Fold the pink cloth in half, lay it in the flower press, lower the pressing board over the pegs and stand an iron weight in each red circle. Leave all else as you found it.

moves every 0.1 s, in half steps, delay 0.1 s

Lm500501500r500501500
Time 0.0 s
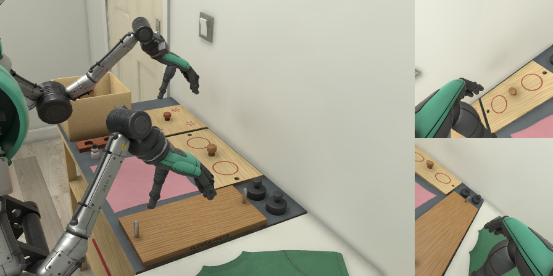C528 R491630426499600500588500548096t515488623i521606624m504606625r487607622l472604602e436634357 L484621544500600500412500453096t515512623i521394624m504394625r487393622l472396602e396623523

R499502507500496500500t500506501i500494501m500494500r500494500l500496502 L495502496500504500500t500494501i500506501m500506500r500506500l500504502
R498506519500492500500t500511501i500489501m500488500r500488500l500491504 L492508491500508500500t500489501i500511501m500512500r500512500l500509504
R496514537500484500500t500511501i500488501m500488500r500488500 L481518482500518500500t500488501i500512501m500512500r500512500
R494520556500474500500t500512500i500488500m500488500r500488500 L473528473500526500500t500487500i500512500m500512500r500512500
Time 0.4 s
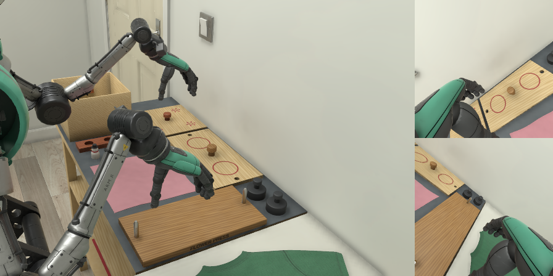C528 R490631428499600500586500550090t515494624i521599626m504600625r488600622l472600605e437634357 L483621544500600500411500455090t515506624i521401625m504400625r487400622l472400605e395624523

R493526573500466500500t500505501i500498500m500499500r500494500l501495502 L463536466500534500500t500494501i500502500m500501500r500506500l501505503
R491528582501462498500t501521500i500491500m500495500r500495500l501494503 L461538462500538500500t501479500i500510500m500506500r500506500l501507503
R491530585501462498500t500504500i500497500m500496500r500497500l500494503 L460540460500540500500t500497500i500503500r500503500
R491532585501462498500t500509499i500494500m500496500 L460540460500540500500t500491499i500505500m500504500
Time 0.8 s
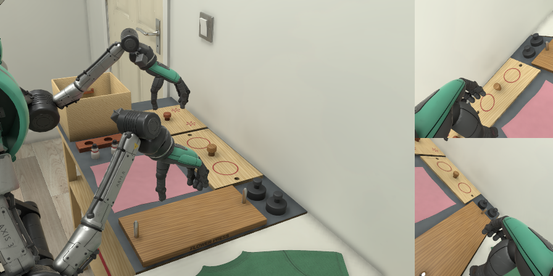C528 R489636443500600500572500570062t515512625i521587626m504590625r488589622l473592608e441634362 L476629536500600501402500478060t516487625i521414626m504411625r488412622l473409608e387630522

R491532585501462498500t499494499i500501500m500497500 L458540459500540500500t499507499i500499500m500502500
R491530585503460500500 L460540460498540499500
R491530585502460501500m500499500 L460540460497540500500
R491530585502460501500 L460540460499540502500
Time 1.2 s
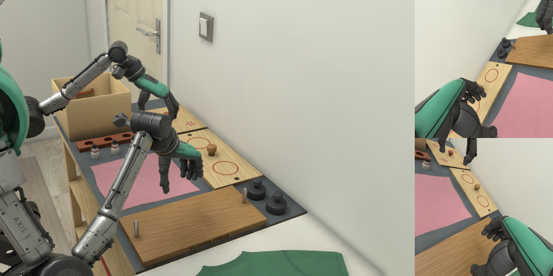C528 R487642458500600500554500584061t515510624i521586626m504587625r488587622l472589609e446635370 L469636529501600501400501503061t515490624i521414626m504414625r488413622l473411609e376634521

R491530585501462498500 L460540460500540500500
R490530587503462500500 L460540458500538500500
R490530587503462500500 L458540459499538502500
R491530585503460500500 L460540460499540502500
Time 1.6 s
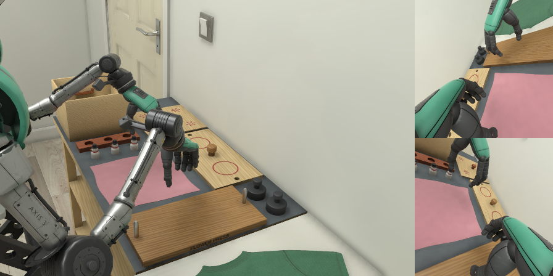C528 R485649477500600500526500597063t515508624i521586626m504586625r488587622l472589609e451634381 L460645520501600501406501533063t515492624i521414626m504414625r488413622l473411609e367637520

R491532585501460498500 L460540460499540502500
R491532585503460500500 L460542460498540499500
R490530587502462501500 L460540460498540499500e466506491
R490530587503462500500e521470573 L460540460500540500500e471504492
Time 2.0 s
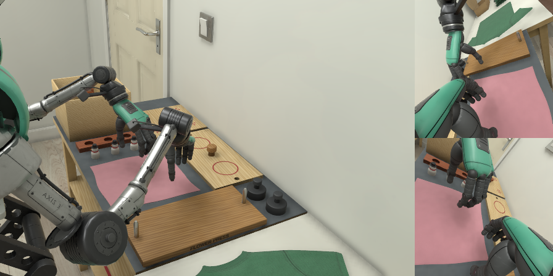C528 R483656494500600501499499600063t515508624i521586626m504586625r488587622l472589609e455631394 L452653512501600500418501558063t515492624i521414626m504414625r488413622l473411609e359638519

R490530587503460500500e523462574 L461540459499538502500
R492530583503460500500 L460540460499538502500
R491532579502464501500 L461542462499536502500
R491534569503470500500 L466542468500532500500
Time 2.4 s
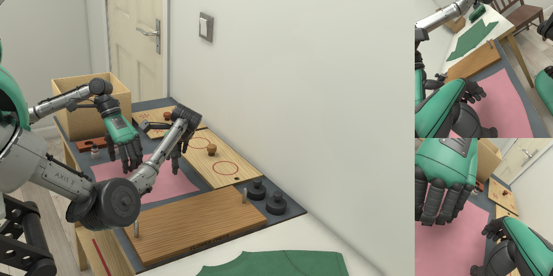C528 R481661509499600501475499597063t515508624i521586626m504586625r488587622l472589609e458624410 L445660505501600499434501575063t515492624i521414626m504414625r488413622l473411609e353638518

R493538551501478498500 L476544476500524500500
R496540530501486498500e500474538 L487544487500514500500
R497538513e505482517 L495540493500506500500
R500532503e505492504 L498532499
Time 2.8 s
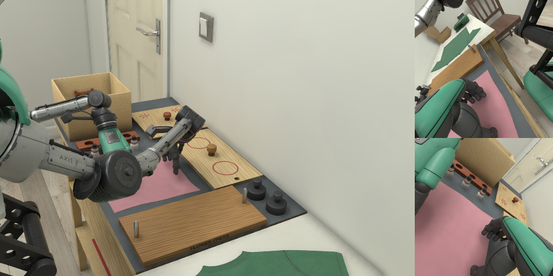C528 R480670520500600501459499591063t515508624i521586626m504586625r488587622l472589609e458618423 L440670500501600499449501586063t515492624i521414626m504414625r488413622l473411609e349638517

R500522500e503496500 L498522499
R500514500e506498499 L498518499
L499518502499500502500m500499500
R503512500t501500501 Lt501499501i500498500
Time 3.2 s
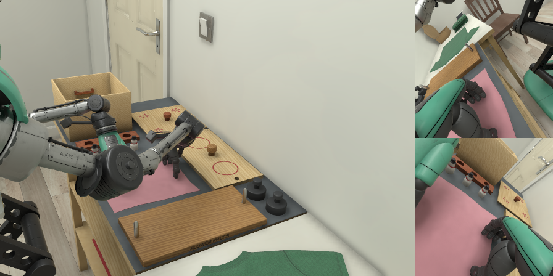C528 R480673520500600502459499591064t514507624i521586626m504586625r488587622l472589609e459616424 L440672499502600500449501586063t514494624i521415626m504415625r488413622l473411609e348638516

hold
Lm500498501
Rt501500500 Li501498500
R501512498t501502500i500498500m500498500r500497500l500499500 Lt501497500i501501499m500502500r500503500l500503500
R501510498t501503500i500499500m500499500r500494500l500494500 L499512502t501495500i500502500m500501500r500507500l500507500
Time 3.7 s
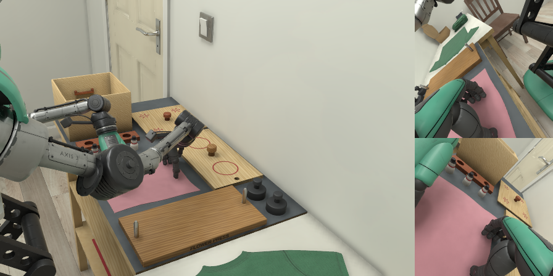C528 R480672520501600501459499591064t515507625i521586626m504586625r488587622l472589609e459615424 L440672499502600500449501586063t514493624i521415625m504414625r488413622l473411609e349638517

R501506498t501511500i500495500m500497500r500494500 L499508502t501488500i500506500m500503500
Rt501518499i500492500m500495500 Lt502481499i500509500m500505500
Rt501519498i500492499m500494499r500498500l500499500 Lt502481499i500509500m500506500r500502500
Rt501518498i500492499m500492499r500497500l500497500 Lt501481498i500508499m500506499r500502500l500502500
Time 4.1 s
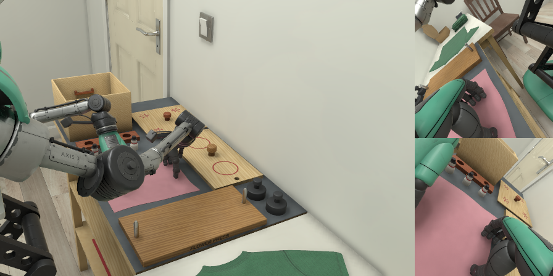C528 R480672520500600501459499591057t515511625i521582626m504585625r488581622l472583610e459616424 L440672499501600500449501586060t515491624i521418625m504415625r488419622l473418609e348638517

Rt501516497i500492499m500491499r500494500l500494500 L501508498t501481497i500508499m500506499r500504500l500504500
Rt501515498i500493500m500492500r500493500l500493500 Lt502482497i500509499m500506499r500505500l500505500
Rt501513498i500493499m500493500r500493500l500493500 Lt502483497i500508499m500505500r500506500l500505500
Rt501509499i500493499m500493500r500493500l500494500 Lt501488498i500508499m500505500r500506500l500506500
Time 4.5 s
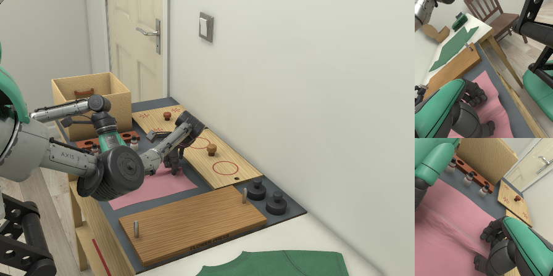C528 R480673520500600501459499591031t516528622i521573625m504575624r488575622l472577610e459616424 L440672499501600499449501586037t515477623i521425625m504423624r488423622l473422609e349638517

Rt500506499i500492499m500493500r500494500l500494500 Lt500493499i500508499m500505500r500506500l500506500
Rt500502500i500496500r500495500l500495500 Lt500495500i500509500m500505500r500505500
Rt499498501m500494500r500495500l501495500 Lt500496500i500509499m500505500r500504500l500504500
Rt500499500i500499500m500494499r500496500l501496500 Li500509499m500505500r500504500l500504500
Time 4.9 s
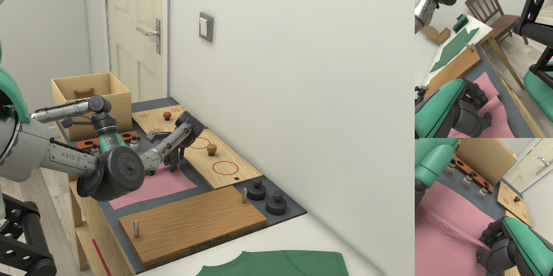C528 R480673521500600502459498591016t516537621i521565624m504571625r488568622l472569610e459616424 L440673499502600498449502586021t516465621i521429625m504429624r488431622l473429609e348638516

Rt499497501r500496500l500496500 Lt500496499i500510498m500505500r500504500l500504500
Rt500504499i500497500m500494499 Lt500496499i500511498r500504500l500504500
Rt500507498i500495499m500494499 Lt500496499i499511498m500503499r500503500l500503500
Rt501508498r500499500 Lm500503500r500503500l500503500
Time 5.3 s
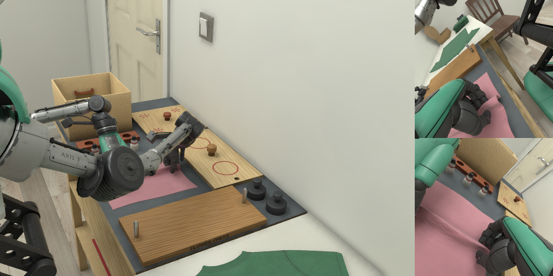C528 R480673521500600502459498591015t516535622i521563624m504567624r488563622l472564610e459616423 L440673499502600498449503586011t516460621i521433624m504435624r488436622l473433609e348638516

Rt501506498i500496499m500495499r500498500l500498500 Lt500497500i500508499l500503500
Rt500504499m500495499 Li500507499m500503500r500502500
Ri500497500m500496500r500498500l500498500 Lt500497500i500507499r500502500l500502500
Rt500502500m500496500r500498500 Lt500497499i500508498m500503499r500503500l500503500
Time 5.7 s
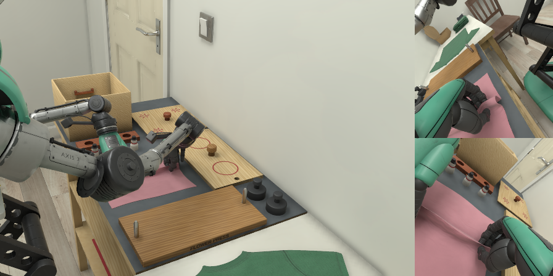C528 R480673520500600502459498591003t517542620i521559623m504563624r488561622l472563610e459616423 L440673499502600498449503586005t516457620i521437624m504437624r488438622l473437609e348638516

Rt500503500i500497500r500498500l500498500 Lt500497499i500509498m500503500r500503500
Ri500496499m500496499r500498500l500498500 Lr500503500l500503500
Rt500504499m500495499r500498500l501497500
Rt500505499i499495499r500498500 Lt500497499i499508498m500502500r500502500l500502500
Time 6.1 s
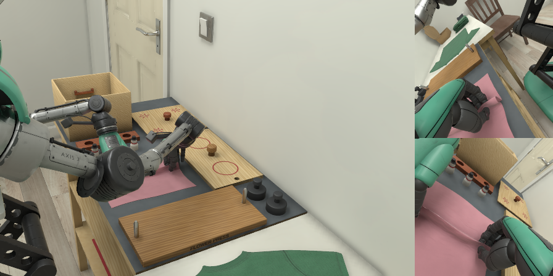C528 R480673520500600502459498591001t516544621i521558624m504561624r488558622l472560610e459616423 L440672499502600498449503586000t516455620i521440624m504441624r488442622l472440609e348638516

Rm500497500r500498500l500498500
R501500498i500494498m500498500r500498500l500498500 L496504505i500508498l500501500
R503498500t500506498i500493498m500497500r500498500l500498500 L499500504t501496499i500509498m500502500r500501500l500501500
R502490501r500498500 L499492504r500501500
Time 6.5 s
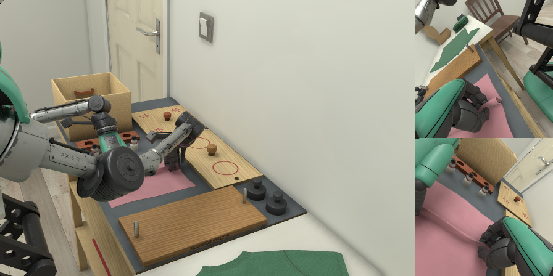C528 R480673520500600502459498591000t516544621i521558625m504557624r488556622l472558610e459616423 L440672499502600498449502586000t516455620i521440625m504442624r488444622l472442609e348638516

R500478503t500506498r500498500l500498500 L499480504t500495498r500502500l500501500
R499462507500498500500t500507498i500492498m500498500r500498500 L498464509t500493498i499509497m501503499r500502500l500502500
R499448514 L500448513
R498436524t500508497m501497499r500499500l500499500e520462516 L502436520500498500500
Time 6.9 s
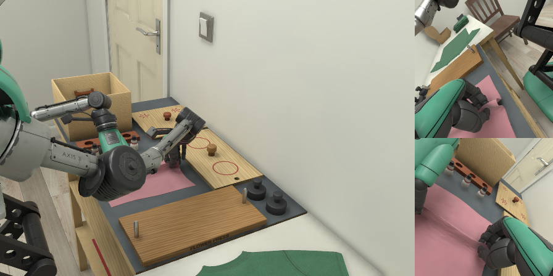C528 R480669521500600501459499591000t516544621i521558625m504555624r488554622l472555610e460615423 L440669500501600499449502586000t516456621i521442625m504443625r488446622l472444609e349638518

R502428530500498500500t500509497i499491497r500498500l500498500e528446520 L504428527m500503499r500501500l500501500
R506424531m500497499e527436524 L508426529500498500500t501492497i500510497
R508424529e519434528 L510426526e536490519
R513432518500498500500i499490497m500496499e518440519 L514434514499498502500r500501500e540492514
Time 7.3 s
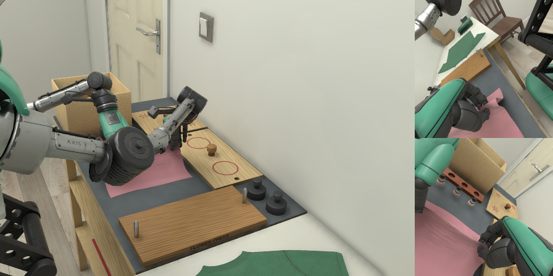C528 R480655526500600501458499591000t517545622i521558625m504555624r488552622l472554610e464606427 L440655505501600499448502586000t516456621i521442625m504444625r488447622l472445609e353636522

R518448499t500509496r500499500l500499500e519458505 L520448498499498502500m500503499l500501500e542496508
R526478477e521488481 L526476477
R531506458t500510496i499490496 L531506458
R532532447 L531532445t501491497r500501500
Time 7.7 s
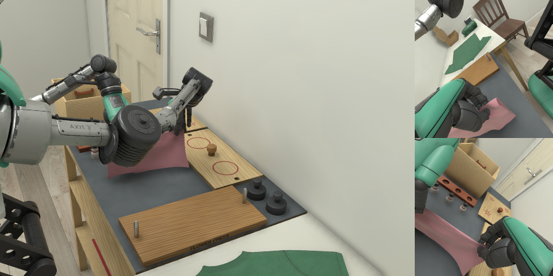C528 R484645527500600501457499590000t516544622i521557626m504553625r488551622l472553610e468597428 L444645505501600499447502585000t516456622i521442625m504444625r488448622l472446609e361635524

R530544442 L532546441
R530554442 L530554442i499510497
R529556444 L529556444m500504499
R531558445 L530558447l500501500
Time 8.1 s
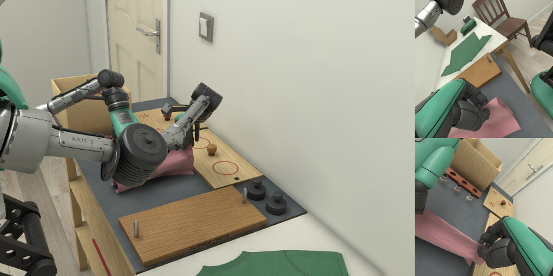C528 R490653516500600501457499590000t516544622i521557625m504553625r488550622l472552610e471603418 L451653494500600499447501585000t516456622i521442626m504444625r488448622l472446609e364638519

R530558447 L528560448t501490496i500511496m500504498r500501500
R528556448 L528556448
R524550450 L525548449
R525538453 L523538455
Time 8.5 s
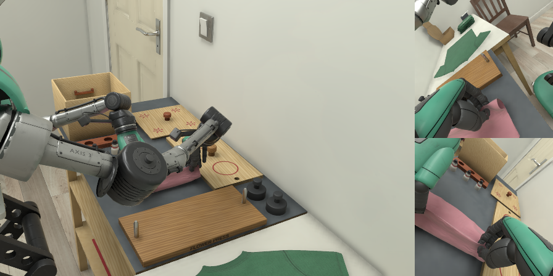C528 R495663507500600501457499590000t516544622i521557625m504553625r488550622l472552610e471608411 L456664485500600499447501585000t515456622i521443626m504445625r488449622l472447609e367640514

R522528459 L521526461
R518516468 L516516470
R511510480 L512508479
R506504489 L504504488
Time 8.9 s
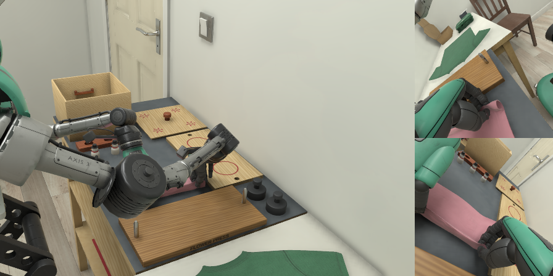C528 R500671498500600501457499590000t516544622i521557625m504553625r488550622l472552610e471611406 L461670476500600499448501585000t515456622i522444626m504445625r488449622l472447609e370641509

hold
hold
L500500500
R500498500
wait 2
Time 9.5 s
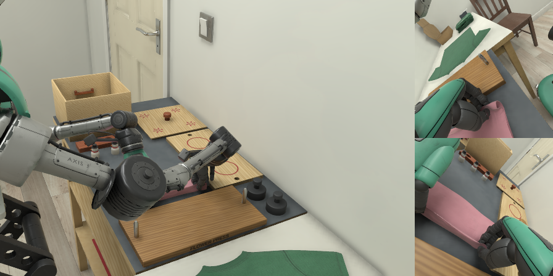C528 R501672496500600501457499590000t516544622i521557625m504553625r488550622l472552610e471611405 L462671474501600499447502585000t515456622i522444626m504445625r488449622l472447609e371641509

R502494497 L502494497e502502491
R505486491502498501500 L505486491502498501500
R511472483505498504500 L512472482506498502500
R520458472508500503500 L520456472508500503500e543486511
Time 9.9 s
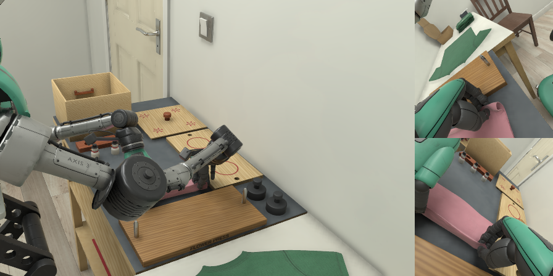C528 R502670495499600502456498590000t516544622i521557625m504553625r488550622l472552610e472611404 L462670473500600499447501585000t515456622i522444626m504445625r488449622l472447609e372641507

R528450458511502506500 L530448460511500506500e567472525
R537448447515500510500 L535448449515500510500e586460527
R541460438518500512500 L541460438520500511500e598454512
R546476432523500513500 L545474434523500513500e599454484
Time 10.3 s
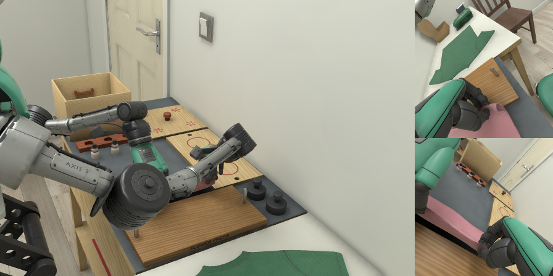C528 R508660487494599511457488589000t516544622i521557625m504553625r488550622l472552610e474610397 L468660465495600508447490584000t515456622i522444626m504445625r488449622l472447609e384637511

R543498430523500513500 L543496430521500512500
R540514430521500512500 L542512428520500511500
R537526435518500509500 L538524433517500508500e566462458
R534528438512500507500 L534526438513500506500e562452473
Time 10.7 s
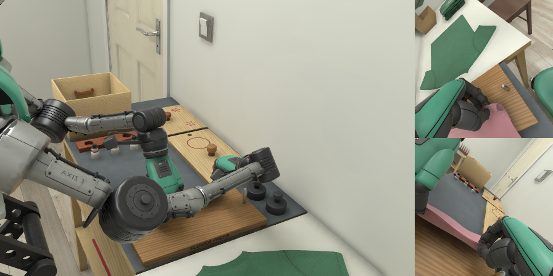C528 R516660474486596526459471586000t516544622i521557625m504553625r488550622l472552610e474611389 L477660451487596523449473582000t515456622i522444626m504445625r488449622l472447609e402629504

R529526444509498505500 L530524447509500505500e553454478
R526520452505498504500 L526520452e543460475
R520514462 L520514462500500500500e531472481
R514506476 L516506474e520480488
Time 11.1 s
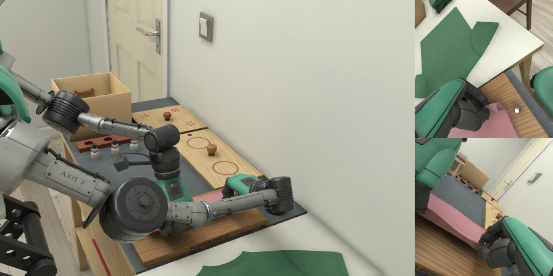C528 R522664464483593531459465584000t516544622i521557625m504553625r488550622l472552610e474611389 L482664442483594529450467580000t515456622i522444626m504445625r488449622l472447609e413619498

R506504487 L508504486e509490495
hold
hold
R500500500
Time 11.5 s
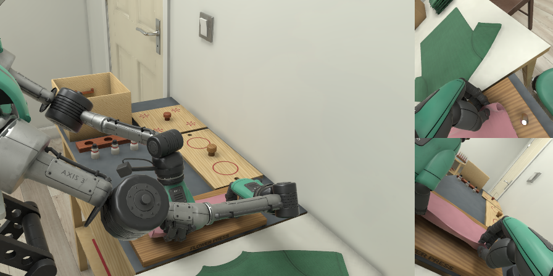C528 R524665460483593531459465584000t516544622i521557625m504553625r488550622l472552610e474610389 L484666438484595529450467580000t515456622i522444626m504445625r488449622l472447609e416616497

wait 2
Ri500491497 Li498509497
Rt500501499i500498499m500504500r499507501l499507501 L498498499t501500499i499502498m500497500r499493501l499494501
R500498500t499485502i500510500m500515501r500514501l499515501 Lt500515502i499489500m500486501r500485501l499484501e505490507
Rt499475502i500517500m500520501r500526501l501519500 L500498500t500524502i500482500m500485500r500475501l500478500
Rt499476502i500517500m500515500r500519499l501514499 Lt500523502i500482500m500484500r500482499
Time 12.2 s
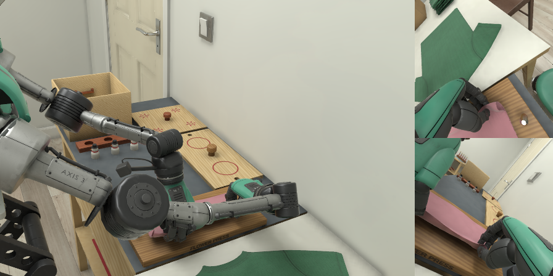C528 R524666460483594531459465584002t516541622i521559625m504559625r487557623l471559611e474610390 L484665438484595528450468580003t515459622i521442625m504441625r487442623l471441610e416616497

Rm500509500l501508499 Li500490500r500491498l501490499
Rt500495500l500507499 Li500497500r500497499
Rm500502500 Ll501498500
hold
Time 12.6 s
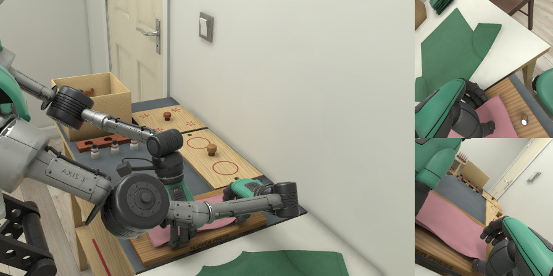C528 R524665460483594531459465584041t515519624i521575625m504574625r487575622l472573610e474609390 L484665438484595528450468580041t515481624i521425625m504426625r487425622l472424609e417615498

hold
hold
R500496500 L498496499
R500494497 Le508490506
R500494497 L501494498
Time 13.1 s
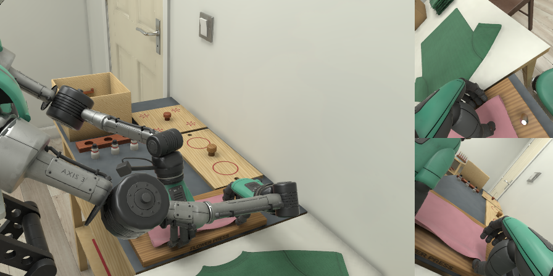C528 R524665460483594531459465584042t515518624i521575625m504575625r487576622l472578609e474609390 L484665438484595528450468580042t515482624i521425625m504425625r487424622l473422609e417615498

R501492496 L502492497e511484506
R505484494 L503484492e513482503
R507474488500502500500 L506474492e516476502
R512462484500508500500 L511462496500496500500e518470507
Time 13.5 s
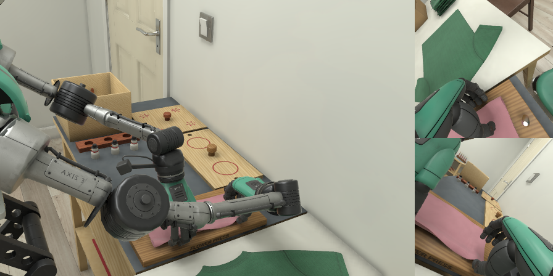C528 R524663459483594531459465584042t515518624i521575625m504575625r487576622l472578609e475609388 L485664438484595528450467580042t515482624i521425625m504425625r487424622l473422609e419612499

R519454479498514499500 L512452507498490499500t500502500i500497500m500497500r500497500l500497500e518462519
R527452476495524496500 L514450531497482498500e512456546
R533458478492532497500 L512452556495476496500e502458565
R535472479491538498500 L510464574494468495500e488476572
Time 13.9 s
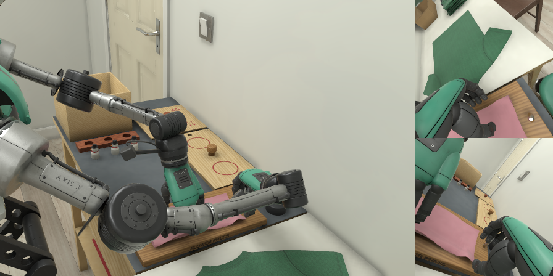C528 R529654455488595530469467589042t515518624i521575625m504575625r487576622l472578609e475608380 L487654441483595526443469576046t515484624i521422625m504422625r487421622l473420609e422605503

R535484482493540499500 L508474583492464494500e474494571
R536494480493540499500 L509482589492462494500
R536496480492540497500 L509482589492460494500
R537498479491540498500 L507484590495460493500
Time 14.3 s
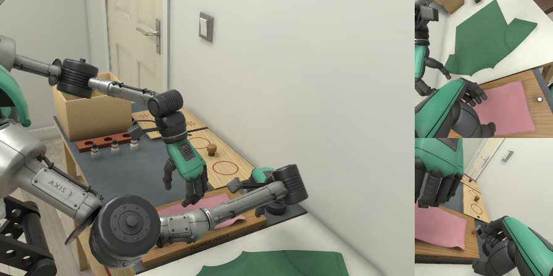C528 R537651451496596527495473596042t515518624i521575625m504575625r487576622l472578609e473608372 L489649457482597517424476561047t515484624i521422625m504422625r487421622l473419609e417602518

R537500479491540498500 L509486591495460493500
R538498481492540501500 L509488591496460492500
R538500481492540501500 L511490593495460491500
R538498481492540501500 L516496595497460490500
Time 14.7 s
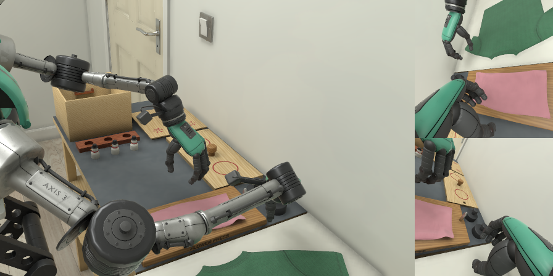C528 R544651447503598522518478596042t515518624i521575625m504575625r487576622l472578609e472607366 L490647473483598509411481541047t515484624i521422625m504422625r487421622l473419609e409603528

R539498480492540501500 L524504598497462490500
R539498480492540504500e508482493 L529512602497462490500e473498527
R539500480492540504500 L530516603497460490500
R539498480492540504500 L532516605500460490500
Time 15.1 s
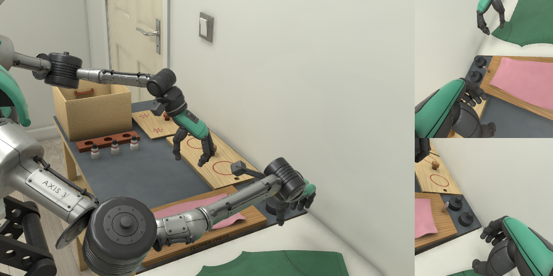C528 R552651443506599515544484588042t515518624i521575625m504575625r487576622l472578609e473604365 L495647492488599502402488516047t515484624i521422625m504422625r487421622l473419609e402604535

R538498481492540504500 L531518602500460490500
R539498480493540505500 L533516603500460490500
R539500480493540505500 L531518602500460490500
R538498481493540505500 L531516602503460490500
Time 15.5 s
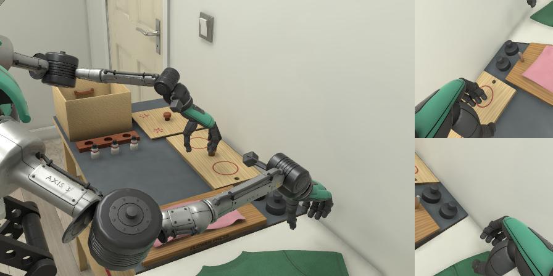C528 R561651438506600507570491571042t515518624i521575625m504575625r487576622l472578609e475602366 L502651515495600499401495484047t515484624i521422625m504422625r487421622l473419609e399604538

R532500485493536505500 L533516600503460490500
R526498487496526505500 L531516596503462490500
R517500491498516503500 L527514588505466491500
R508498496499508502500 L522510566505474494500
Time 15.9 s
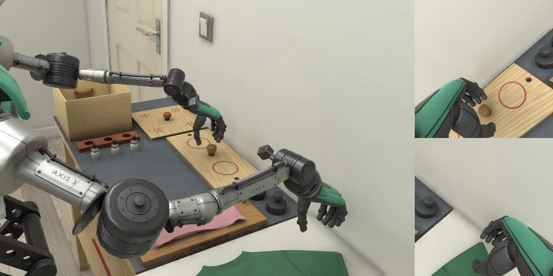C528 R566652436503600503583496555042t515518624i521575625m504575625r487576622l472578609e477600371 L508654533501600500408501461047t515484624i521422625m504422625r487421622l473419609e400605537

L515506542504482495500
L508502519
hold
hold
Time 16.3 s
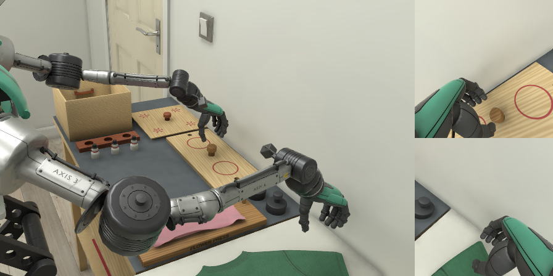C528 R567651435503600502585497552042t515518624i521575625m504575625r487576622l472578609e477600372 L512656543504600503414505449047t515484624i521422625m504422625r487421622l473419609e403604535

hold
L498504499e500494503
L500522497
L499540494t500497500i500503500m500502500r500503500l500502500
L499554492t500495500i500505500m500504500r500505500l500504500
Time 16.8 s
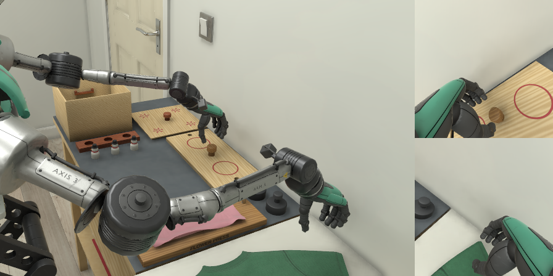C528 R567651435503600502585497552042t515518624i521575625m504575625r487576622l472578609e477600372 L512658543504600503414505449047t515484624i521422625m504422625r487421622l473419609e403604535

L499554494i500505500m500504500r500505500
L500544497t500496500i500505500m500504500r500506500l500504500
L500532500t500497500i500505500m500504500r500506500l500504500
L500520500t500497500i500505500m500504500r500506500l500504500
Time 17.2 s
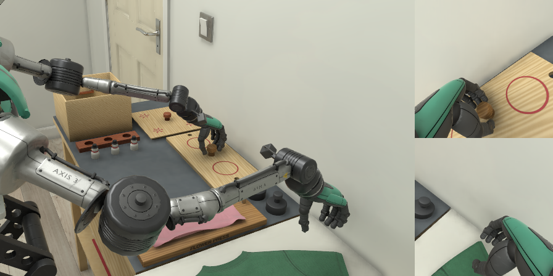C528 R567651435503600502585497552042t515518624i521575625m504575625r487576622l472578609e477600372 L511668542504600503414505449036t515479624i521428625m504427625r487428622l473424609e404607532

L500510500t500497500i500505500m500504500r500506500l500504500
L499510502i500505500m500504500r500506500l500505500
Lt501496500i500505500m500504500r500506500l500505500
Li500505500m500504500r500506500l500505500
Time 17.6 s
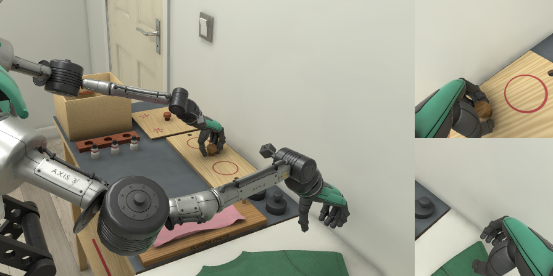C528 R567651435503600502585497552042t515518624i521575625m504575625r487576622l472578609e477600372 L512669542505600502414505449029t514477624i521435625m504432625r487436622l472430609e404608531

Lt501496500i500501500m500504500r500506500l500505500
Lt501495500m500504500r500506500l500505500
Lm500504500r500506500l500506500
L499508502t501494500m500504500r500506499l500506500
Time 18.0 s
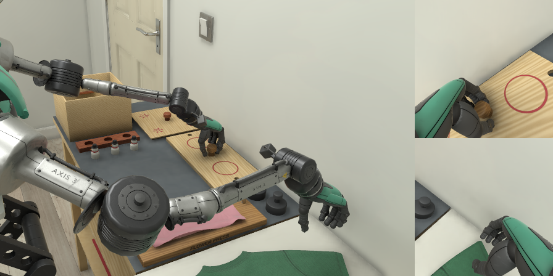C528 R567651435503600502585497552042t515518624i521575625m504575625r487576622l472578609e477600372 L512669542504600502414505449026t514477624i521436626m504437625r487443622l472436609e404608531

Lt501493500m500504500r500505499l500506500
Lt501493500m500505500l500506500
L500506503t501491500m501500500l500506500
Lt501491500m500499500
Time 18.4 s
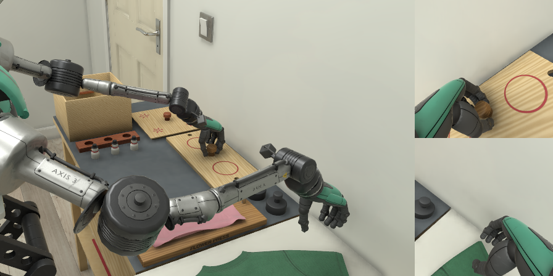C528 R567651435503600502585497552042t515518624i521575625m504575625r487576622l472578609e477600372 L512669542504600502414505449022t514475625i521435626m504440626r487449621l472444610e404608531

Lt500491499
Lt501492498i500503499m500503499r500495500l500495500
Lt502484495i500508498m500506498
Lt503477492i499512496m501508497
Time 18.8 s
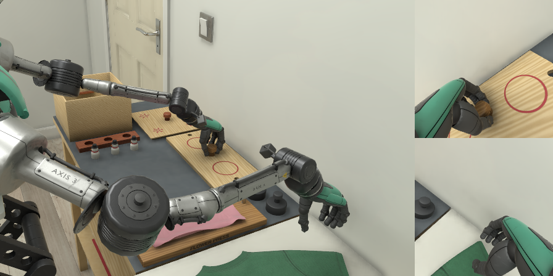C528 R567651435503600502585497552042t515518624i521575625m504575625r487576622l472578609e477600372 L511669542504600502414505449019t514471625i521435626m504439626r487448621l472446610e404608531

Lt503474491i499513496m501508497
hold
L500502503t502476492
L500500503
L500488503t502477492
L499472502
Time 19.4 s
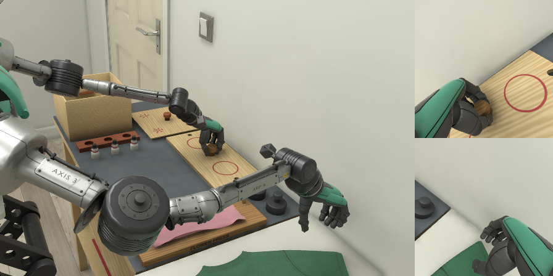C528 R567651435503600502585497552042t515518624i521575625m504575625r487576622l472578609e477600372 L511669542504600502414505449015t515468624i521437625m504440626r487444621l472442610e404608531

L496448499
R498498499 L491428493
L479418488500502500500e478478534
L471418482500506500500e473478537
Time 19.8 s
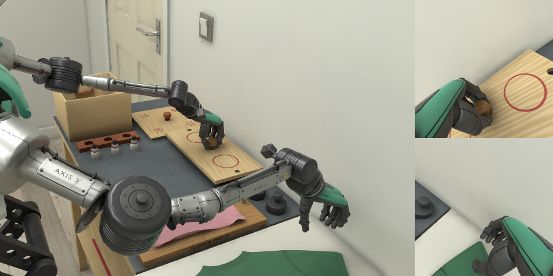C528 R568652435503600502585497552042t515518624i521575625m504575625r487576622l472578609e477600372 L511662542504600503414505449015t515468624i521437625m504440626r487444621l472442610e402607534

L466432473500512500500m500509496e469484536
L467450458500522500500e468492528
L471470444500530500500e474496520
L482482432500536500500
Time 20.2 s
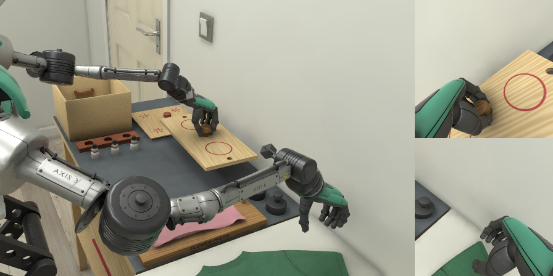C528 R567652435503600502585497552042t515518624i521575625m504575625r487576622l472578609e477600372 L505649536505600503410506456015t515468624i521437625m504440626r487444621l472442610e396604541

L490492426499540502500
L496496425499540502500
L496496425500540500500
L495496427500540500500
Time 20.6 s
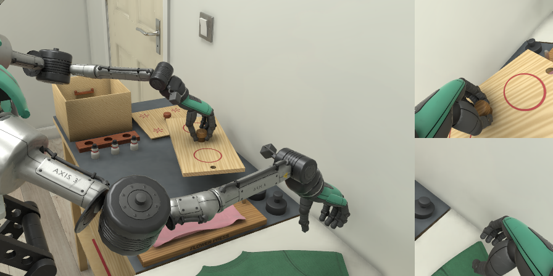C528 R567651435503600502585497552042t515518624i521575625m504575625r487576622l472578609e477600372 L502647524505600501403505478015t515468624i521437625m504440626r487444621l472442610e394604542

L493496425500540500500
L494496424498540499500
L496496425498540499500t501478493
L496496428500540500500
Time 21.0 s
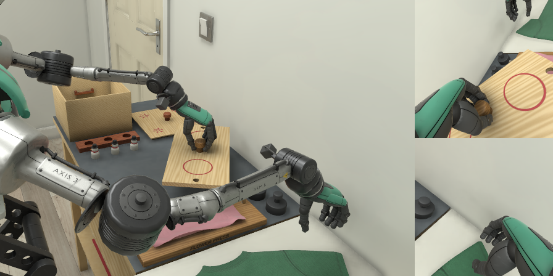C528 R567651435503600502585497552042t515518624i521575625m504575625r487576622l472578609e477600372 L501647509505600500400505505015t515468624i521437625m504440626r487444621l472442610e395605540

L495496429500540500500e520494491
L495496429500540500500
L494496434500540500500
L495496432499540502500
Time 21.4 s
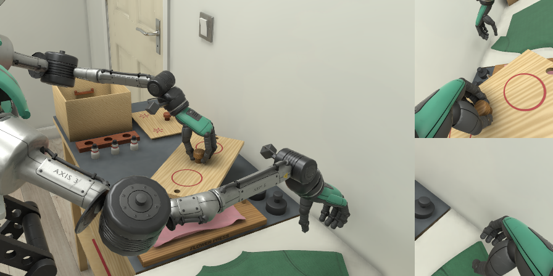C528 R567652435503600502585497552042t515518624i521575625m504575625r487576622l472578609e477600372 L500647493505600499407505536014t515468624i521437625m504440626r487444621l472442610e399604538

L494496434500540500500
L495494432498540499500
L495494432498540499500t500479493
L495496432500540500500
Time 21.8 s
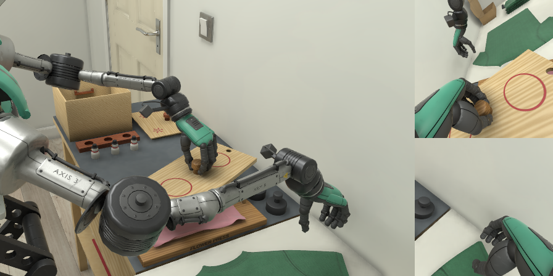C528 R568651435503600502585497552042t515518624i521575625m504575625r487576622l472578609e477600372 L500647481504600498418505557014t515468624i521437625m504440626r487444621l472442610e404604534

L494496434500540500500
L494496437500538500500
L495496448500530500500
L497496462500522500500
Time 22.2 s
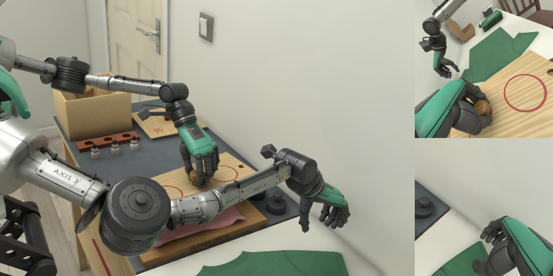C528 R568652435503600502585497552042t515518624i521575625m504575625r487576622l472578609e477600372 L499647468504600496437505578015t515468624i521437625m504440626r487444621l472442610e410605527

L497496478500514500500
hold
hold
hold
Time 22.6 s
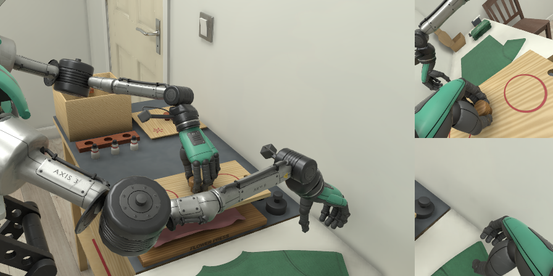C528 R568652435503600502585497552042t515518624i521575625m504575625r487576622l472578609e477600372 L498647461503600496449505586015t514468624i521437625m504440626r487444621l472442610e413604523

hold
hold
L498502499
L498506496m501510495
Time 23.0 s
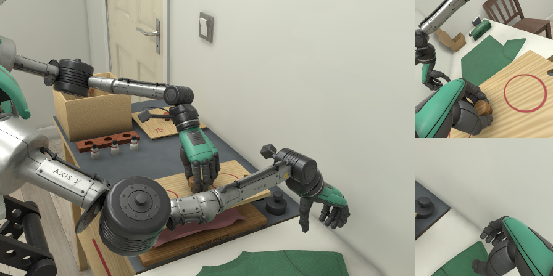C528 R567652435503600502585497552042t515518624i521575625m504575625r487576622l472578609e477600372 L498647461503600496449505586015t514468624i521437625m504440626r487444621l472442610e413604523

L499512494
L499514494500498497500
L499516494
L498514496
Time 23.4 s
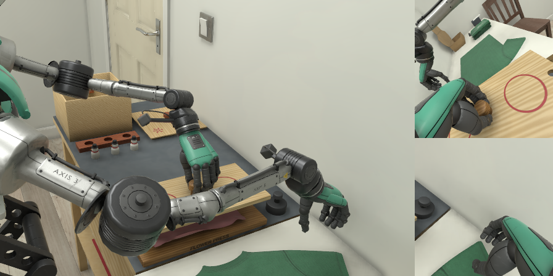C528 R567652435503600502585497552042t515518624i521575625m504575625r487576622l472578609e477600372 L499650460503600496449505586015t514468624i521437625m504440626r487444621l472442610e413606522

L498512496
L498512499
L498514499e500500500
L499514502
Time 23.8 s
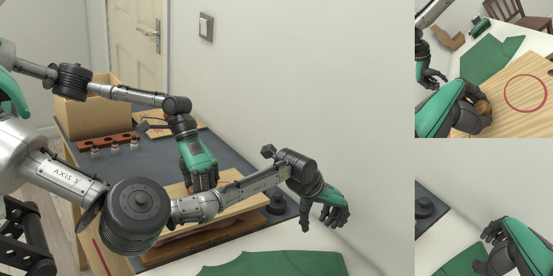C528 R567652435503600502585497552042t515518624i521575625m504575625r487576622l472578609e477600372 L498653459504600496448506585015t515468624i521437625m504440626r487444621l472442610e412607522

L499518502
L497522500
L498528499
L500528500
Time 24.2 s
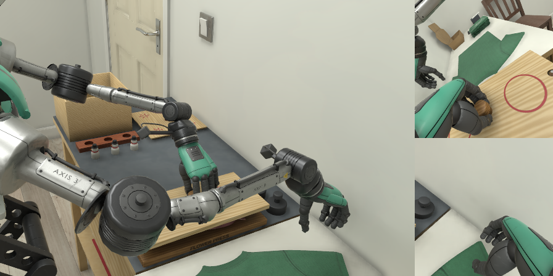C528 R567652435503600502585497552042t515518624i521575625m504575625r487576622l472578609e477600372 L498658459504600496448506585015t515468624i521437625m504440626r487444621l472442610e412608521

L500522500
L498516499
L498508499
hold
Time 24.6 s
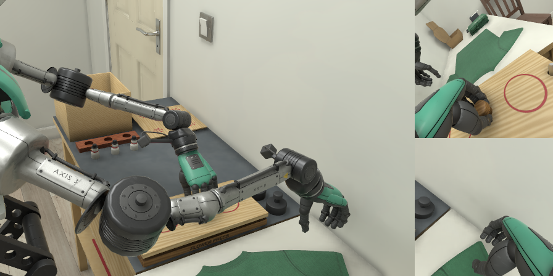C528 R568652435503600502585497552042t515518624i521575625m504575625r487576622l472578609e477600372 L498663459504600496448506585015t515468624i521437625m504440626r487444621l472442610e411610520

hold
hold
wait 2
L500494500
hold
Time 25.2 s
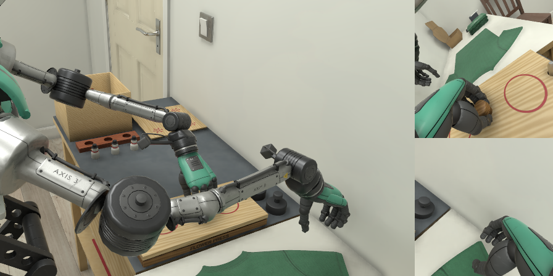C528 R567652435503600502585497552042t515518624i521575625m504575625r487576622l472578609e477600372 L498664459504600496448506585015t514468624i521437625m504440626r487444621l472442610e411610520

hold
hold
R497500510 L497498500t500489497i499507498m500505498
R494500521 Lt501500500i500501500m500501500
R488502541 Lt500501500i500499500m500499500r500499500l500499500
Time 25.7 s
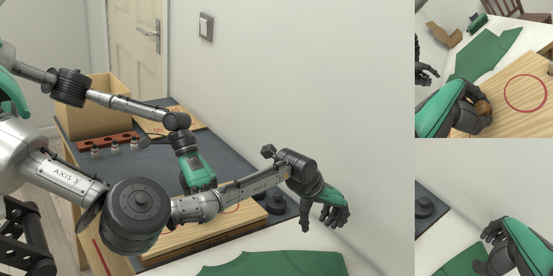C528 R567652435503600502585497552042t515518624i521575625m504575625r487576622l472578609e477600372 L498664459504600496448506585015t514468624i521437625m504439626r487444621l472442610e411610520

R483502553 Lt500501500i500499500m500498500r500498500l500498500
R480504566501500498500 Lt500501500i500498500r500497500l500497500
R480504571 Lt500502500i500498500m500498500r500496500l500496500
R478504572 L500498500t500508499i500492499m500490499r500487500l499489500
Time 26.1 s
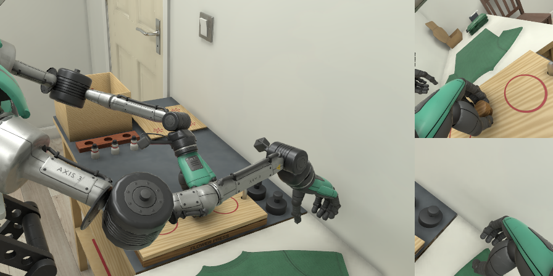C528 R564653445503600502585497552042t515518624i521575625m504575625r487576622l472578609e478601377 L498664459504600496448506585021t515471625i521434626m504437626r487442621l472440610e411610520

R480504571 Lt500515499i500485499m501487498r500487500l500484500
R480506571 Lm501485499r500484500l500485500
R480506571500500497500 L500498500t500507500i500495500m500492500l501489499
R480506571e502498545 L500490500i500501500m500497500l501495499
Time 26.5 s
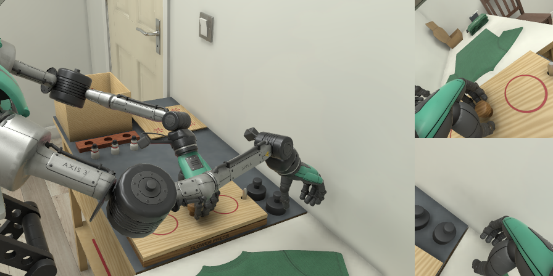C528 R560654460503600502585496552042t515518624i521575625m504575625r487576622l472578609e478603386 L498663459504600496448506585046t515484624i521420625m504424625r487428621l472424610e411610520

R481504569 L500480500m500501500r500498500
R482504565 L497462500
R484504556 L498448503
R489502540 L493440515500496500500
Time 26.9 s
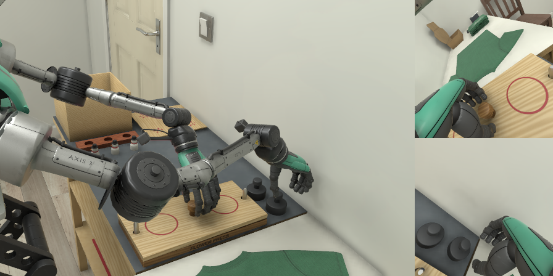C528 R556655473504600502585495552042t515518624i521575625m504575625r487576622l472578609e478602395 L498660459504600496448506586049t514485624i521421625m504421625r487422621l473419609e412609521

R494500521 L488440534500490500500t501503500i500497500m500497500r500496500l500497500
R497500508 L477446561500480500500t501508500i500492500m500491500r500491500l500491500e467478558
L468452582500474503500t500510500i500490500m500489500r500489500l500490500e452478569
L462458595500470503500
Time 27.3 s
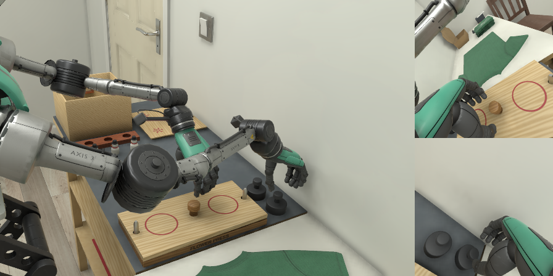C528 R555655479504600502585495552042t515518624i521575625m504575625r487576622l472578609e477602400 L496648465505600496443506582055t515488624i521418625m504418625r487418621l472415609e408606528

L460462601500468503500t500504500
L462462603500468503500
R500498500 L462462603500468503500
L462462603502468501500
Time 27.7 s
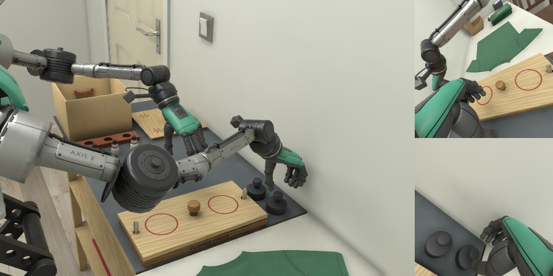C528 R555655479504600502585495552042t515518624i521575625m504575625r487576622l472578609e477602400 L488640485504600497426505567070t515496624i521411625m504410625r487410621l473410609e395602542

L460462601502468501500
L463464598500470503500e435470540
L466468591499472502500
L475474570499478502500
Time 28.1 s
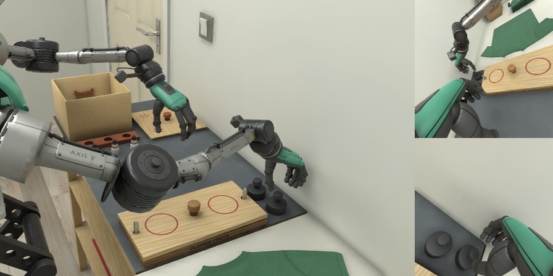C528 R555655479504600502585495552042t515518624i521575625m504575625r487576622l472578609e477602400 L480633506504600498413504550070t515496624i521411625m504410625r487410621l473410609e381598551

L482482545502486501500
L491490521502492501500
hold
hold
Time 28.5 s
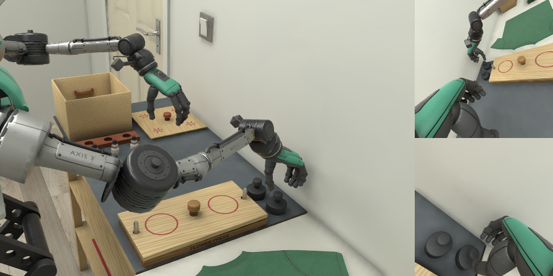C528 R555655479504600502585495552042t515518624i521575625m504575625r487576622l472578609e477602400 L476629516504600499408504539070t515496624i521411625m504410625r487410621l473410609e374594554

hold
hold
R498516499
R496532499t500504500i500498500m500497500r500497500l500497500
R496544499t500506500i500496500m500495500r500495500l500494500
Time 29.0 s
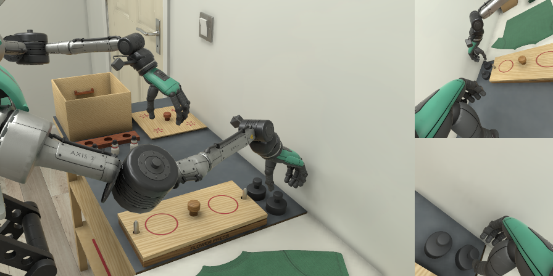C528 R555655479504600502585495552042t515518624i521575625m504575625r487576622l472578609e477603400 L477629516503600499408504539070t515496624i521411625m504410625r487410621l473410609e374594554

R497540500i500496500m500495500r500495500
R497532500t500505500i500496500m500495500r500495500l500495500
R498524499t500504500i500496500m500495500r500495500l500495500
R500516500t500504500i500496500m500495500r500495500l500495500
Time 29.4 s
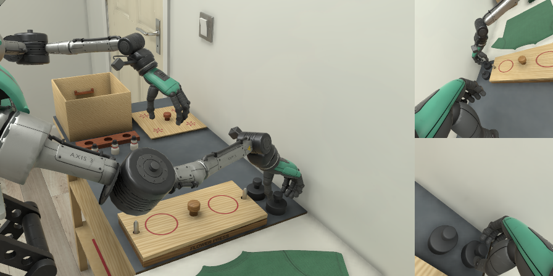C528 R554664479504600502585495552031t515524624i521571625m504570625r487570622l472572609e476605402 L477629516503600499408504539070t515496624i521411625m504410625r487410621l473410609e374594554

R500510500t500504500i500496500m500495500r500495500l500495500
Rt500504500i500496500m500495500r500495500l500495500
Rt500504500i500496500m500495500r500495500l500495500
Rt500505500i500496500m500495500r500495500l500495500
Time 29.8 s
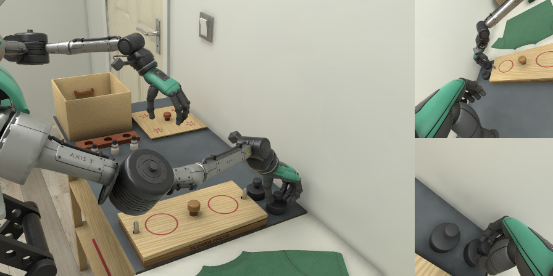C528 R554666479504600502585495552021t515528625i521566625m504563625r487564622l472565609e475606403 L477629516503600499408504539070t515496624i521411625m504410625r487410621l473410609e374594554

R500498500t500505500i500496500m500495500r500495500l501495500
Rt500505500i500496500m500494500r500495500l501495500
Rt500501499i500495500m500500499r500494500l500495500
R500498500t500507498i500498499m500498498r500497500l500498500
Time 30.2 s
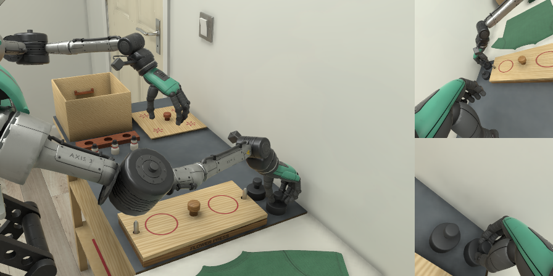C528 R554666479504600502585495552014t516531625i521562625m504559626r487558622l473559609e475606402 L477629516503600499408504539070t515496624i521411625m504410625r487410621l473410609e374594554

Rt501516495i500494498m500495498
Rt502524491i500491496m500492497
Rt502525491i499489496
Ri499489496m501491496
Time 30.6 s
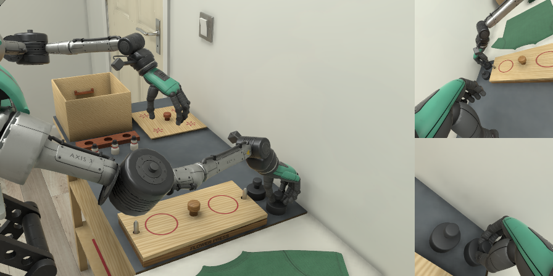C528 R554666479504600502585495552010t516534624i521560625m503559626r487554622l473557609e475606402 L477629516503600499408504539070t515496624i521411625m504410625r487410621l473410609e374594554

Rt500515495i499492497m501493497l500499500
Rt499514495
R501496498
R501492498
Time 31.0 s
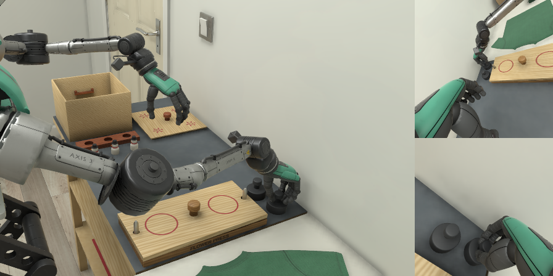C528 R554666479504600502585495552009t517535624i521561625m503559626r487554622l473556609e475606402 L477629516503600499408504539070t515496624i521411625m504410625r487410621l473410609e374594554

R500482497
R496466499t499516495m501492497
R490446497t499518494i499490497
R484428495t500520492i499489496m501491496
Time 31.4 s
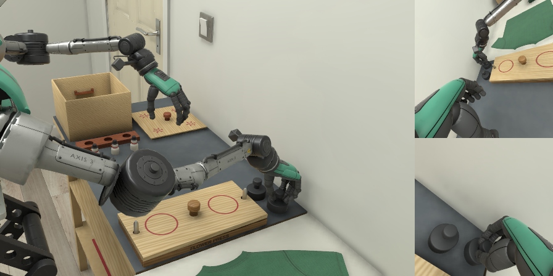C528 R554664479504600502585495552010t516535624i521560625m503559626r487554622l473556609e476605401 L477629516503600499408503539070t515496624i521411625m504410625r487410621l473410609e374594554

R470418489t500521492i499488496m501490496e511484450
R457420484e509486441
R436438475m501490495e503496428
R414460467e494508421
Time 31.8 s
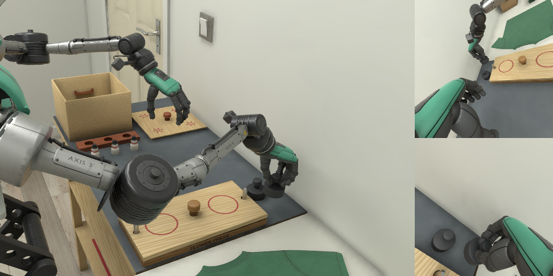C528 R549650477505600502585495552009t516536624i521560625m503559626r487554622l473556609e478603392 L477629516503600499408504539070t515496624i521411625m504410625r487410621l473410609e374594554

R396478461e486512415
R387486459502500501500e480510415
R384494456e478508421
R382500455e476506427
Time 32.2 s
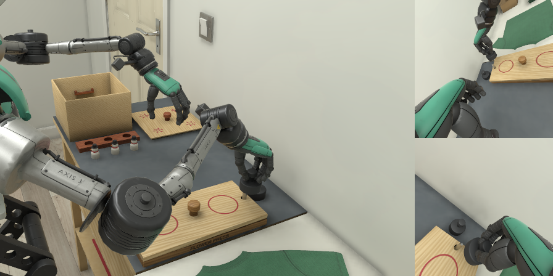C528 R530644470505600503585494552009t516536624i521560625m503559626r487554622l473556609e476605376 L477629516503600499408504539070t515496624i521411625m504410625r487410621l473410609e374594554

R384502456499500502500e477502433
R383502458e476498440
R383502458e475496444
R386502457t499521492e474494449
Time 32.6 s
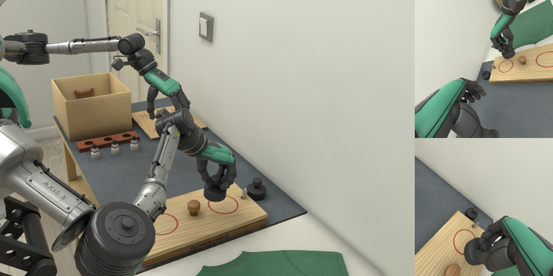C528 R507645461505600503585494552009t516536624i521560625m503559626r487554622l473556609e471606361 L477629516503600499408504539070t515496624i521411625m504410625r487410621l473410609e374594554

R396508461e476496456
R409520466e477502464
R430534475e479508475 L500500500
R452546483e482510483
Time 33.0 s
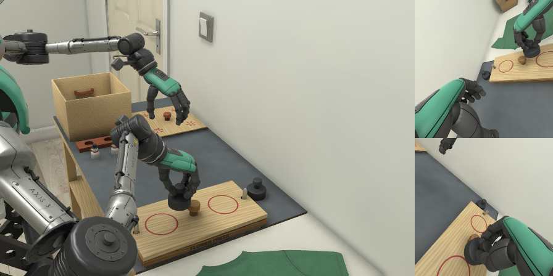C528 R486647453505600503585494552009t516536624i521560625m503559626r487554622l473556609e466605352 L476629516503600499408504539070t515496624i521411625m504410625r487410621l473410609e374594554

R470544489
R481536492
R488518496
hold
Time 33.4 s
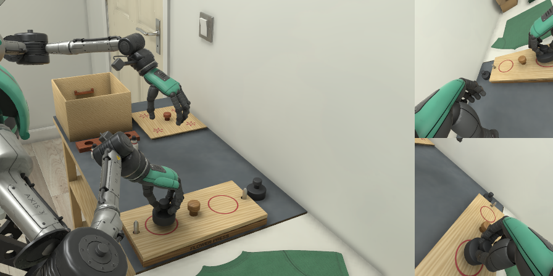C528 R479655450504600503585495552009t516536624i521560625m503560626r487554622l473556609e463607350 L477629516503600499408504539070t515496624i521411625m504410625r487410621l473410609e374594554

hold
hold
R500500497
R497504495t498520492m501489495
R497508495
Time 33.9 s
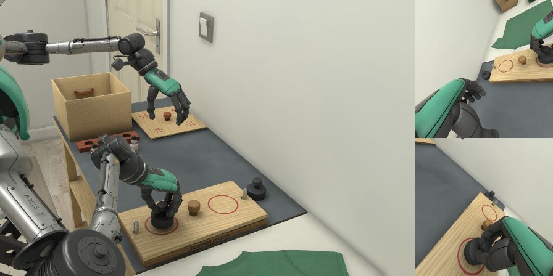C528 R479657450504600503585495552009t516536624i521560625m503560626r487554622l473556609e462607349 L477629516503600499408504539070t515496624i521411625m504410625r487410621l473410609e374594554

R497510498t499515494i500491497m501492496
Rt500505498i500497499m501497499
R498506499t501500500i500501500m500501500l500501500
Rt500499500i499501500m500502500r500502500l500502500
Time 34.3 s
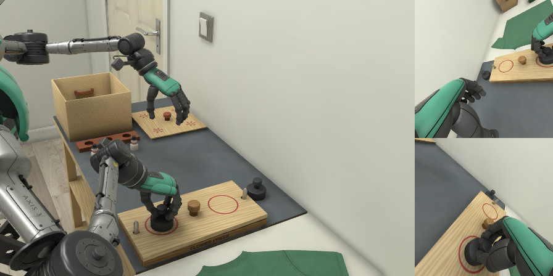C528 R478658449504600503585495552009t515535624i521560625m503559625r487554622l473556609e462608349 L477629516503600499408504539070t515496624i521411625m504410625r487410621l473410609e374594554

Rt500498500i499502500m500502500r500503500l500503500
Rt500497500i500502500m500503500r500504500l500503500
Rt500493500i500505499m500507500r500507500l500507500
Rt500485501i500512500m500513500r500515500l500514500
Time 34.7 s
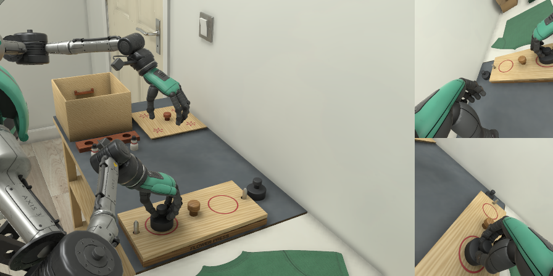C528 R478658449504600503585495552015t516534623i521564625m503563625r487558622l472559609e462608349 L477629516503600499408504539070t515496624i521411625m504410625r487410621l473410609e374594554

Rt499480501i500513500m501513500r501512500l500513501
R498500499t499480501i500507501m501508500r500511500l500512500
R498494499t499487500m500502500r500507500l500507500
R502478501t500499500i500499500
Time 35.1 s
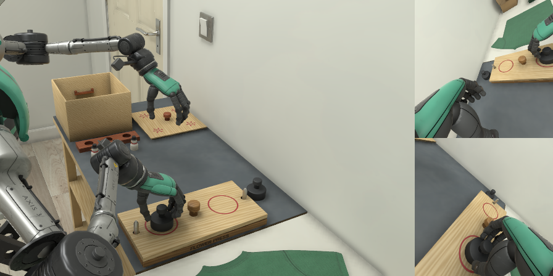C528 R478659449504600503585495552048t515513624i521576625m504576625r487573622l472575610e462608349 L477629516503600499408504539070t515496624i521411625m504410625r487410621l473410609e374594554

R506466505t500506500m500499500r500502500
R520458513
R534456525
R556466539
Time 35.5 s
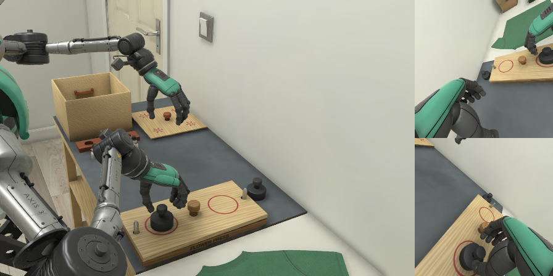C528 R481652451504600503585495552043t515517624i521575625m504575625r487576622l472577610e463607350 L477629516503600499408504539070t515496624i521411625m504410625r487410621l473410609e374594554

R574478551
R587490561e531508563
R591494565
R594496565
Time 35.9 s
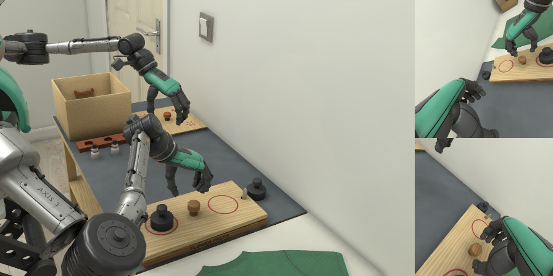C528 R495648461504600502585495552042t515518624i521575625m504575625r487576622l472577610e468608360 L477629516503600499408504539070t515496624i521411625m504410625r487410621l473410609e374594554

R594496565
R594496565
R593498566
R590502564
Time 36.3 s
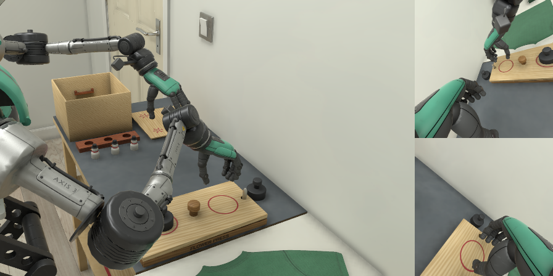C528 R512648473504600502585496552042t515518624i521575625m504575625r487576622l472577610e473609375 L477629516503600499408504539070t515496624i521411625m504410625r487410621l473410609e374594554

R588508560e513484580
R580516554e509484576
R573522550e504486575
R564530545e500490574
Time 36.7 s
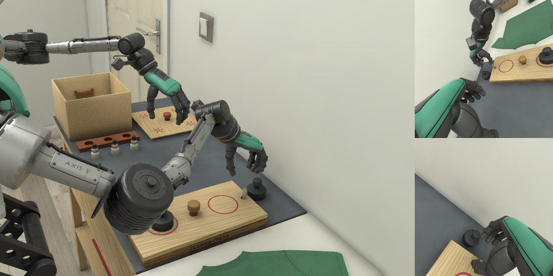C528 R529649485504600502585496552042t515518624i521575625m504575625r487576622l472577610e476607391 L477629516503600499408504539070t515496624i521411625m504410625r487410621l473410609e374594554

R559528542
R545522530
R531514519
R517506508
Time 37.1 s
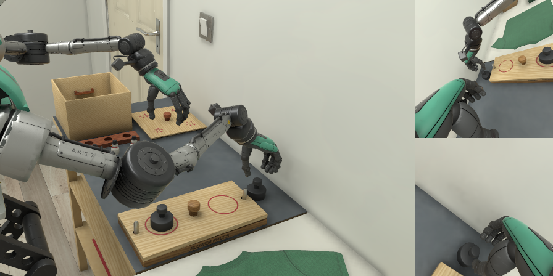C528 R541655494504600502585495552042t515518624i521575625m504575625r487576622l472577610e475604406 L477629516503600499408504539070t515496624i521411625m504410625r487410621l473410609e374594554

hold
hold
hold
R497518498
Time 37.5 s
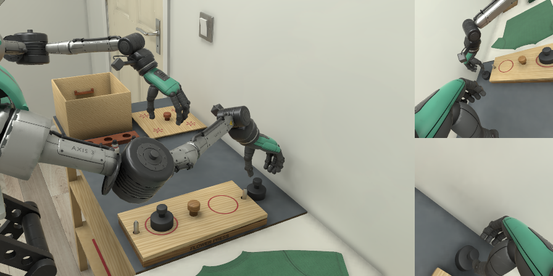C528 R543655495505600503585495552042t515518624i521575625m504575625r487576622l472577610e475603408 L477629516503600499408504539070t515496624i521411625m504410625r487410621l473410609e374594554

R495534496t500502500i500498500m500497500r500497500l500499500
R495544496t500505500i500495500m500495500r500495500l500497500
R497538498m500495500r500495500l500496500
R498532499t500504500i500495500m500495500r500494500
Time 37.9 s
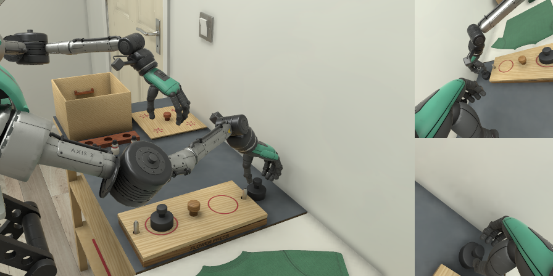C528 R542661494505600503585495552038t515520624i521573625m504573625r487573622l472576610e474605408 L477629516503600499408504539070t515496624i521411625m504410625r487410621l473410609e374594554

R498524499t500504500i500495500m500495500r500494500l500496500
R500516500t500504500i500495500m500495500r500494500l500496500
R500510500t500504500i500495500m500495500r500494500l500496500
Rt500504500i500495500m500495500r500494500l500495500
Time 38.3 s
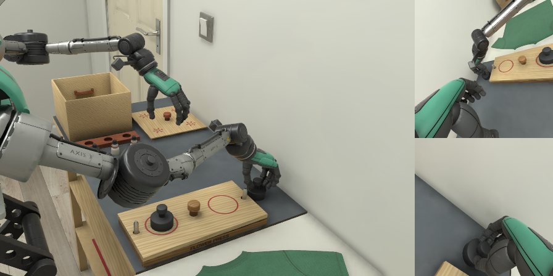C528 R542666494505600503585495552025t515525624i521566625m504566625r487565622l472571610e473607409 L477629516503600499408504539070t515496624i521411625m504410625r487410621l473410609e374594554

Rt500504500i500495500m500495500r500494500l500494500
Rt500505500i500495500m500495500r500494500l500494500
R500498500t500505500i500495500m500495500r500494500l500494500
Rt500505500i500500499m500494500r500494500l500494500
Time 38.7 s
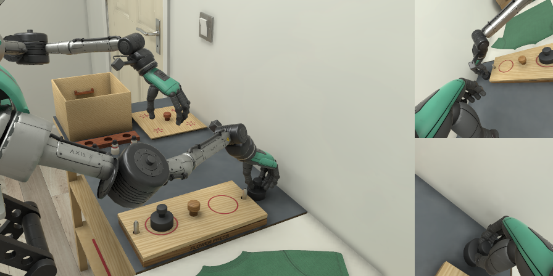C528 R542666494505600503585495552017t515529624i521562626m504560626r487559622l472564610e473607410 L477629516503600499408504539070t515496624i521411625m504410625r487410621l473410609e374594554

R498496499t500501500i500498499m500499499l501493500
Rt501509497i500493498m500497498l501494499
Rt501517494i499488497m500495497
Rt502522491i499485495m500492496
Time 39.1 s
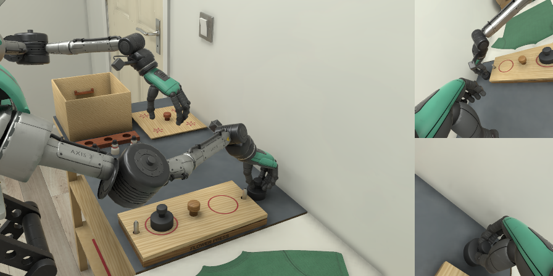C528 R542666494505600503585495552013t515532624i521561626m504559626r487553622l473556609e473607409 L477629516503600499408504539070t515496624i521411625m504410625r487410621l473410609e374594554

Rt502522492
Ri499485495m501492497
hold
hold
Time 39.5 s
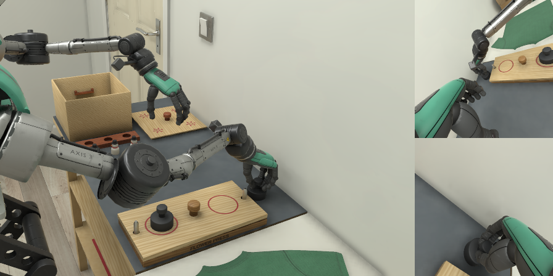C528 R542666494505600503585495552009t516534624i521559626m504558625r487553622l473555609e473607409 L477629516503600499408504539070t515496624i521411625m504410625r487410621l473410609e374594554

R500494500
R500488500
R498472499
R497454498
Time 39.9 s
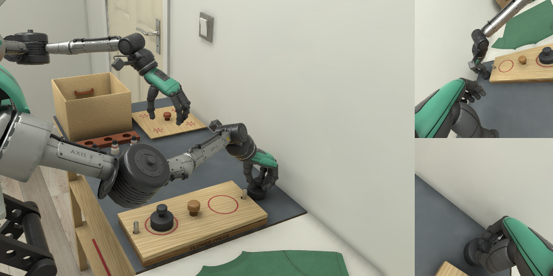C528 R542666494505600503585495552010t516534624i521559626m504558626r487553622l473555609e473607409 L477629516503600499408504539070t515496624i521411625m504410625r487410621l473410609e374594554

R492434494
R486420489
R473420476t500521492m501492496e518486448
R456434460e515494430
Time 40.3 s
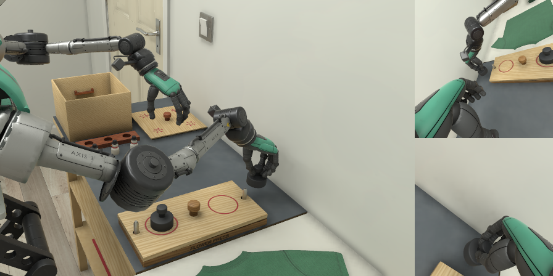C528 R541655493505600503585494552010t516534624i521559626m504558626r487553622l473555609e475605405 L477629516503600499408504539070t515496624i521411625m504410625r487410621l473410609e374594554

R435460441e505508410
R420482426e496516399
R417502424e489518402
R425516433e483514415
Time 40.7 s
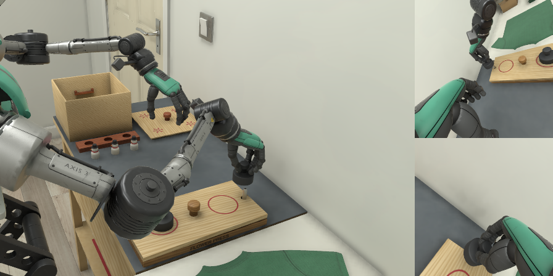C528 R527646481505600503585494552010t515534624i521559626m504558626r487553622l473555609e476606388 L477629516503600499408504539070t515496624i521411625m504410625r487410621l473410609e374594554

R445532451
R465542467
R481542482
R489530491
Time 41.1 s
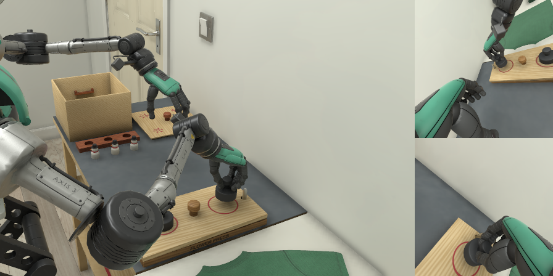C528 R518653471505600503585494552010t515534624i521559626m504558626r487553622l473555609e473609375 L477629516503600499408504539070t515496624i521411625m504410625r487410621l473410609e374594554

hold
R497502498
hold
hold
R500502500
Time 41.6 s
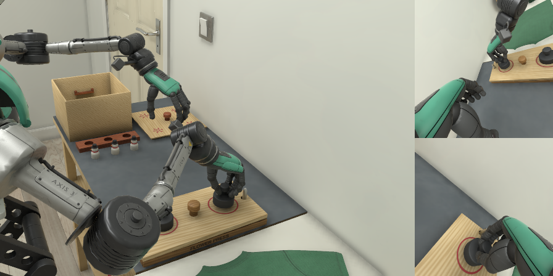C528 R517656471504600503585495552010t515534624i521559626m504558626r487553622l473555609e472611373 L477629516503600499408504539070t515496624i521411625m504410625r487410621l473410609e374594554

R500506500
R498508499
R497506500t501515495i500489496m500493497
R497504500t500505499i500496499m500498499
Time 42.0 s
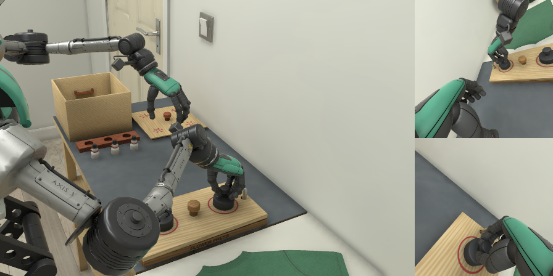C528 R517658471504600503585495552010t515534624i521559626m504558626r487553622l473555609e472611373 L477629516503600499408504539070t515496624i521411625m504410625r487410621l473410609e374594554

R499502502t500499500i500501500m500501500r500501500
Rt500499500m500502500r500502500l500502500
Rt500498500i499502500m500502500r500503500l500503500
Rt500498500i499502500m500502500r500503500l500504500
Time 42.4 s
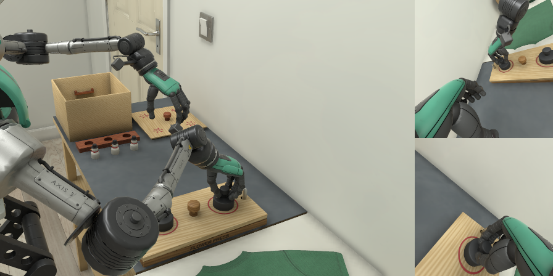C528 R517658471505600503585495552014t515532624i521561626m504560626r487554622l473556609e471611374 L477629516503600499408504539070t515496624i521411625m504410625r487410621l473410609e374594554

Rt500494500i499506500m501507500r500507500l500507500
Rt500487500i500512499m501513499r500514500l500512501
Rt500482500i500513499m500514499r500519500l499514501
R498496499t500484500i501508500m500508500l500512500
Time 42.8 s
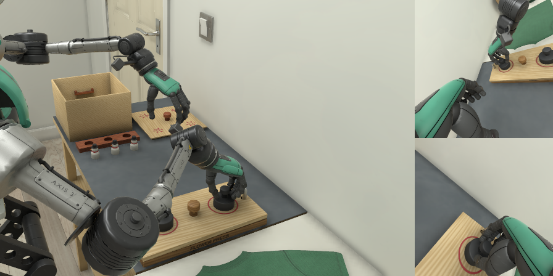C528 R517659471504600503585495552032t515523624i520570626m505570625r487565622l473566609e471611374 L477629516503600499408504539070t515496624i521411625m504410625r487410621l473410609e374594554

R500490500t500496500l500509500
R500478500t500503500
R501464498
R502448494
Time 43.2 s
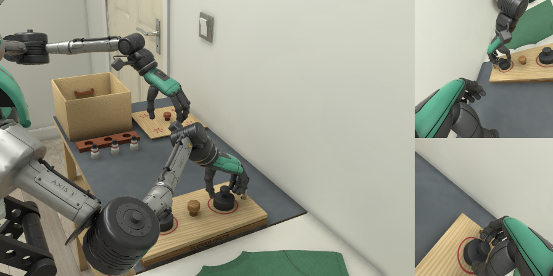C528 R517656471504600503585495552044t515516624i521576626m504576625r487576622l472577610e472611374 L477629516503600499408504539070t515496624i521411625m504410625r487410621l473410609e374594554

R504438488t500498501i500503500m500503500r500503500l500503500
R507432472t500492501i500508500m500508500r500508500l501506500
R513432454t500487500i500513499m500513500r500513500l500513499e510464462
R520434434499500502500
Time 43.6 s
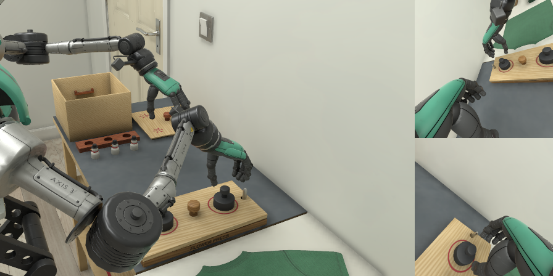C528 R517646469505600503585495552049t515515625i521579626m504579625r487579622l473581610e473607371 L477629516503600499408504539070t515496624i521411625m504410625r487410621l473410609e374594554

R524436422
R524438419i500502500
R521444425499500502500
R516458444
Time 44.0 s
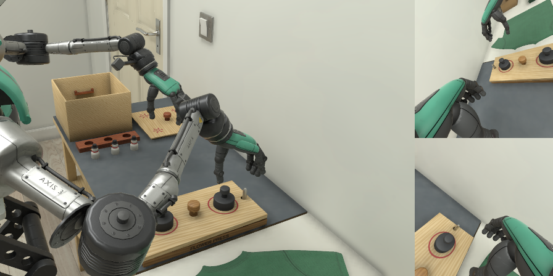C528 R522631452504600503585495552070t515504624i521589625m504589625r487589622l472591609e473599359 L477629516503600499408504539070t515496624i521411625m504410625r487410621l473410609e374594554

R511472463
R505486484499500502500
R502494494
hold
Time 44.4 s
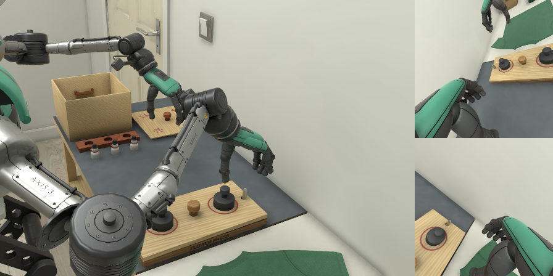C528 R525626446503600502585496552070t515504624i521589625m504589625r487589622l472591609e472595353 L477629516503600499408504539070t515496624i521411625m504410625r487410621l473410609e374594554

R500500500
hold
hold
hold
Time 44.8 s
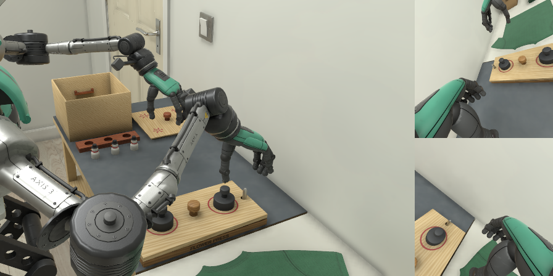C528 R525626446503600502585496552070t515504624i521589625m504589625r487589622l472591609e472595354 L477629516503600499408504539070t515496624i521411625m504410625r487410621l473410609e374594554

hold
hold
hold
hold
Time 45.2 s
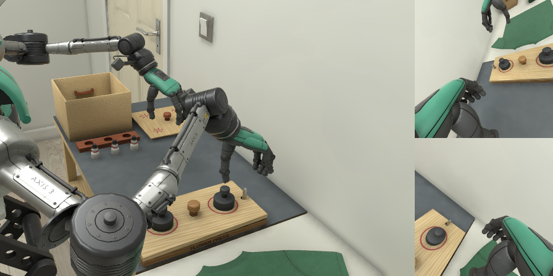C528 R525626446503600502585496552070t515504624i521589625m504589625r487589622l472591609e472595354 L477629516503600499408504539070t515496624i521411625m504410625r487410621l473410609e374594554

done
